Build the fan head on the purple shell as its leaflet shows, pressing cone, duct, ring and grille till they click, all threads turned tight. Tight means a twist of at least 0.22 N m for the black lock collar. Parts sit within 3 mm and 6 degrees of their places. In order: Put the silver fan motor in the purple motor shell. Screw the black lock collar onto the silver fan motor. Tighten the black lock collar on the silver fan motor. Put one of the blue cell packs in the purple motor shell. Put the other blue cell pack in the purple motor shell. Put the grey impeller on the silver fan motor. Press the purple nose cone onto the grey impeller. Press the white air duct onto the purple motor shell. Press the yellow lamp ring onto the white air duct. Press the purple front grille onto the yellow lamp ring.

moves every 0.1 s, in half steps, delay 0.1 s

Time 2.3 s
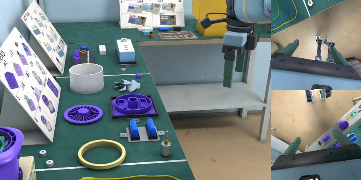C524 R604584553500600500453500412110e642548617 L567593481501600500547500589110e580534404

hold
B502502504
B508507513
B515514525
B522521536
B528527546
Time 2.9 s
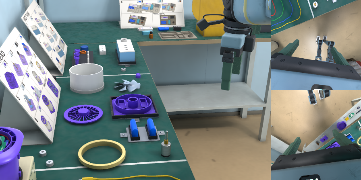C524 R593584546500600499459499409110e626548613 L560592471500600500540500592110e579534396

B532532553
B534534557
B534535559
B533535559
B531532555
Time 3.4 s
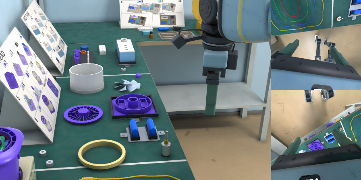C524 R558584518500600500480500402110e577548590 L543593437500600500519499598110e578534368

B528527547
B523522538
B517516528
B509509516
hold
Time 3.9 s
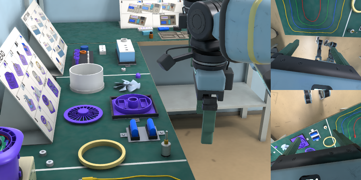C524 R540584497500600500493500400110e550548571 L536593415501600501506499600110e581534352

hold
hold
hold
hold
hold
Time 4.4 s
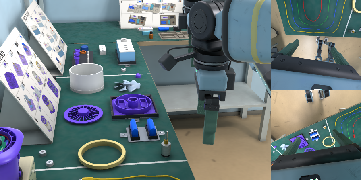C524 R541584498500600500493500400110e550548572 L537593416500600500506500600110e581534352

hold
R492520494500510500460 L499494478500496500500
R485542487500522500460 L497488452500490500500
R479556481500530500460 L496484432500486500500
R477562479500534500460 L497482426500484500500
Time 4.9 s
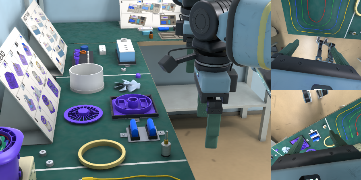C524 R538592495500600500479500402074e548551570 L536590407500600501500499600110e585539346

R477566479500536500472e485514485 L497482426498484500500
R475566478500536500500e485512483 L496484432498486500500
R475564478500536500500 L496486444498488500500
R475566478500536500500 L497490456498490500500
R475568480500536500500 L498494476
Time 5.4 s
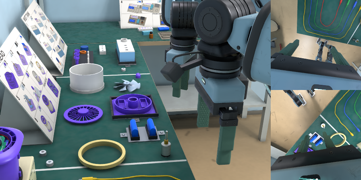C524 R531610489501600500446501416046e543556565 L535586390500600500487500599110e591548338

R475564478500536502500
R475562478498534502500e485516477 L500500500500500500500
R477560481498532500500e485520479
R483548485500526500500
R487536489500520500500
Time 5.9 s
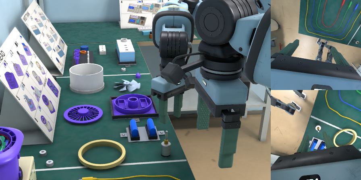C524 R525627484500600500423500436046e538562559 L535586389500600500486500599110e591548338

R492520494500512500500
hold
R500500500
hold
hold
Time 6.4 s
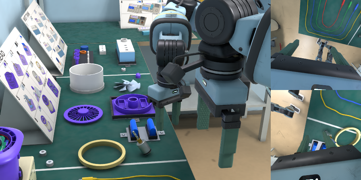C524 R524629483500600500419500441046e537564558 L535586389500600500486500599110e591548338

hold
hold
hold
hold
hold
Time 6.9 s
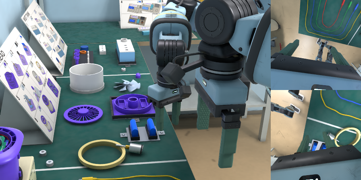C524 R524629483500600500420500441046e537564558 L535586389500600500486500599110e591548338

R494494500500492498500
R486488501498484494500
R478488503497478490500
R470494504497476490500
R468498504497474490500
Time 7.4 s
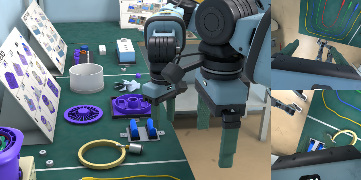C524 R519627484507600499430504429046e536566558 L535586389500600500486500599110e591548338

R468498502497474490500
R468498502497474490500
R468502502497474490500
R470506502495476490500
R470508502495476490500
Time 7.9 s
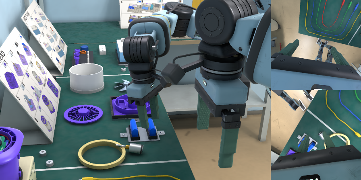C524 R510627484518598497450507414046e534572555 L535586389500600500486500599110e591548338

R472514504493474490500
R476520502493474490500
R480526503493476492500
R484528501493476492500
R490530499493476490500
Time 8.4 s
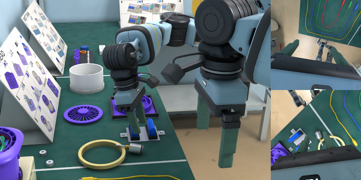C524 R504633485528596496473504404046e532579551 L535586389500600500486500599110e591548338

R494536500491476491500
R496546500492484494500e497524492
R498556500496492496500
R500552500
R500538500
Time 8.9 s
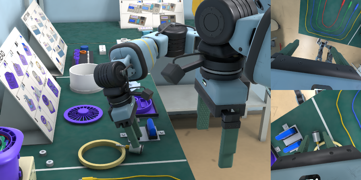C524 R503646485534594495486500401046e531587548 L535586389500600500486500599110e591548338

R500528500
R502522500
R500514500
hold
hold
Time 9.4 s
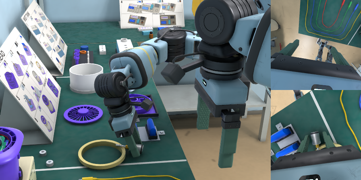C524 R503651485534594495486500401046e531590548 L535586389500600500486500599110e591548338

R500498500500498500500
hold
R500500500
R500500500500500500474
hold
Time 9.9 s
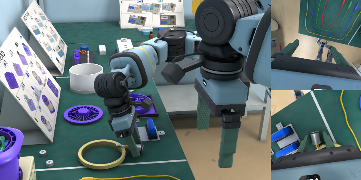C524 R503651485534594495486500401038e531590548 L535586389500600500486500599110e591548338

hold
hold
R500496500
R500470500
R500440502500502502490
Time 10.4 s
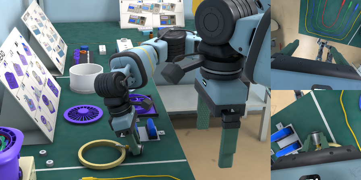C524 R503648485534594495486500401027e531589548 L535586389500600500486500599110e591548338

R500424502501502508500
R498424500501500514500
R498436502503500522500
R498450504504500530500
R500458502506500536500
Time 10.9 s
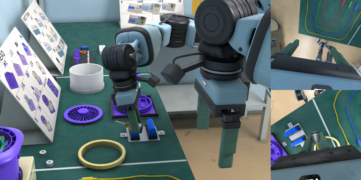C524 R503630486517599497486500401026e533576553 L535586389500600500486500599110e591548338

R506462504506500536500e516448525
R516466505504500536500
R524474507504500536500
R530488508506500534500
R529498510506500534500
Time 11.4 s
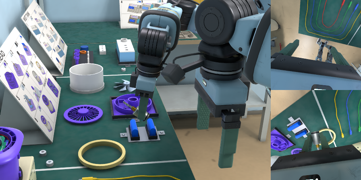C524 R508622487482598503486500401026e538564560 L535586389500600500486500599110e591548338

R526512508504500534500
R522524507504500534500
R514532505506500536500
R508536502506500536500
R504538502504500534500
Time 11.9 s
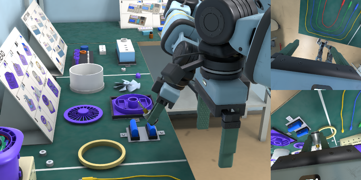C524 R512629489449586508485500401026e538562559 L535586389500600500486500599110e591548338

R502538502504500534500e488508465
R500536502506500536500
R498534500506500536500
R496536500504500536500
R496536502504500534500
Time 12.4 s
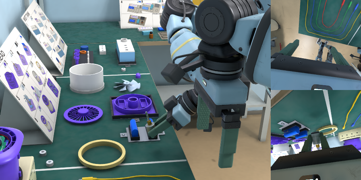C524 R512640490423563511485500401026e534568547 L535586389500600500486500599110e591548338

R496532502504500532500
R496528500504500528500
R498524498503500518500
R500520500
R502516502
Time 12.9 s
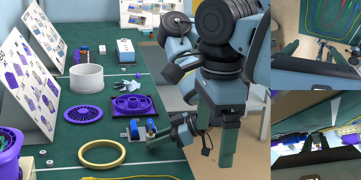C524 R511647490412545513486500401026e531576537 L535586389500600500486500599110e591548338

R500514500
R500512500
R500512500
hold
hold
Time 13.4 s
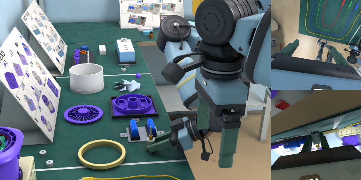C524 R511650490411545513485500401026e531579536 L535586389500600500486500599110e591549338

hold
R500500500500500500500
hold
hold
hold
R500500500500500500522
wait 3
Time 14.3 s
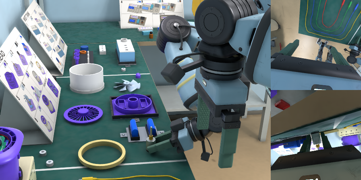C524 R511650490411544513485500401047e531579536 L535586389500600500486500599110e591549338

R500500500498500496500
R502498500497500486500
R502496500497500478500
R502496500496500470500
R504496500496498466500
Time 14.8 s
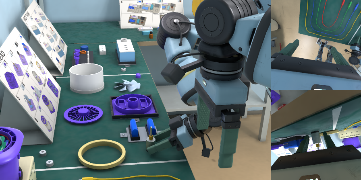C524 R512649490418556512485500401048e532575542 L535586389500600500486500599110e591549338

R504496500496498466500
R504498500496500464500
R502496500494500464500
R502494500494500466500
R500496500496500466500
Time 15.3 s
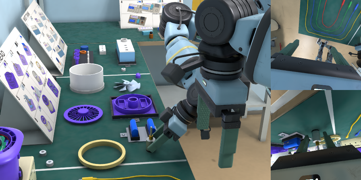C524 R513648490441580508486500401048e534570554 L535586389500600500486500599110e591549338

R500496500496500464500
R500496500496500464500
R500496500496500466500
R500496500494500466500
R500496500494500466500
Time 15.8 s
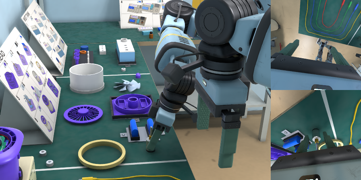C524 R513647490471596504486500401048e536571560 L535586389500600500486500599110e591549338

R500496500496500466500
R500496500496500470500
R500498500498500476500
R500498502499500484500
R500500500499500492500
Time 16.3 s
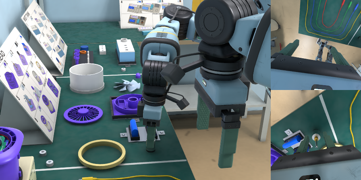C524 R513646489499600500486500401048e535575561 L535586389500600500486500599110e591549338

hold
hold
R500502500
hold
hold
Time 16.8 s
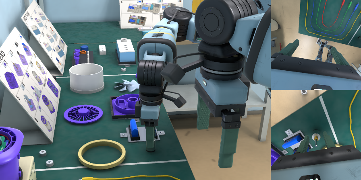C524 R513646489501600499486500401048e535576561 L535586389500600500486500599110e591549338

hold
R500500500500500500473
hold
hold
hold
hold
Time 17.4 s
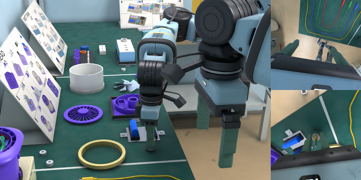C524 R513646489501600499486500401027e535576561 L535586389500600500486500599110e591549338

hold
R500488502500500500493
R498460504502504500504e506472502
R495438518502508500500e513460515
R491434546500512500500e523466542
R485444575500516500500e532476562
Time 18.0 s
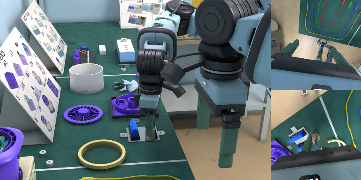C524 R512635494501600500481500402027e538569566 L535586388500600500486500599110e591549338

R480462593500518500500e538482569
R480480599500518500500
R480490601502518500500
R480492603502518500500
R478494603502518500500
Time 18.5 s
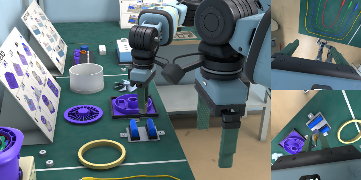C524 R506629522501600500464500407027e550569585 L535586389500600500486500599110e591549338

R477494605502518502500e545502553
R480494603502516502500
R480494601500516500500
R480502595500516500500
R483512579502514500500
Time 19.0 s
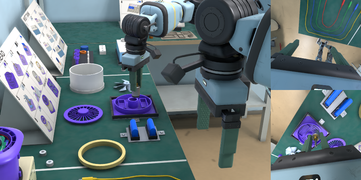C524 R501628550500600500449500414027e561571598 L535586389500600500486500599110e591549338

R489528549502510500500
R495532524
R498520508500502500500
hold
hold
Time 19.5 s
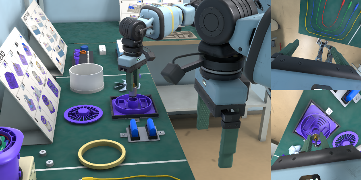C524 R499633557500600500445500416027e563574600 L535586389500600500486500599110e591549338

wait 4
R502502500
R502506502
R500510502
R500510500
R502510500e502494500
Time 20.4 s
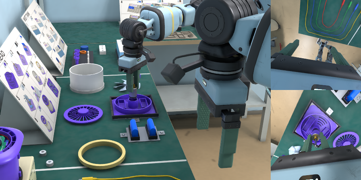C524 R499635557500600500445500416027e563575600 L535586389500600500486500599110e591549338

R502508500e504496502
R500508500
R498510502
R500510500
R500508500
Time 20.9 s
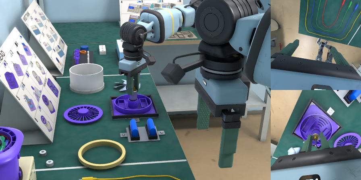C524 R499637558500600500445500416027e563576600 L535586389500600500486500599110e591548338

R500510500
R500510500
R500510500
R500510500
R500510500
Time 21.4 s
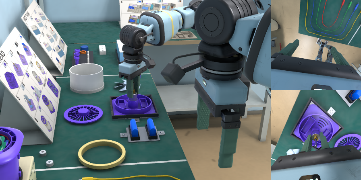C524 R499640558500600500445500416027e562577600 L535586389500600500486500599110e591548338

R500508500
R500508500
R500510500
R500508500
hold
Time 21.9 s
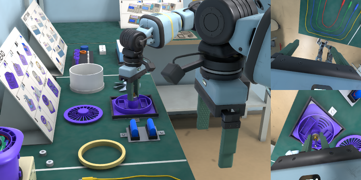C524 R499643558500600500445500416027e562578600 L535586389500600500486500599110e591548338

R500500500
hold
hold
R500500500500500500536
hold
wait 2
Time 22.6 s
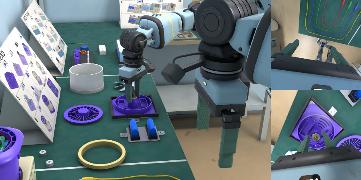C524 R499643558500600500445500416058e562578600 L535586389500600500486500599110e591548338

hold
hold
R500490500
R500466500
R500448502500504502500
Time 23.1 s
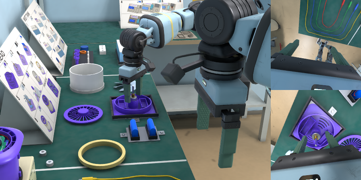C524 R499640558500600500445500416063e562577600 L535586389500600500486500599110e591548338

R500446504500514500500
R499454508500524500500e508476501
R499464516500528500500
R500470524500530500500
R502476528500532500500
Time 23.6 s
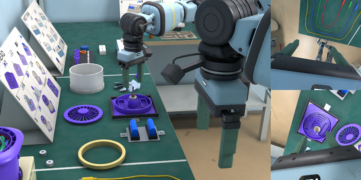C524 R499628561500600500428500430063e565572601 L535586389500600500486500599110e591549338

R502482532500532500500
R502486532500528500500
R500488530500524500500
R500492526500520500500
R501496518500514500500
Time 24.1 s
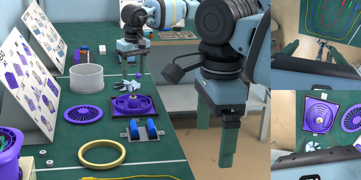C524 R500624569500600500413500451063e569572604 L535586389500600500486500599110e591549338

R501500508502508500500
R500500502
hold
hold
hold
B502497501
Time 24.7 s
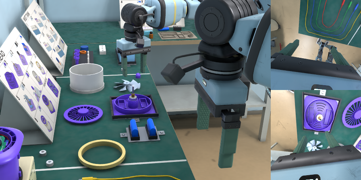C524 R500624570500600501411500454063e569572604 L535586389500600500486500599110e591549338

B505493502
B508490503
B511487504
B514483505
B516479506
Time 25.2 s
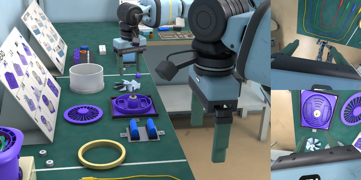C524 R494624575500600501412500453063e563572610 L532586394500600500485500599110e588549344

B518476506
B521474507
B523472508
B525470509
B526467510
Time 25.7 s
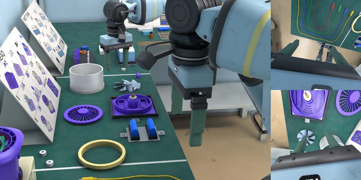C524 R480624586500600501413500450063e548572623 L523586406500600500482500598110e581549358

B527465510
B529464510
B529464510
B530463511
B530463511
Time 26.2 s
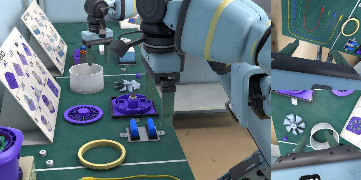C524 R461624601500600501415500447063e527572641 L511586423500600500478500598110e571549377

B530463511
B529463510
B529464510
B528465510
B527466510
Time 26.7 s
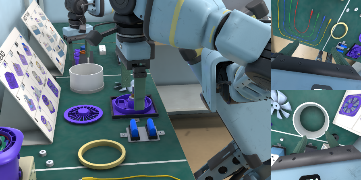C524 R440624616500600500418500443063e505572657 L497586440500600500474500597110e559549396

B525468509
B523471508
B522473508
B520476507
B517479506
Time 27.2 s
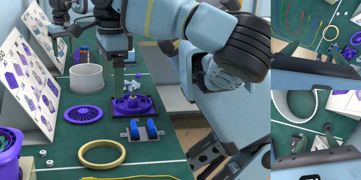C524 R424624626500600500420500441063e487572670 L486586452500600500471500596110e550549411

B514482505
B512485505
B509488504
B506492502
B503496501
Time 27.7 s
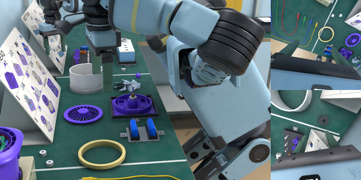C524 R416624631500600500421500439063e478572676 L481586458500600500470500595110e545549418

hold
hold
hold
hold
R495524486
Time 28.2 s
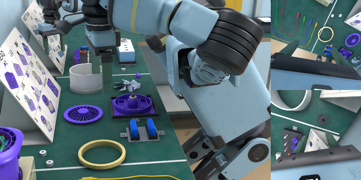C524 R416624631500600500421500439063e478572676 L481586458500600500470500595110e545549418

R490546467
R487560457500502500500
R485564455
R488558461498502500500
R492544469
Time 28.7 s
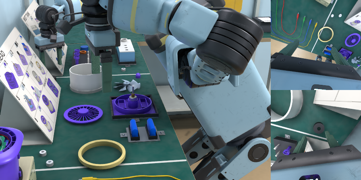C524 R412639621500600500420500440063e471577670 L481586458500600500470500595110e545549418

R495524484
R498508494
hold
hold
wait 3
R498512504
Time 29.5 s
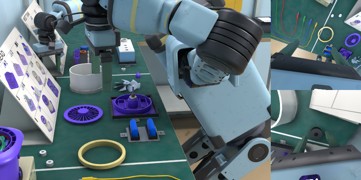C524 R411642618500600500420500440063e469578668 L481586458500600500470500595110e545549418

R496526506e496504496
R498534506
R498530502
R500528502
R500520500
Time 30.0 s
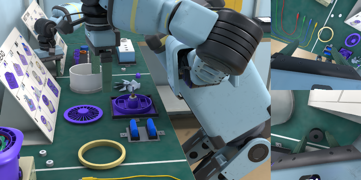C524 R411650620500600500420500441063e469580668 L481586458500600500470500595110e545549418

R500512500
hold
hold
hold
R500500500502502500481
hold
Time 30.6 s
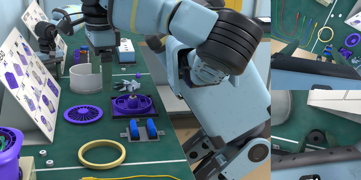C524 R411652620500600500419500441063e468581668 L481586458500600500470500595110e545549418

R500500500500500500500
hold
R500484500500496500500
R498460500500492500500
R498438500500484500496
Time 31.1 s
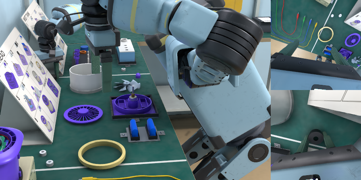C524 R411648619500600500421500439046e469580668 L481586458500600500470500595110e545549418

R502426500500476498500
R502420498500470498500
R504420498500466498500e506466498
R515430491500466500500e508468501
R531446482500466500500e510478505
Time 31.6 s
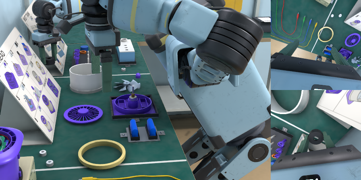C524 R412627618500600500442500419046e471572668 L481586458500600500470500595110e545548418

R546466477500466498500e511486509
R556486471500468498500e513488511
R556500473500474500500e511494511
R545502481500480500500e507502508
R529500490500486500500
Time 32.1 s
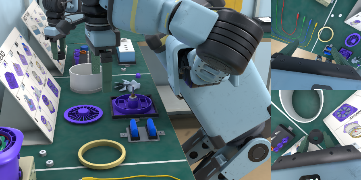C524 R426622612500600501466501406046e474569671 L481586458500600500470500595110e545549418

R512502497
hold
R500502500500500498500
hold
R500500500 B498502500
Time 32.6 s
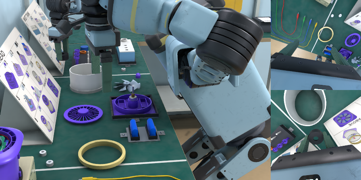C524 R427623611501600501469501405046e474570672 L481586458500600500470500595110e545549418

B492506500
B484512500
B476518500
B470523500
B464528500
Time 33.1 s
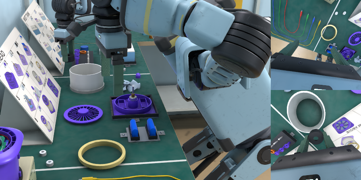C524 R438623605501600501469501405046e485570665 L492586452500600500470500595110e556549411

B459531500
B456533500
B455534500
B456534500
B458533501
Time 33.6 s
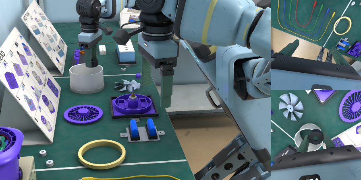C524 R464623589501600501469501405046e511570650 L518586436500600500470500595110e582549396

B461530501
B465526500
B471522500
B478517500
B486511500
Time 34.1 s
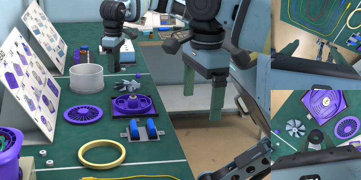C524 R484622577500600501469501405046e530570638 L538586424500600500470500595110e601549384

B493505500
hold
hold
hold
hold
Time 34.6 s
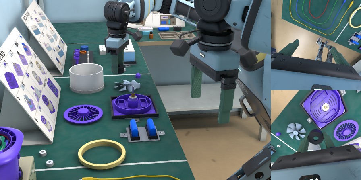C524 R485623577501600501469501405046e532570637 L539586423500600500470500595110e603549383

hold
hold
hold
R507498490500490500500
R513498481500480500500
R518496475500472500500
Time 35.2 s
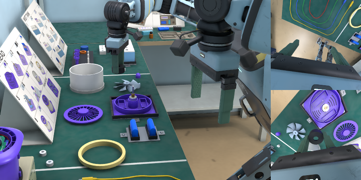C524 R486622575501600501474501403046e531569636 L539586423500600500470500595110e603549383

R520496471498468500500
R522496469498466500500
R522498469500466500500
R522498469500466500500
R522498469500466498500e491490485
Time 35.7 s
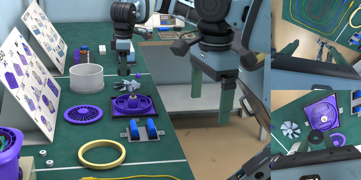C524 R492622567500600501505501400046e529569633 L539586423500600500470500595110e603549383

R522500469498466498500
R522502469498466500500
R520506471500466500500
R518510475500470500500
R511520483498478500500
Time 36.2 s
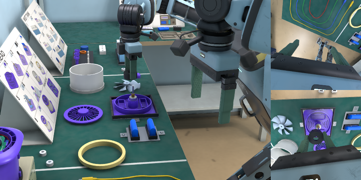C524 R498622559500600500537500407046e526569629 L539586423500600500470500595110e603549383

R504528492498488500500
R502522498500496500500
hold
hold
hold
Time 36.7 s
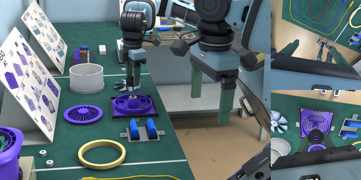C524 R499627557500600500544500410046e525571629 L539586423500600500470500595110e603549383

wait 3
R500516504
R502532506
R502542502e498514502
R502544500e496512498
R500540500
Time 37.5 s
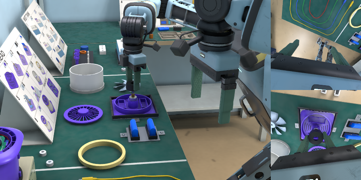C524 R499634558500600500544500410046e525574630 L539586423500600500470500595110e603549383

R500530500
R500516500
R500506500
hold
hold
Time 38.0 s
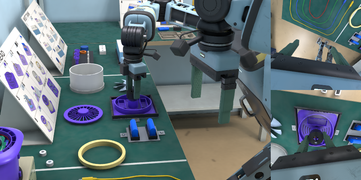C524 R499640558500600500544500410046e524576629 L539586423500600500470500595110e603549383

R500502500
R500506500
R502510500502498500500
R500510500
R500508500
R500508500
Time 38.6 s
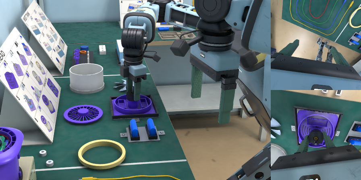C524 R499642558500600501545501411046e524577629 L539586423500600500470500595110e603549383

hold
hold
hold
R500500500500546502500
R500500498500592502500e500492498
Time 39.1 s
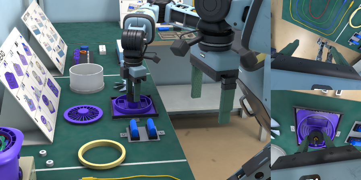C524 R499643558500600501541501409046e524577629 L539586423500600500470500595110e603549383

R500500498500606502500
R500500500500606502500
R500500500500606502500e500494498
R500500500500606502500
R500500500500606502500e498494494
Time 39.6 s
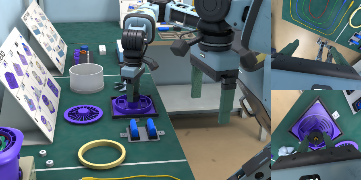C524 R499643557500600501444500417046e524576629 L539586423500600500470500595110e603549383

R500500500500606502500
R500500500500608502500e500494498
R498502500500606502500
R498502500500606502500e500492498
R498500500500606502500
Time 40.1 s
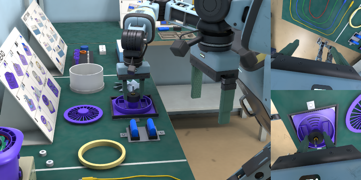C524 R499643557500600501400500503046e524574628 L539586423500600500470500595110e603549383

R500500500500606504500
R500500500502608504500e500488496
R500502500502606502500
R498502500502606502500
R500502502502608504500e500490496
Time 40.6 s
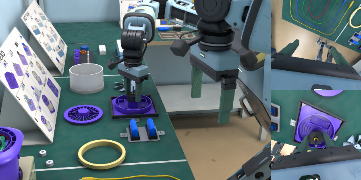C524 R499643557500600501450500587046e524573628 L539586423500600500470500595110e603549383

R500502502502606504500
R500500502502606502500
R500500502502606500500e498492494
R500500500502606500500
R502500500502606500500
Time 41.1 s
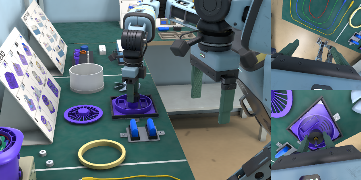C524 R499643558500600501548500588046e524571627 L539586423500600500470500595110e603549383

R502500500502608500500e500490498
R502502500502600500500
R500500500502562500500
R500500500
hold
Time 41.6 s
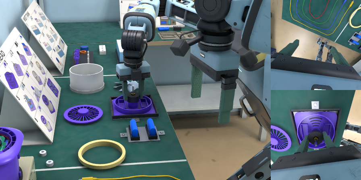C524 R499643558500600501596500528046e524569627 L539586423500600500470500595110e603549383

R500500500500500500500
hold
R500500500500494500510
R500500500500458500500e500496498
R500500500500418498500
R500500500500400498500
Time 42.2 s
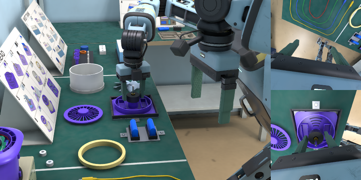C524 R499643558500600501587500549056e524569627 L539586423500600500470500595110e603549383

R500500500500398498500
R500500500500398498500e500504502
R500500500500398500500
R500500500500398500500
R500500500500398498500e500504502
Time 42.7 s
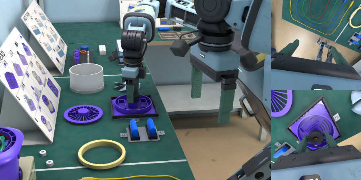C524 R499643558499600501508499600056e524572628 L539586423500600500470500595110e603549383

R500500500500398498500
R500500498500396498500
R500500500500396498500e500504502
R500500500498398498500
R500500500498398500500
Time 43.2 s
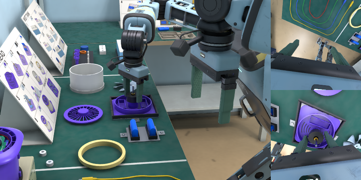C524 R499643558500600501421499562056e524573628 L539586423500600500470500595110e603549383

R500502500500398500500e500506502
R500500500500398498500
R500500500500398498500
R500500500500398500500e500502500
R500500500500398500500
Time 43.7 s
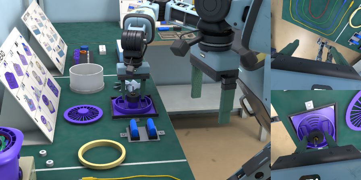C524 R499643558500600501405500470056e524575629 L539586423500600500470500595110e603549383

R500498498500396498500
R500500500500396498500e500502500
R500500500500398498500
R500500500500398498500
R500500500500398500500e500502500
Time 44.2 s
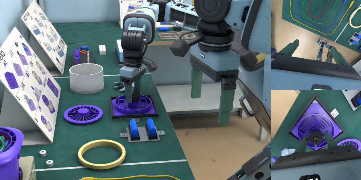C524 R499643557500600501473501404056e524577629 L539586423500600500470500595110e603549383

R500500500500398500500
R500500500500398498500
R500500500500406498500
R500500500500440500500e500500500
hold
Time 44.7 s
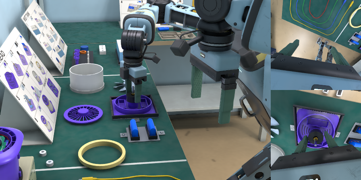C524 R499643557500600501559501419056e524578629 L539586423500600500470500595110e603549383

hold
hold
R500500500500544500489
R500500500500588500500e500494498
R500500500500602502500
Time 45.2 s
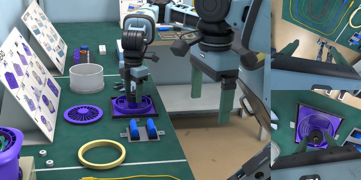C524 R499643557500600501543501410048e524577629 L539586423500600500470500595110e603549383

R500500500500602502497
R500500500500602500500e500494498
R500500500500602500500
R500500500500602502500
R500500500500602502500e500494498
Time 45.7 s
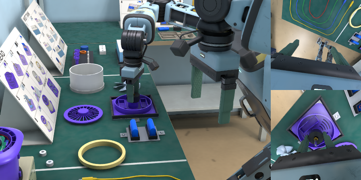C524 R499643557500600501449501414046e524576629 L539586423500600500470500595110e603549383

R500500500500602502500
R500500500500602502500
R500500500500602502500e500494498
R500500498500604502500
R500500498500604502500e500488496
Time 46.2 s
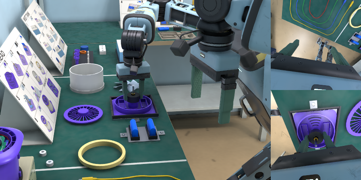C524 R499643557500600501400500494046e524575628 L539586423500600500470500595110e603549383

R500502500500602502500
R500502500500602502500
R500500500502602502500
R500500500502602502500e500490498
R500500500502602502500
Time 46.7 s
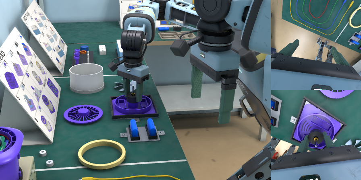C524 R499643557501600501439500580046e524573628 L539586423500600500470500595110e603549383

R500500500502604502500
R500502500502604502500e500492498
R500502500502602502500
R500500500502602502500e500486496
R500500500502602502500
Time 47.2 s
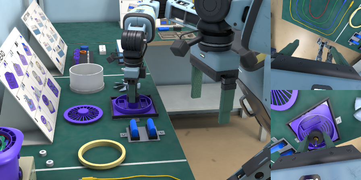C524 R499643557500600500533500595046e524571628 L539586423500600500470500595110e603549383

R500500500502602500500
R500500500500602500500e500492496
R500500500500596500500
R500500500502560500500
hold
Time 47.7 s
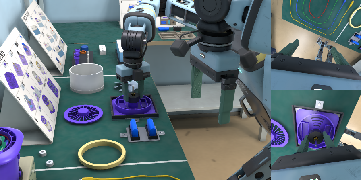C524 R499643557500600500595500532046e524569627 L539586423500600500470500595110e603549383

hold
R500500500500500500500
hold
R500500500500492500510
R500500500500456500500
R500500500500418498500
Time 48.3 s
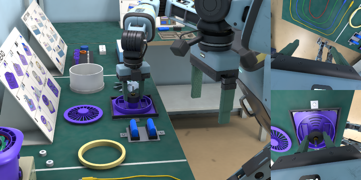C524 R499643557500600501594500535055e524570627 L539586423500600500470500595110e603549383

R500500500500400498500e498504498
R500500500500398500500
R500500500500398500500
R500500500500398498500e500508504
R500500500500398498500
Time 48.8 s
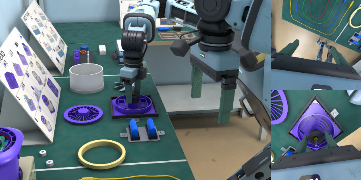C524 R499643557500600501527499596056e524572628 L539586423500600500470500595110e603549383

R500500500500398500500e500502500
R500500500500396500500
R500500500500396498500
R500500500500398498500e500504502
R500500500500398498500
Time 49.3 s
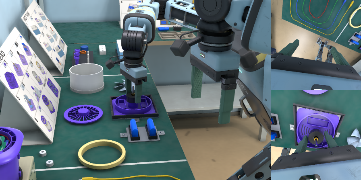C524 R499643557500600501434499575056e524573628 L539586423500600500470500595110e603549383

R500500500500398500500
R500500500500398500500e500502500
R500500500500398498500
R500500500500398498500
R500500500500396498500
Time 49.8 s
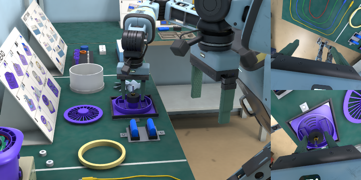C524 R499643557500600501401500487056e524575628 L539586423500600500470500595110e603549383

R500500500500398498500e500500500
R500500500500398498500
R500500500500398498500
R500500500500398498500
R500500500500398500500e500502500
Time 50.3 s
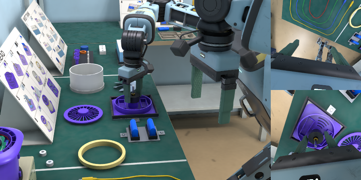C524 R499643557500600501455501411056e524577628 L539586423500600500470500595110e603549383

R500500500498398500500
R500500500500396498500
R500500500500396498500e498500496
R498500500500404498500
R500500500500442500500
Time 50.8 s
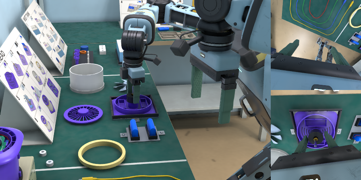C524 R499643557500600501549501413056e524577629 L539586423500600500470500595110e603549383

R500502500500480500500
R500500500
hold
R500500500500508500489
R500500500500544500500
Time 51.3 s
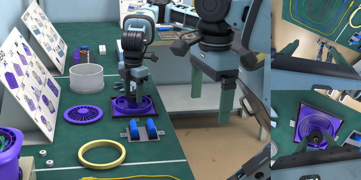C524 R499643557500600501563501422056e524578629 L539586423500600500470500595110e603549383

R500500500500582502500e500496498
R500500500500600502497
R500500500500604502500e500494498
R500500500500604500500
R500500500500602500500e500492498
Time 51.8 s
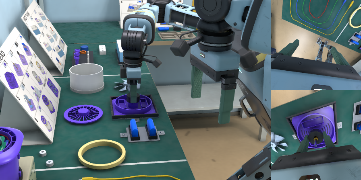C524 R499643557500600501487501401046e524577629 L539586423500600500470500595110e603549383

R500500500500602502500
R500500500502604502496
R500500498500604500508e500496500
R500500498500602502500
R500500498500602502500e500494498
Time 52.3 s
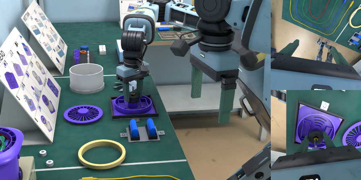C524 R499644558500600501410500456046e524575628 L539586423500600500470500595110e603549383

R500500498500598502500
R500500498500574502500
R500500498500548502500e502492502
R500500498500536502500
R500500498500534502500
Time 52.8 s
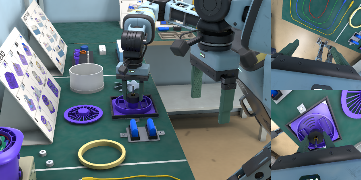C524 R499644558500600501403500525046e524574628 L539586423500600500470500595110e603549383

R500500498500534502500
R500500498500538502500
R500500498500562502500e500494498
R500500500500588502500
R500500500500600502500
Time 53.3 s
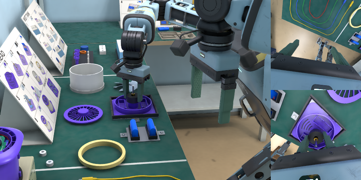C524 R499644557500600501425500566046e524573628 L539586423500600500470500595110e603549383

R500500500500604502500e500492496
R500500500502604502500
R500500500502602502500
R500500500502602502500e500490498
R500500500502602502500
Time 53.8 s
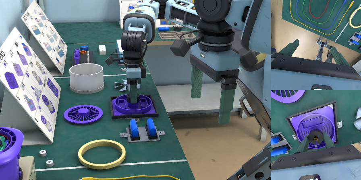C524 R499644557500600500514500599046e524572628 L539586423500600500470500595110e603549383

R500500500502604500500
R500500500500602500500e500492496
R500500500500602500500
R500500500502596500500
R500500500502560500500
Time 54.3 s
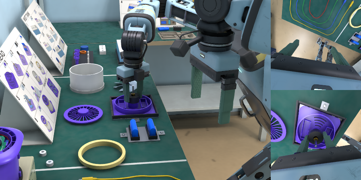C524 R499644557500600501590500544046e524570627 L539586423500600500470500595110e603549383

hold
R500500500500504500500
hold
hold
R500498500500456500510e500496498
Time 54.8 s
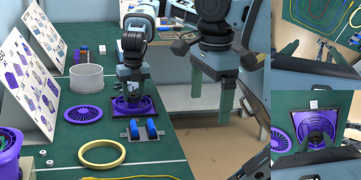C524 R499644557500600501596500527046e524570627 L539586423500600500470500595110e603549383

R500498500500412498500
R500500500500398498500
R500502500500398498500e500506504
R500500500500396500500
R500500500500396500500
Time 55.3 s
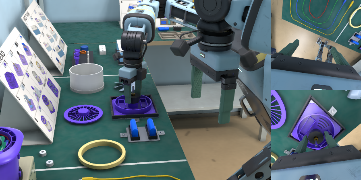C524 R499644557500600501536499593056e524571627 L539586423500600500470500595110e603548383

R500500500500398498500e500506502
R500500500500398498500
R500500500500398500500
R500500500500396500500e500500500
R500500500500396498500
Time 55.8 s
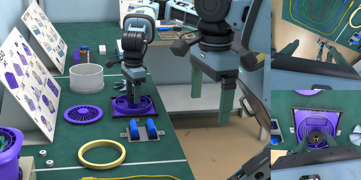C524 R499644558499600501443499582056e524573628 L539586423500600500470500595110e603549383

R500500498500398498500
R500500500500398498500
R500500500500396498500e502500504
R500500500500398498500
R500498500500398498500
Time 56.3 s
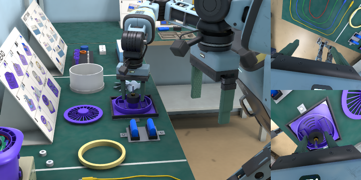C524 R499644557500600501400500497056e524575628 L539586423500600500470500595110e603549383

R500500500500398500500
R500502500498398500500e502500502
R500500500500398498500
R500498500500396498500
R500500500500396498500
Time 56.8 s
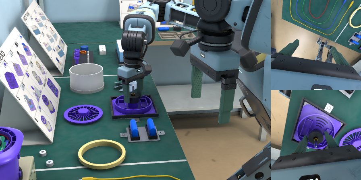C524 R499644557500600501447501415056e524576628 L539586423500600500470500595110e603549383

R500500500500398498500e500504502
R500500500500398498500
R500500500500398500500e500502500
R500502500500398500500
R500500500500404500500
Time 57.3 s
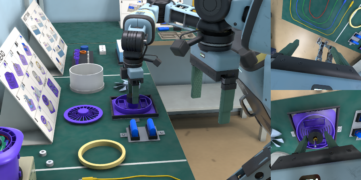C524 R499644557500600501541501409056e524578629 L539586423500600500470500595110e603549383

R500500500500440498500
hold
R500500500500498500500
hold
R500500500500508500489e500492498
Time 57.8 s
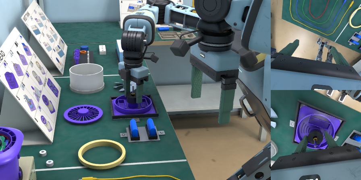C524 R499644557500600501563501423056e524578629 L539586423500600500470500595110e603549383

R498500500500544500500e500490498
R498500500500582502500
R500500500500600502497
R500500500500602502500e500494498
R500500500500602500500
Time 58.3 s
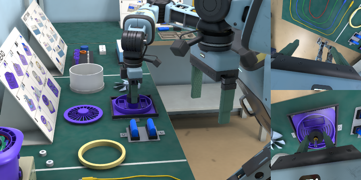C524 R499644557500600501497501400046e524577629 L539586423500600500470500595110e603548383

R500500500500604500496
R500500500500604502508e500496498
R500500500500604502500
R500500500500604502500e500490496
R500500498500602502500
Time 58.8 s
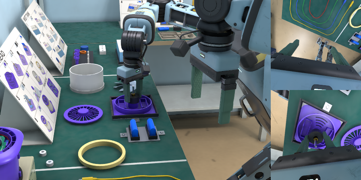C524 R499644558500600501415501448046e524575628 L539586423500600500470500595110e603549383

R500500498500602502500
R500500500500604502500e500494498
R500500500500604502500
R500500500500602502500
R500502500500602502500e500496498
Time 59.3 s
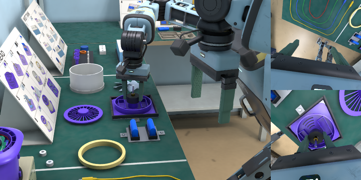C524 R499644557501600501409500542046e524575628 L539586423500600500470500595110e603549383

R500502500502604502500
R500500500502604502500e500488496
R500500500502598502500
R500500500502578502500
R500500500502558502500
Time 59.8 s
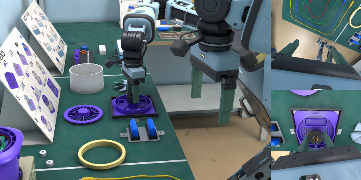C524 R499644557500600500477500597046e524573628 L539586423500600500470500595110e603549383

R500500500502548500500
R500500500502546500500
R500500500502546500500e498494496
R500502500500546500500
R500502500500546500500
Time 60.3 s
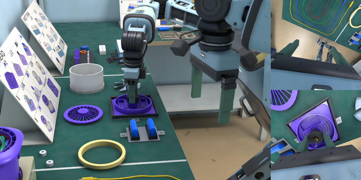C524 R499644557500600500523500597046e524572628 L539586423500600500470500595110e603549383

R500500500502546500500
R500500500502546500500e500490498
R500500500500498500500
hold
hold
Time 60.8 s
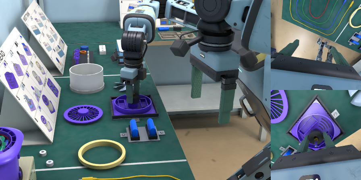C524 R499644557500600501539500592046e524572628 L539586423500600500470500595110e603549383

hold
hold
R500500500500508500500
R500500500500516500500
R500500500500514500500
hold
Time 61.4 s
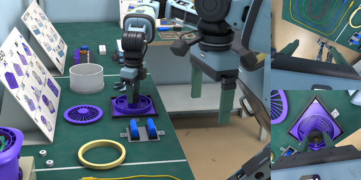C524 R499644557500600500545500589047e524572628 L539586423500600500470500595110e603549383

hold
R498500500500502500533
hold
R500500500
hold
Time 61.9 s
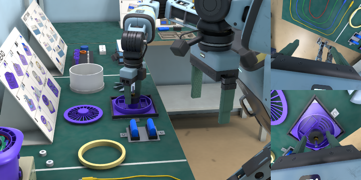C524 R499644557500600500546500589079e524572628 L539586423500600500470500595110e603549383

hold
hold
R500496500
R500474500
R500448498502498500500
R505432482502490500500
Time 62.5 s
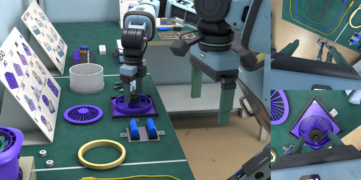C524 R499638557500600501546499589079e525569628 L539586423500600500470500595110e603549383

R510430463500480500500
R520450437500474498500
R527474418500470498500
R530490408500468500500e467482422
R530498406498468500500e469486418
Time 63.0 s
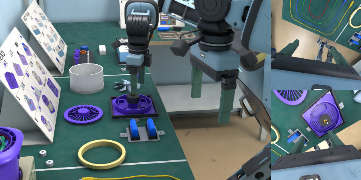C524 R505627539500600501522499597079e519563613 L539586423500600500470500595110e603549383

R530500406498468500500e471494414
R530506408498468500500e475500414
R529516414500470498500e479506417
R525522425500474500500
R515534455498482500500
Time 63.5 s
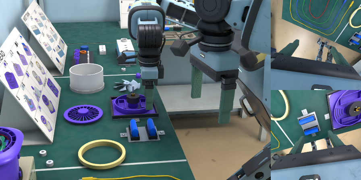C524 R513630515500600501493499600079e513563590 L539586423500600500470500595110e603549383

R507542482498490500500
R500528498
hold
R500500500
hold
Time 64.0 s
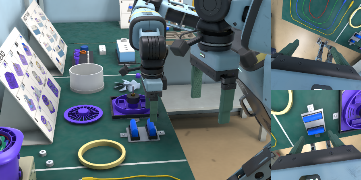C524 R513635512500600500489500599079e511566588 L539586423500600500470500595110e603549383

hold
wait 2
R500516500
R502530502
R504538502
R502538500
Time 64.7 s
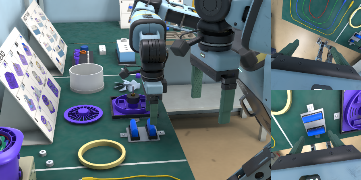C524 R514640513500600500489500599079e510569587 L539586423500600500470500595110e603549383

R502532498
R500524500
R500512502
R500504500
hold
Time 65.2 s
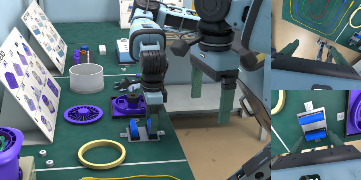C524 R514646513500600501489499599079e510572587 L539586423500600500470500595110e603549383

hold
R500500500498500500484
hold
hold
hold
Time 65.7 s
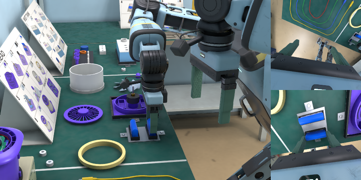C524 R514646513500600500489500599067e510572587 L539586423500600500470500595110e603549383

R500494500
R500468500500500500495
R498438502e510462507
R497416514e515450519
R496408530
R492422556
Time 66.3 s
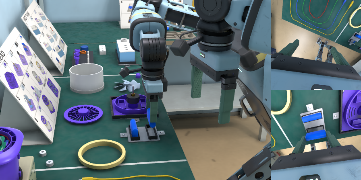C524 R513632515500600499489500599067e513563592 L539586423500600500470500595110e603549383

R491442580
R488466595
R488486601
R487500603e538512595
R487508603e544514593
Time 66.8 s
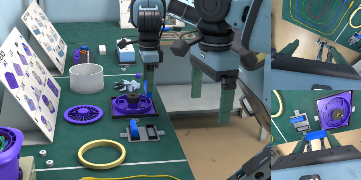C524 R511621539500600499489501599067e521562618 L539586423500600500470500595110e603549383

R490524594
R491540578
R495550548
R499550518
R500530502
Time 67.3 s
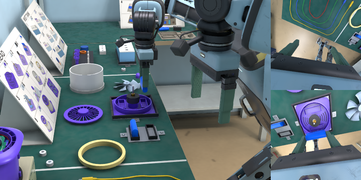C524 R509630559500600499489501599067e528571633 L539586423500600500470500595110e603549383

R500510498
hold
hold
hold
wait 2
R502508500
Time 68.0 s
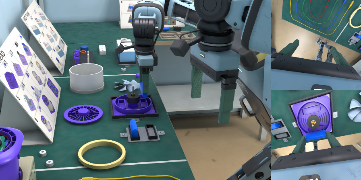C524 R509633558500600499489501599067e528571633 L539586423500600500470500595110e603548383

R504518500500502498500
R502524502
R500526500
R500524500e498504500
R500520500
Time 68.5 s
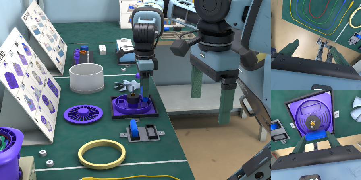C524 R509639559501600500490501599067e527574633 L539586423500600500470500595110e603549383

R500514500
R502514500
R500512500
R500512500
R500512498
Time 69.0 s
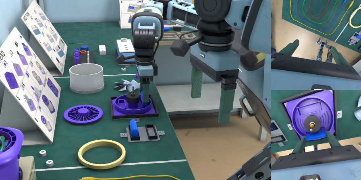C524 R509643559501600500490500599067e527575632 L539586423500600500470500595110e603549383

R502512498
R500508500
hold
hold
R500502500500500500513
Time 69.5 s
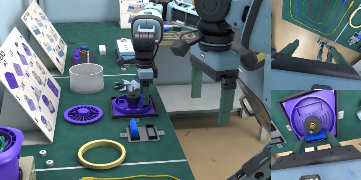C524 R509645558501600500490500599067e526576632 L539586423500600500470500595110e603549383

hold
hold
hold
R500486500
R500462500
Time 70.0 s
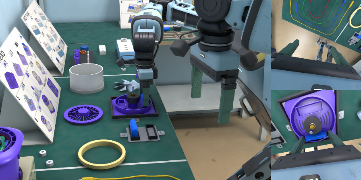C524 R509645558501600500490500599080e526576632 L539586423500600500470500595110e603549383

R498438494
R495424478e497458482
R491432451
R487458425500498500500
R482480407
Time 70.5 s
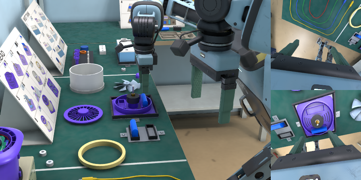C524 R508628551501600500490501599080e523567623 L539586423500600500470500595110e603549383

R480492399
R482500399500500502500e462488399
R482504399e470490402
R482508403e476500406
R484516411500498500500e481508413
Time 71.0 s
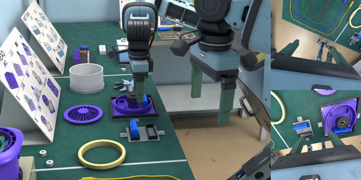C524 R502627523500600500489500599080e513565596 L539586423500600500470500595110e603549383

R488528433
R494542466
R497538490498500502500
R500520500
hold
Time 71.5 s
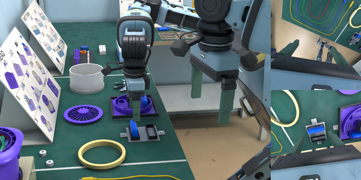C524 R500635511500600500488500599080e510569586 L539586423500600500470500595110e603549383

R500500500
hold
hold
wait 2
R500514500
R498530500500502500500
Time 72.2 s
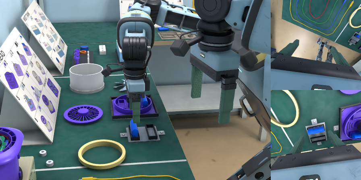C524 R500636511500600500488500599080e510570586 L539586423500600500470500595110e603549383

R498538500
R498538500
R500532500
R502522500
R500512500
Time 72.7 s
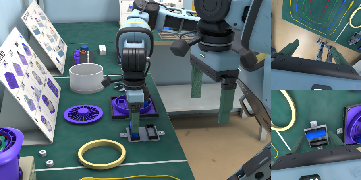C524 R500645511500600500489500599080e509575586 L539586423500600500470500595110e603549383

hold
hold
hold
R502500500500500498483
hold
R500500500
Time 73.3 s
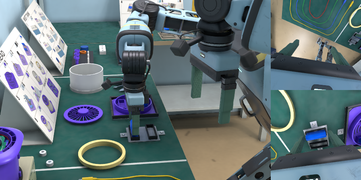C524 R500646511500600500489500599069e509575586 L539586423500600500470500595110e603549383

hold
R500484500
R498454500500500500495
R496426508
R495408520
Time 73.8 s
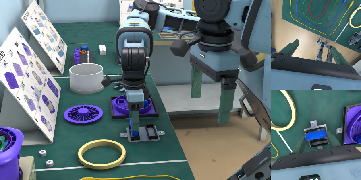C524 R500639511501600500489500599067e510571587 L539586423500600500470500595110e603549383

R489412541
R482430567502500500500e520462563
R477456587e521476573
R476478599e523494584
R476494603
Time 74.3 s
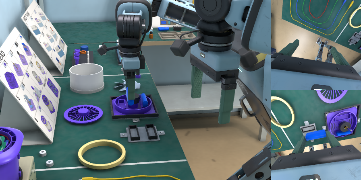C524 R496621528500600500489500599067e516563605 L539586423500600500470500595110e603549383

R476502603500502500500
R476516597
R479534587
R486546563
R494550530e507522520
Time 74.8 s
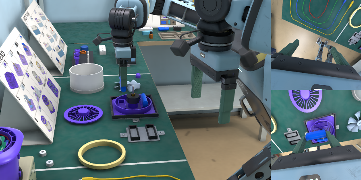C524 R489626554501600500490500599067e523570625 L539586423500600500470500595110e603549383

R498540508e500510504
R498518500
hold
hold
R502500500
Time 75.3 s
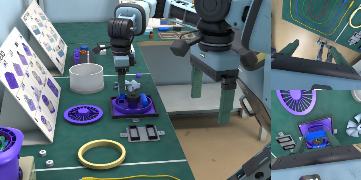C524 R489633556500600500490500599067e522571625 L539586423500600500470500595110e603548383

hold
R500500500
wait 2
R502508498
R504516498
R502524500
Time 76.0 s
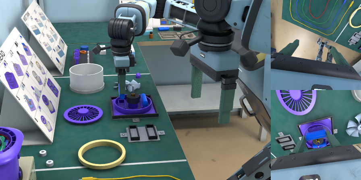C524 R489634556500600500490500599067e522572625 L539586423500600500470500595110e603548383

R500526500
R500524500
R500518500
R500514500
R500514500
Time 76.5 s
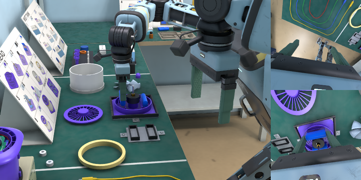C524 R489640556500600500490500599067e522575625 L539586423500600500470500595110e603548383

R500514500
R500512500
R500512500
R500512500
hold
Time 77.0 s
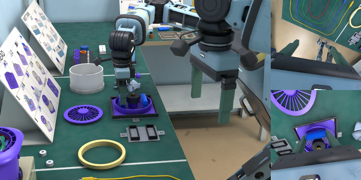C524 R489644556500600500490500599067e521577625 L539586423500600500470500595110e603548383

R500502500
hold
hold
R500502500500500500511
hold
hold
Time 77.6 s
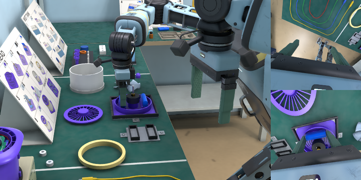C524 R489645556500600500490500599078e521577625 L539586423500600500470500595110e603548383

hold
R500484500
R500456500
R499434512
R502424532500504500500e526464528
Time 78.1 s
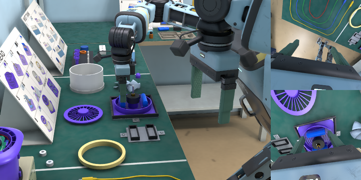C524 R489636557500600500490500599078e523574626 L539586423500600500470500595110e603548383

R504434560500508500500
R504460588502508500500
R505484605502508500500
R505494611500508500500
R505502611500508500500
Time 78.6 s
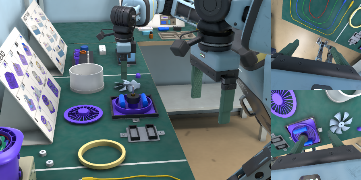C524 R491626581500600500497500600078e537573643 L539586423500600500470500595110e603549383

R505508609500510500500e565522554
R506524599502510500500e561518546
R505544584502508500500
R502556558500506500500
R500560526500504500500
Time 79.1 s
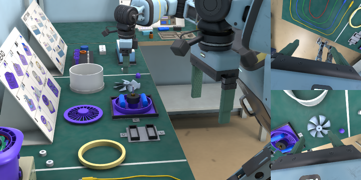C524 R492635606500600500505500600078e552580654 L539586423500600500470500595110e603549383

R500546506
R500520500
hold
R500500500
hold
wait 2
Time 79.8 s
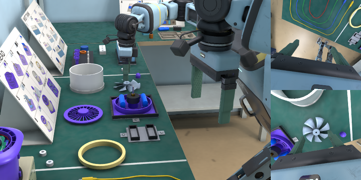C524 R492641607499600500506500600078e552582655 L539586423500600500470500595110e603549383

hold
R500512500500500500462
R502524500
R502528500500502498500
R500528500
R500524500
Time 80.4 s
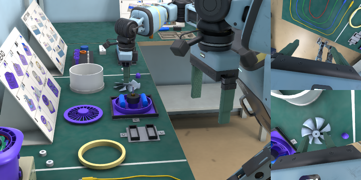C524 R492647607500600500507500600040e552583655 L539586423500600500470500595110e603549383

R500518500
R500510500
hold
hold
hold
R500500500500500500484
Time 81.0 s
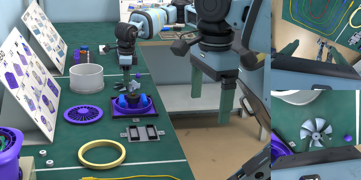C524 R492650607500600500507500600040e551584654 L539586423500600500470500595110e603549383

hold
hold
hold
R500482500500502500500
R500452500500508500497
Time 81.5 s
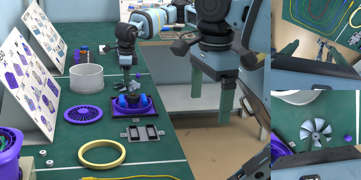C524 R492648607500600500507500600027e552584654 L539586423500600500470500595110e603549383

R501424492500516500500
R503406480500526500500e496466494
R505408460500530500500
R508420436500532500500
R511442417500534500500
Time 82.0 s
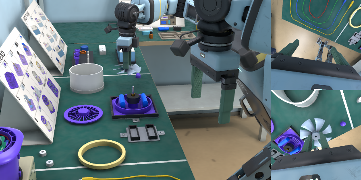C524 R493625598500600500531500595027e548576652 L539586423500600500470500595110e603549383

R514464403500534500500
R515480395500532500500
R515486393500532500500e444464442
R515494397500532500500e446464436
R514498401500532500500e450468435
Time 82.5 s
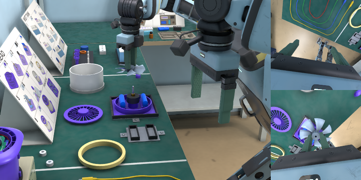C524 R497619570500600501559500581027e534566637 L539586423500600500470500595110e603548383

R513512419498526500500
R507530450498516500500
R503532480498508500500
R500516494
hold
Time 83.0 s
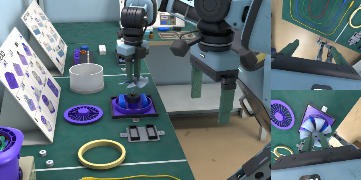C524 R499624557500600500569500572027e527566629 L539586423500600500470500595110e603549383

R500500500500500500500
hold
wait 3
R498502500
R498508502500502498500
R500510502500502496500
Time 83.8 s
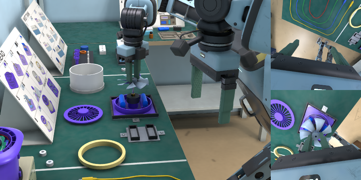C524 R499625557500600500570500572027e527566629 L539586423500600500470500595110e603549383

R500510500
R500512500
R500512500
R500512500
R500512500
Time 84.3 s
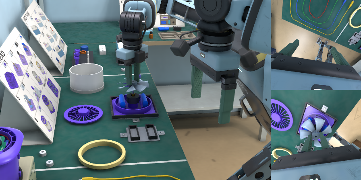C524 R499628557502600500570499571027e526568629 L539586423500600500470500595110e603549383

R500510500
R500510500
R500510500
R500512500
R500512500
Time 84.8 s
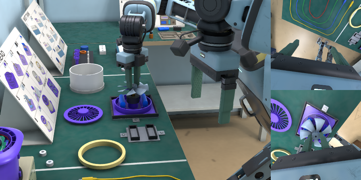C524 R499631557502600500570499571027e526569629 L539586423500600500470500595110e603549383

R500510500
R500510500
R500512500
R500508500
R500504500
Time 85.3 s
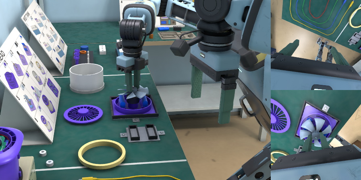C524 R499634557502600500570499571027e525570629 L539586423500600500470500595110e603549383

hold
hold
R500502500500500500511
hold
hold
hold
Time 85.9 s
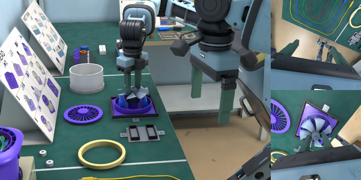C524 R499634557501600500570499571037e525571629 L539586423500600500470500595110e603549383

R500486504
R499458510500502500500
R500446532e526478526
R504460568500504500500e547490553
R506480597500506500500e562508570
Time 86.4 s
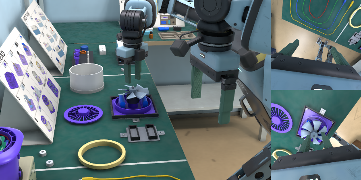C524 R499625565501600500571499570038e531568635 L539586423500600500470500595110e603549383

R505494607500506500500
R505500605502506500500
R505502605502506500500
R505504605502506500500
R505504605502506500500
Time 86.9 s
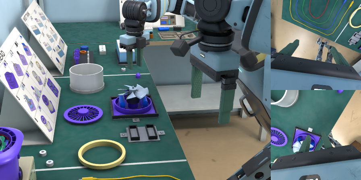C524 R501625595501600500575499566038e551576653 L539586423500600500470500595110e603549383

R505504607502506500500
R505504605500504500500
R504510602500504502500
R506520603502506500500
R504536590502506500500
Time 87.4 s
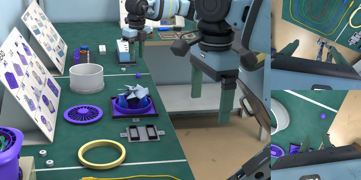C524 R503628624500600500579500562038e569585662 L539586423500600500470500595110e603549383

R504556568502506500500
R501566542
R501562518500502500500
R500544504
R500518500
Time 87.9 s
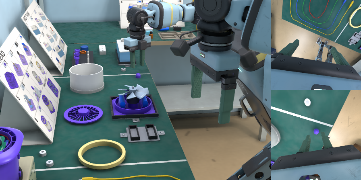C524 R503643634501600500581500559038e574589663 L539586423500600500470500595110e603549383

R500504500
hold
hold
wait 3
R502512498
R504524496500500502500
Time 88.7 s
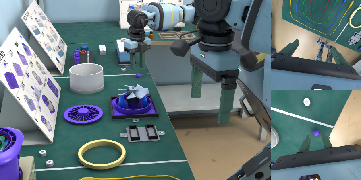C524 R503644634500600500581500559038e574589663 L539586423500600500470500595110e603549383

R504528498
R502528498
R500524498
R500518500
R500510500
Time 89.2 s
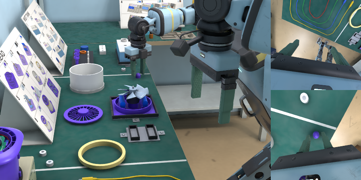C524 R504651634500600500581500559038e575590663 L539586423500600500470500595110e603549383

R500504500
hold
hold
R500500500500500500475
hold
hold
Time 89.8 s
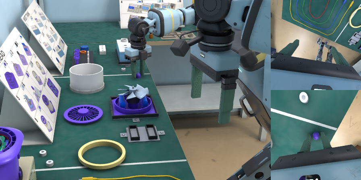C524 R504652634500600500581500559021e575590663 L539586423500600500470500595110e603549383

hold
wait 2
R500484500
R500458500
R498432494
R497416484
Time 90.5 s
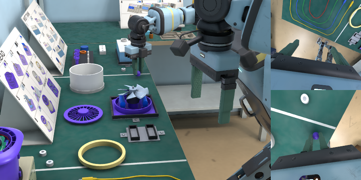C524 R504646634499600500581500559021e575589663 L539586423500600500470500595110e603549383

R498414466
R495424446
R495442428
R494462411
R494480403e441472476
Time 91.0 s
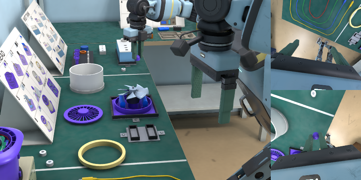C524 R503625620499600500581500559021e565584660 L539586423500600500470500595110e603549383

R494490401e438470472
R494494401e436474468
R494496401e434472462
R494494401
R494492401
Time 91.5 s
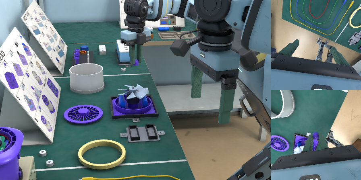C524 R501623592500600501581500559021e546576650 L539586423500600500470500595110e603549383

R494494401
R494496401
R494500403
R494504411e446480434
R494516432498500500500
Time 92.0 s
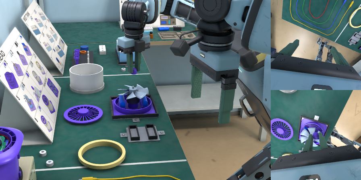C524 R499622565500600501581500559021e529570633 L539586423500600500470500595110e603549383

R498530462
R501530484
R500516496
hold
hold
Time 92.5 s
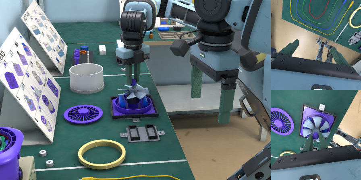C524 R499627557500600500581500559021e525572629 L539586423500600500470500595110e603549383

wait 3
R500500500
hold
hold
R502504500
R502508500
R502510500
R500510500
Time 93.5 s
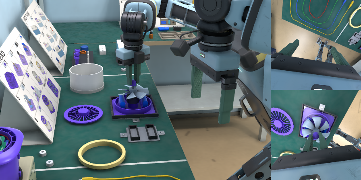C524 R499628557500600500581500559021e525572629 L539586423500600500470500595110e603549383

R500510500
R500510500
R500514500
R500516500
R500516500
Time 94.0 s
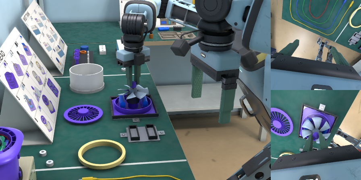C524 R499630557500600500581500559021e525573629 L539586423500600500470500595110e603549383

R500506498
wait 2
R500512498
R500518498
R500524500
R500528500
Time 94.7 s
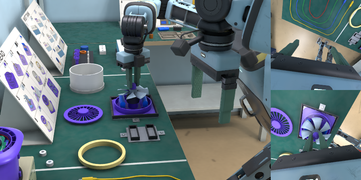C524 R499631557499600500581501559021e525574630 L540586423500600500470500595110e603549383

R502532500
R502534498
hold
hold
hold
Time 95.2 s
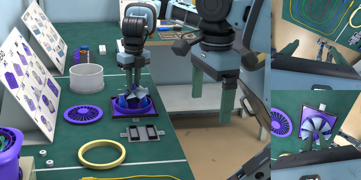C524 R499632557499600500581501559021e525574630 L540586423500600500470500595110e603549383

R500514500
R500500500
R500498498
hold
hold
hold
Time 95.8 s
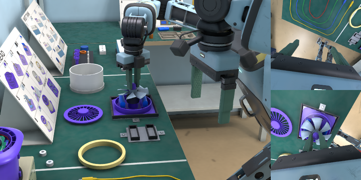C524 R499632557499600500581500559021e525574630 L539586423500600500470500595110e603549383

R500498500500500500540
R500498500500500500540
R500498500500500498540
R500500500500500498540
R500500500500500500540
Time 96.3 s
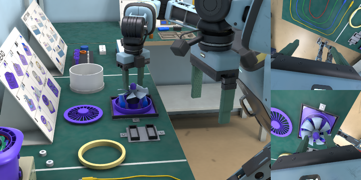C524 R499632557500600500581500559065e525574630 L539586423500600500470500595110e603549383

R500500500500500500527
hold
hold
R500496500
R498472504e506482502
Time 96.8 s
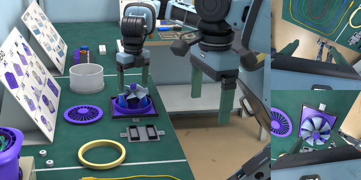C524 R499631557500600500581500559092e525574630 L539586423500600500470500595110e603549383

R489448511e510474505
R466452534e515484515
R442468558e519498523
R431484572e517508523
R427494574e513510519
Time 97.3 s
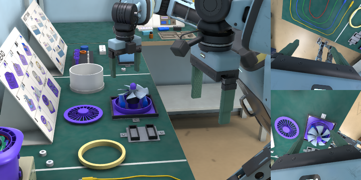C524 R488621569500600500581500559092e529571634 L539586423500600500470500595110e603549383

R427500574e509506513
R429500576
R429500576
R427502574502500500500
R427502572
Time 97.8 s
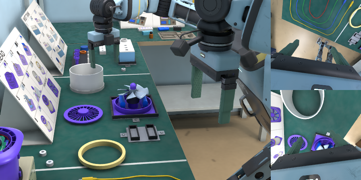C524 R468621590501600500581500559092e529573635 L539586423500600500470500595110e603549383

R429504572
R433510570
R440518560500500500500
R462532538
R481540517
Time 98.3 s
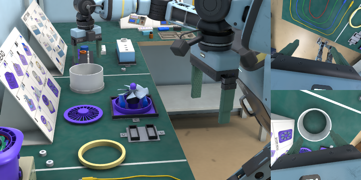C524 R452625607501600499581499559092e525577630 L539586423500600500470500595110e603549383

R494528504
hold
hold
hold
hold
hold
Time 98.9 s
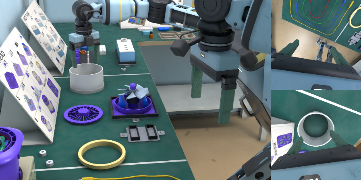C524 R451628607501600500581500559092e524578630 L539586423500600500470500595110e603549383

hold
R500514502
R498526502
R498532502
R498530502500500502500
R500526502
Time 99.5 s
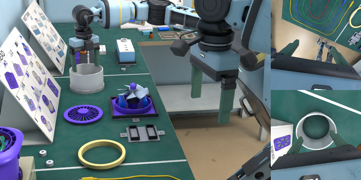C524 R451635608500600500581500559092e524581630 L539586423500600500470500595110e603549383

R502520500
R500510500
R500504500
hold
hold
R500500500500500500518
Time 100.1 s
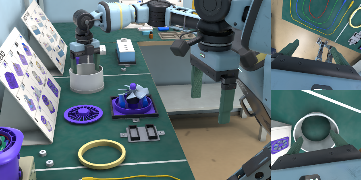C524 R451638608500600500581500559092e525582631 L539586423500600500470500595110e603549383

hold
hold
hold
R500494500
R500468500
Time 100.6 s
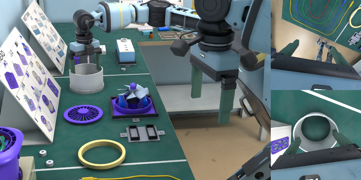C524 R451637608500600500581500559108e525582631 L539586423500600500470500595110e603549383

R500436498e500466494 Le500500500
R506414492
R515404483
R528408468
R543420455
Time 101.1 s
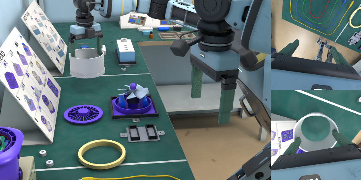C524 R455615604500600500581501559108e526572630 L539586423500600500470500595110e603549383

R558444442
R566464432
R571480426
R573490424e510482505
R573492422e506484500
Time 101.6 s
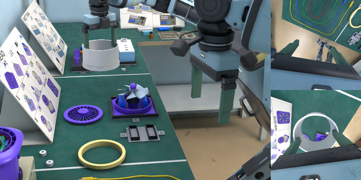C524 R472606585499600500580500559108e530567634 L539586423500600500470500595110e603549383

R575492423e498490494
R575494423500500498500e495486488
R573496424e493482484
R569500426
R562508432
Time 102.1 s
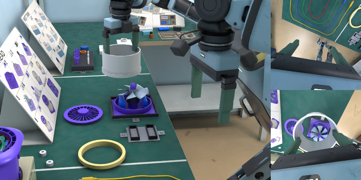C524 R493604564500600501581500559108e529563630 L539586423500600500470500595110e603548383

R543524455
R523534477
R508524493
R502508498
hold
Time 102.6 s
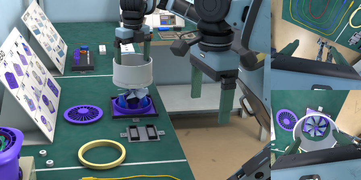C524 R499610558500600501581499559108e527564628 L539586423500600500470500595110e603549383

R500500500
hold
hold
R500500500
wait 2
R500514498
R502530496
R502542498498500502500
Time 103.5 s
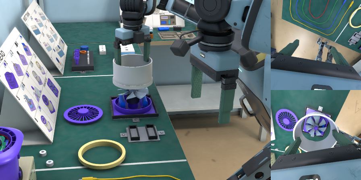C524 R499612557501600501581499559108e526565628 L539586423500600500470500595110e603549383

R500548500
R500548500
R502544500e496512498
R500538500
R500528500
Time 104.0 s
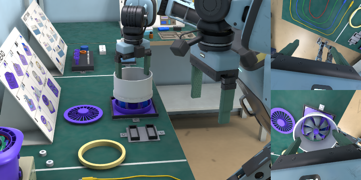C524 R499625557500600500581500559108e526570629 L539586423500600500470500595110e603549383

R502516500
hold
hold
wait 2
R498498500
hold
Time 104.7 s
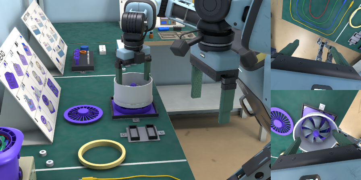C524 R499628557500600500581500559108e525571629 L539586423500600500470500595110e603549383

hold
R500498500
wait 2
R500504500500500498500
R500508502
R500510502
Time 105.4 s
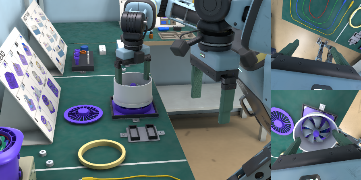C524 R499628557500600500581500559108e525572629 L539586423500600500470500595110e603549383

R500510500
R502510500
R502510500
R500510500
R500508500
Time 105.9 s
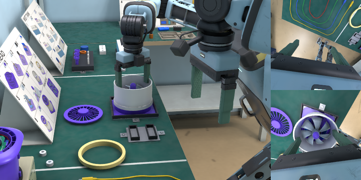C524 R499631557500600500581500559108e525573630 L539586423500600500470500595110e603549383

R500504500
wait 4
R500502500
R500502500500500498500
hold
hold
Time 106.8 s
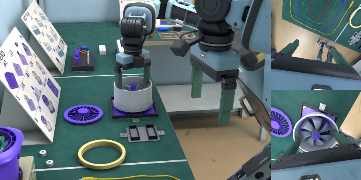C524 R499632557501600500581500559108e525573629 L539586423500600500470500595110e603549383

R502502500500500500490
hold
R500502500
hold
R500498500
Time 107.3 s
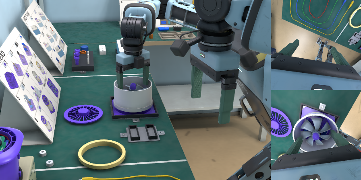C524 R499632557501600500581500559098e525574629 L539586423500600500470500595110e603549383

R500486500
R500474500
R500470500
R500474500
R500484500
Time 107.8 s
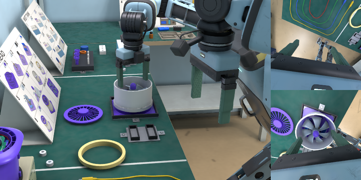C524 R499626557501600500581500559098e525571630 L539586423500600500470500595110e603549383

hold
hold
hold
R494502508500500500512
R487502515
R485502519
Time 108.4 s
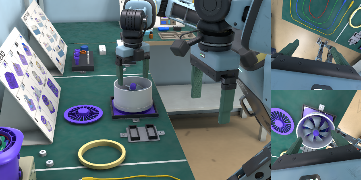C524 R498626558501600500581500559108e526572630 L539586423500600500470500595110e603549383

R485504517
R491512511
R498520504
R500524500
R502524500e498504498
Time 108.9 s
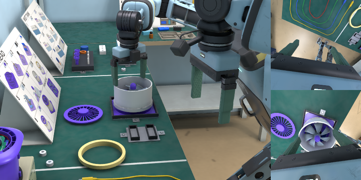C524 R496628561500600500581500559110e527573632 L539586423500600500470500595110e603549383

R502530498e498502498
R500534498e496510498
R500536500
hold
hold
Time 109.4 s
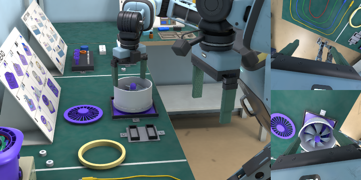C524 R496628562499600500581500559110e527572632 L540586423500600500470500595110e603549383

R500518498
R500504498
R500500498
hold
hold
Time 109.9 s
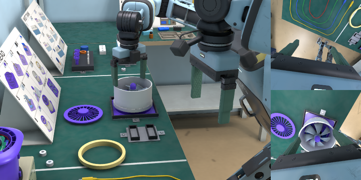C524 R496628561500600500581500559110e527572632 L539586423500600500470500595110e603549383

hold
R499476490500500498472
R494456474
R488462443
R481480417
R478494402e457482413
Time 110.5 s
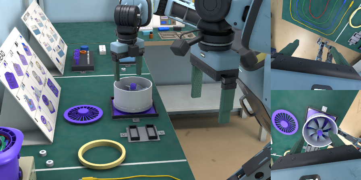C524 R494621552501600500581499559082e521568621 L539586423500600500470500595110e603549383

R478502400
R480504403500498502500
R480506403
R478506402
R478506400
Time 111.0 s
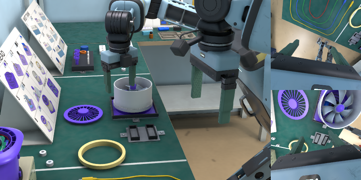C524 R488621525501600500580499560082e512567594 L539586423500600500470500595110e603549383

R478506402
R478506402
R478508402
R478514402
R480528409
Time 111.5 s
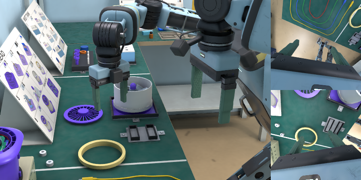C524 R482623498501600500580499560082e512571565 L539586423500600500470500595110e603549383

R481544419
R486562441
R490574463
R493568484
R498554496
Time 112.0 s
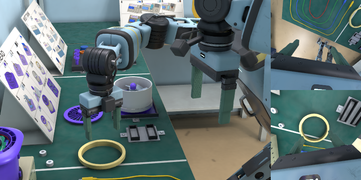C524 R478638481501600500580499560082e516582547 L539586423500600500470500595110e603549383

R500530500
hold
R500500500
hold
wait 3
R498518500500502500500
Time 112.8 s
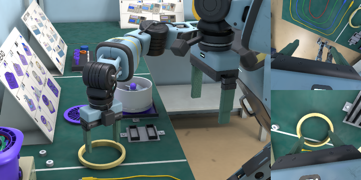C524 R478644480500600500580500560082e515584547 L539586423500600500470500595110e603549383

R494534500
R496538500
R498530500
R500516502
R500504502
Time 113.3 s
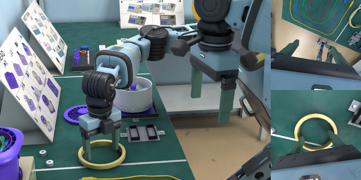C524 R477652480501600500581500559082e516588546 L539586423500600500470500595110e603549383

hold
hold
R500500500500500500523
hold
hold
R500494500
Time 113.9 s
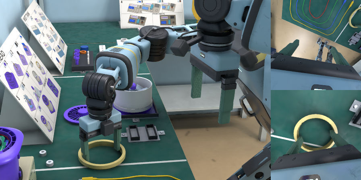C524 R477652481500600500581500559097e515588547 L539586423500600500470500595110e603549383

R500470500
R500440502
R501416510
R507406520
R511410541
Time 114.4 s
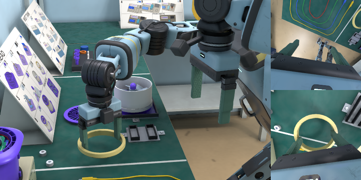C524 R477637482500600500581500559096e514579550 L539586423500600500470500595110e603549383

R516422559500500500500e485442573
R521444579
R526466592
R526482598
R528492600
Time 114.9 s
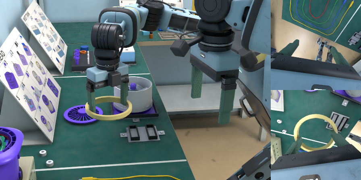C524 R483621502500600500581501559096e511567577 L539586423500600500470500595110e603549383

R530494602
R530494602
R528496602500500500500
R528496602
R530496602e534496598
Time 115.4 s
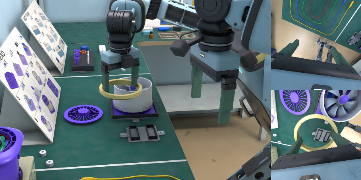C524 R491619530499600499581501559096e515566606 L539586423500600500470500595110e603549383

R528496600e538498591
R526502594e541506585
R525510586
R516524559
R508534529
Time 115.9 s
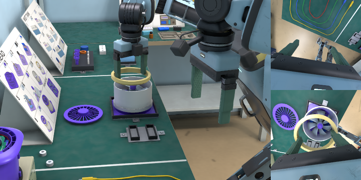C524 R498620555499600499581501559096e526568628 L539586423500600500470500595110e603549383

R503526508
R500508502
hold
R500500500
hold
hold
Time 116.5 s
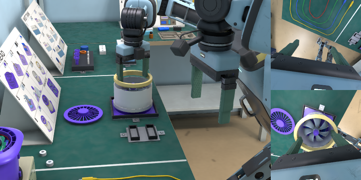C524 R499624557500600500581500559096e526570630 L539586423500600500470500595110e603549383

hold
R500504500502500498500
R500508500502500496500
R500508500
R500508500
R500508500
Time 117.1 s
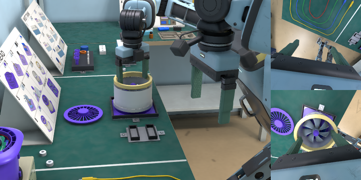C524 R499626557501600501581498559096e525571629 L539586423500600500470500595110e603549383

R500508500
R500508500
R500510500
hold
hold
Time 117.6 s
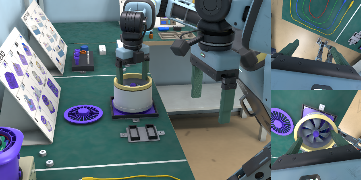C524 R499628557501600500581499559096e525572629 L539586423500600500470500595110e603549383

hold
hold
R500510500
R500516500
R500522500
R500528500
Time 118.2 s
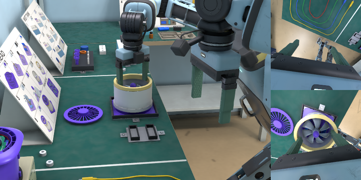C524 R499628557501600500581499559096e525572629 L540586423500600500470500595110e603549383

R500532500
R500536500
hold
hold
R500516498
R500500498
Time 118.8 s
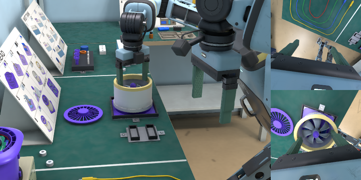C524 R499628558501600500581499559096e525572629 L540586423500600500470500595110e603549383

R500496498
hold
hold
hold
hold
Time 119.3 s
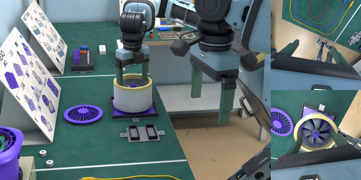C524 R499628557501600501581499559096e525572629 L539586423500600500470500595110e603549383

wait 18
R500498500500500500490
R500498500500500500490
R500498500500500498461
hold
R500502500500500500500
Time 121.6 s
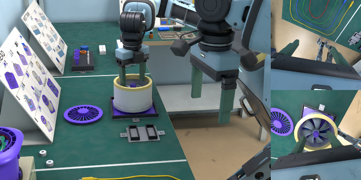C524 R499628557501600501581498559058e525572629 L539586423500600500470500595110e603549383

hold
R500490500
R494466498e502480496
R478452493e497472484
R447460483
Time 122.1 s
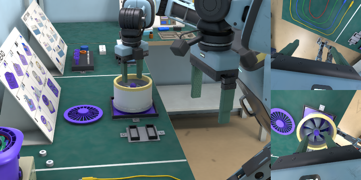C524 R497621557501600501581499559052e525568627 L539586423500600500470500595110e603549383

R422478473
R410496470
R406506470
R408512470500500502500
R410522470
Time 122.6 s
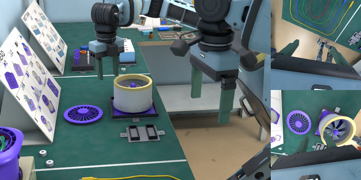C524 R473620549502600501581498559052e516569611 L539586423500600500470500595110e603549383

R416540471
R427556475
R451568485
R472572492e491530479
R488566495
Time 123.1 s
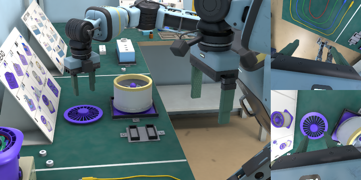C524 R456635544501600501581499559052e510578597 L539586423500600500470500595110e603549383

R496546498
R500522500
R500506500
hold
hold
hold
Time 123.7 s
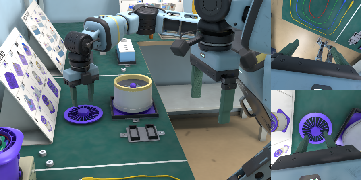C524 R456641543501600501581499559052e510581597 L539586423500600500470500595110e603549383

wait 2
R498512502498500502500
R498526504
R500532504
R498528500
R500524500
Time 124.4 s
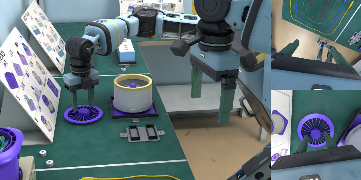C524 R455647544500600500581500559052e510584598 L539586423500600500470500595110e603549383

R500520500
R500512500
R500504500
hold
hold
R500500500500500500476
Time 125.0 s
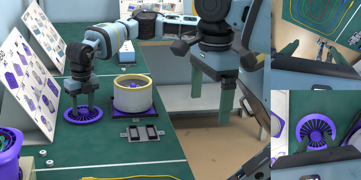C524 R455650544500600500581500559052e510585598 L539586423500600500470500595110e603549383

hold
hold
hold
R500494500
R500472500
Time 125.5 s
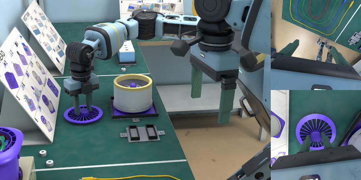C524 R455649544500600500581500559036e510585598 L539586423500600500470500595110e603549383

R500446500
R504424500
R510414501
R518410501
R530414502
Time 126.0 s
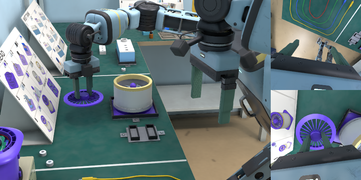C524 R458629544500600500581501559036e511575600 L539586423500600500470500595110e603549383

R552430505
R570450506e521462543
R578474507
R578492505
R566506504
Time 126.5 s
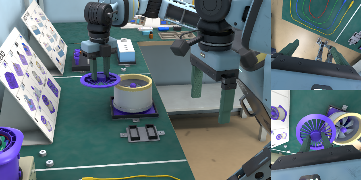C524 R476618545499600500581501559036e516567611 L539586423500600500470500595110e603549383

R550510503
R528508502
hold
hold
hold
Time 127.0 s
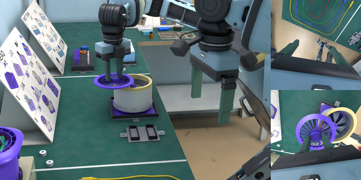C524 R483619546500600500581500559036e518567614 L539586423500600500470500595110e603549383

hold
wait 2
R521502515
R544504531
R552502537
R552502537
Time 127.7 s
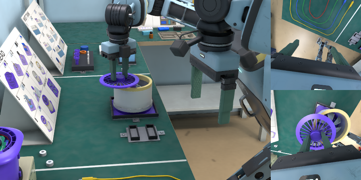C524 R490620551500600500581501559036e521568622 L539586423500600500470500595110e603549383

R540502529
R527502520
R517502513
R511502509500502500500
R510502507
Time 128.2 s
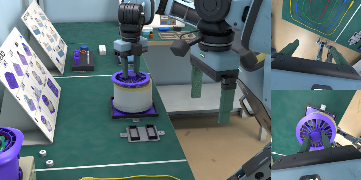C524 R498620556500600500581500559036e525569628 L539586423500600500470500595110e603549383

R508502504
R506506502
R502510502
R500510502
R500510500
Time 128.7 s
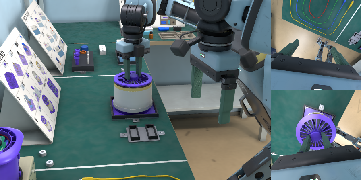C524 R499622557500600500581500559036e526570629 L539586423500600500470500595110e603549383

hold
hold
hold
R500508500
R500516500e498500496
R500524500
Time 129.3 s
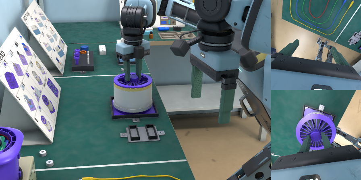C524 R499623557500600500581500559036e526570629 L539586423500600500470500595110e603549383

R500530500
R500534500500500498500
R500536498
R500538498
hold
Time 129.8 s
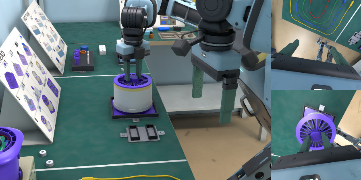C524 R499624557499600500581501559036e526570629 L540586423500600500470500595110e603549383

hold
hold
R500516498
R500502498
R500498498
hold
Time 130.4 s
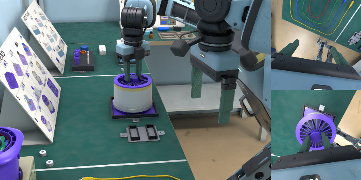C524 R499624557499600500581500559036e526570629 L539586423500600500470500595110e603549383

hold
R500498498500500498534
hold
hold
hold
hold
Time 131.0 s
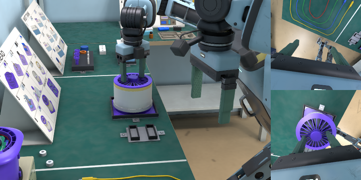C524 R499624557500600500581500559070e526570629 L539586423500600500470500595110e603549383

hold
R500486504
R499458508
R496442530500498500500
R492448564500496500500
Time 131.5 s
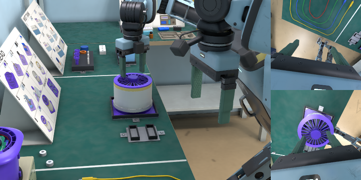C524 R498616560500600500580500559070e528567631 L539586423500600500470500595110e603549383

R488460589500496500500e551498557
R488474601500496500500
R490480602500496500500
R490482598500496498500
R489486585502496498500
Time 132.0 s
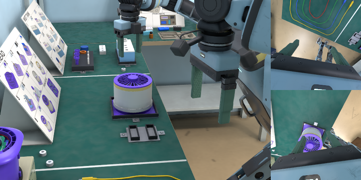C524 R496608587501600499578500563070e542570646 L539586423500600500470500595110e603549383

R492490568502496500500
R495492544
R497496518
hold
hold
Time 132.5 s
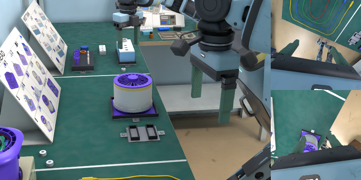C524 R494606597501600500577500564070e546572650 L539586423500600500470500595110e603549383

hold
hold
hold
hold
hold
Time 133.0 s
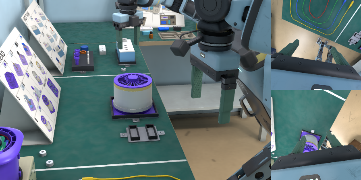C524 R494606597501600500577500564070e546572649 L539586423500600500470500595110e603549383

hold
hold
hold
hold
hold
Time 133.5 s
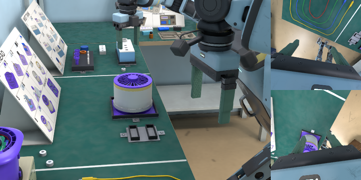C524 R494606597501600500577500564070e546572649 L539586423500600500470500595110e603549383

done
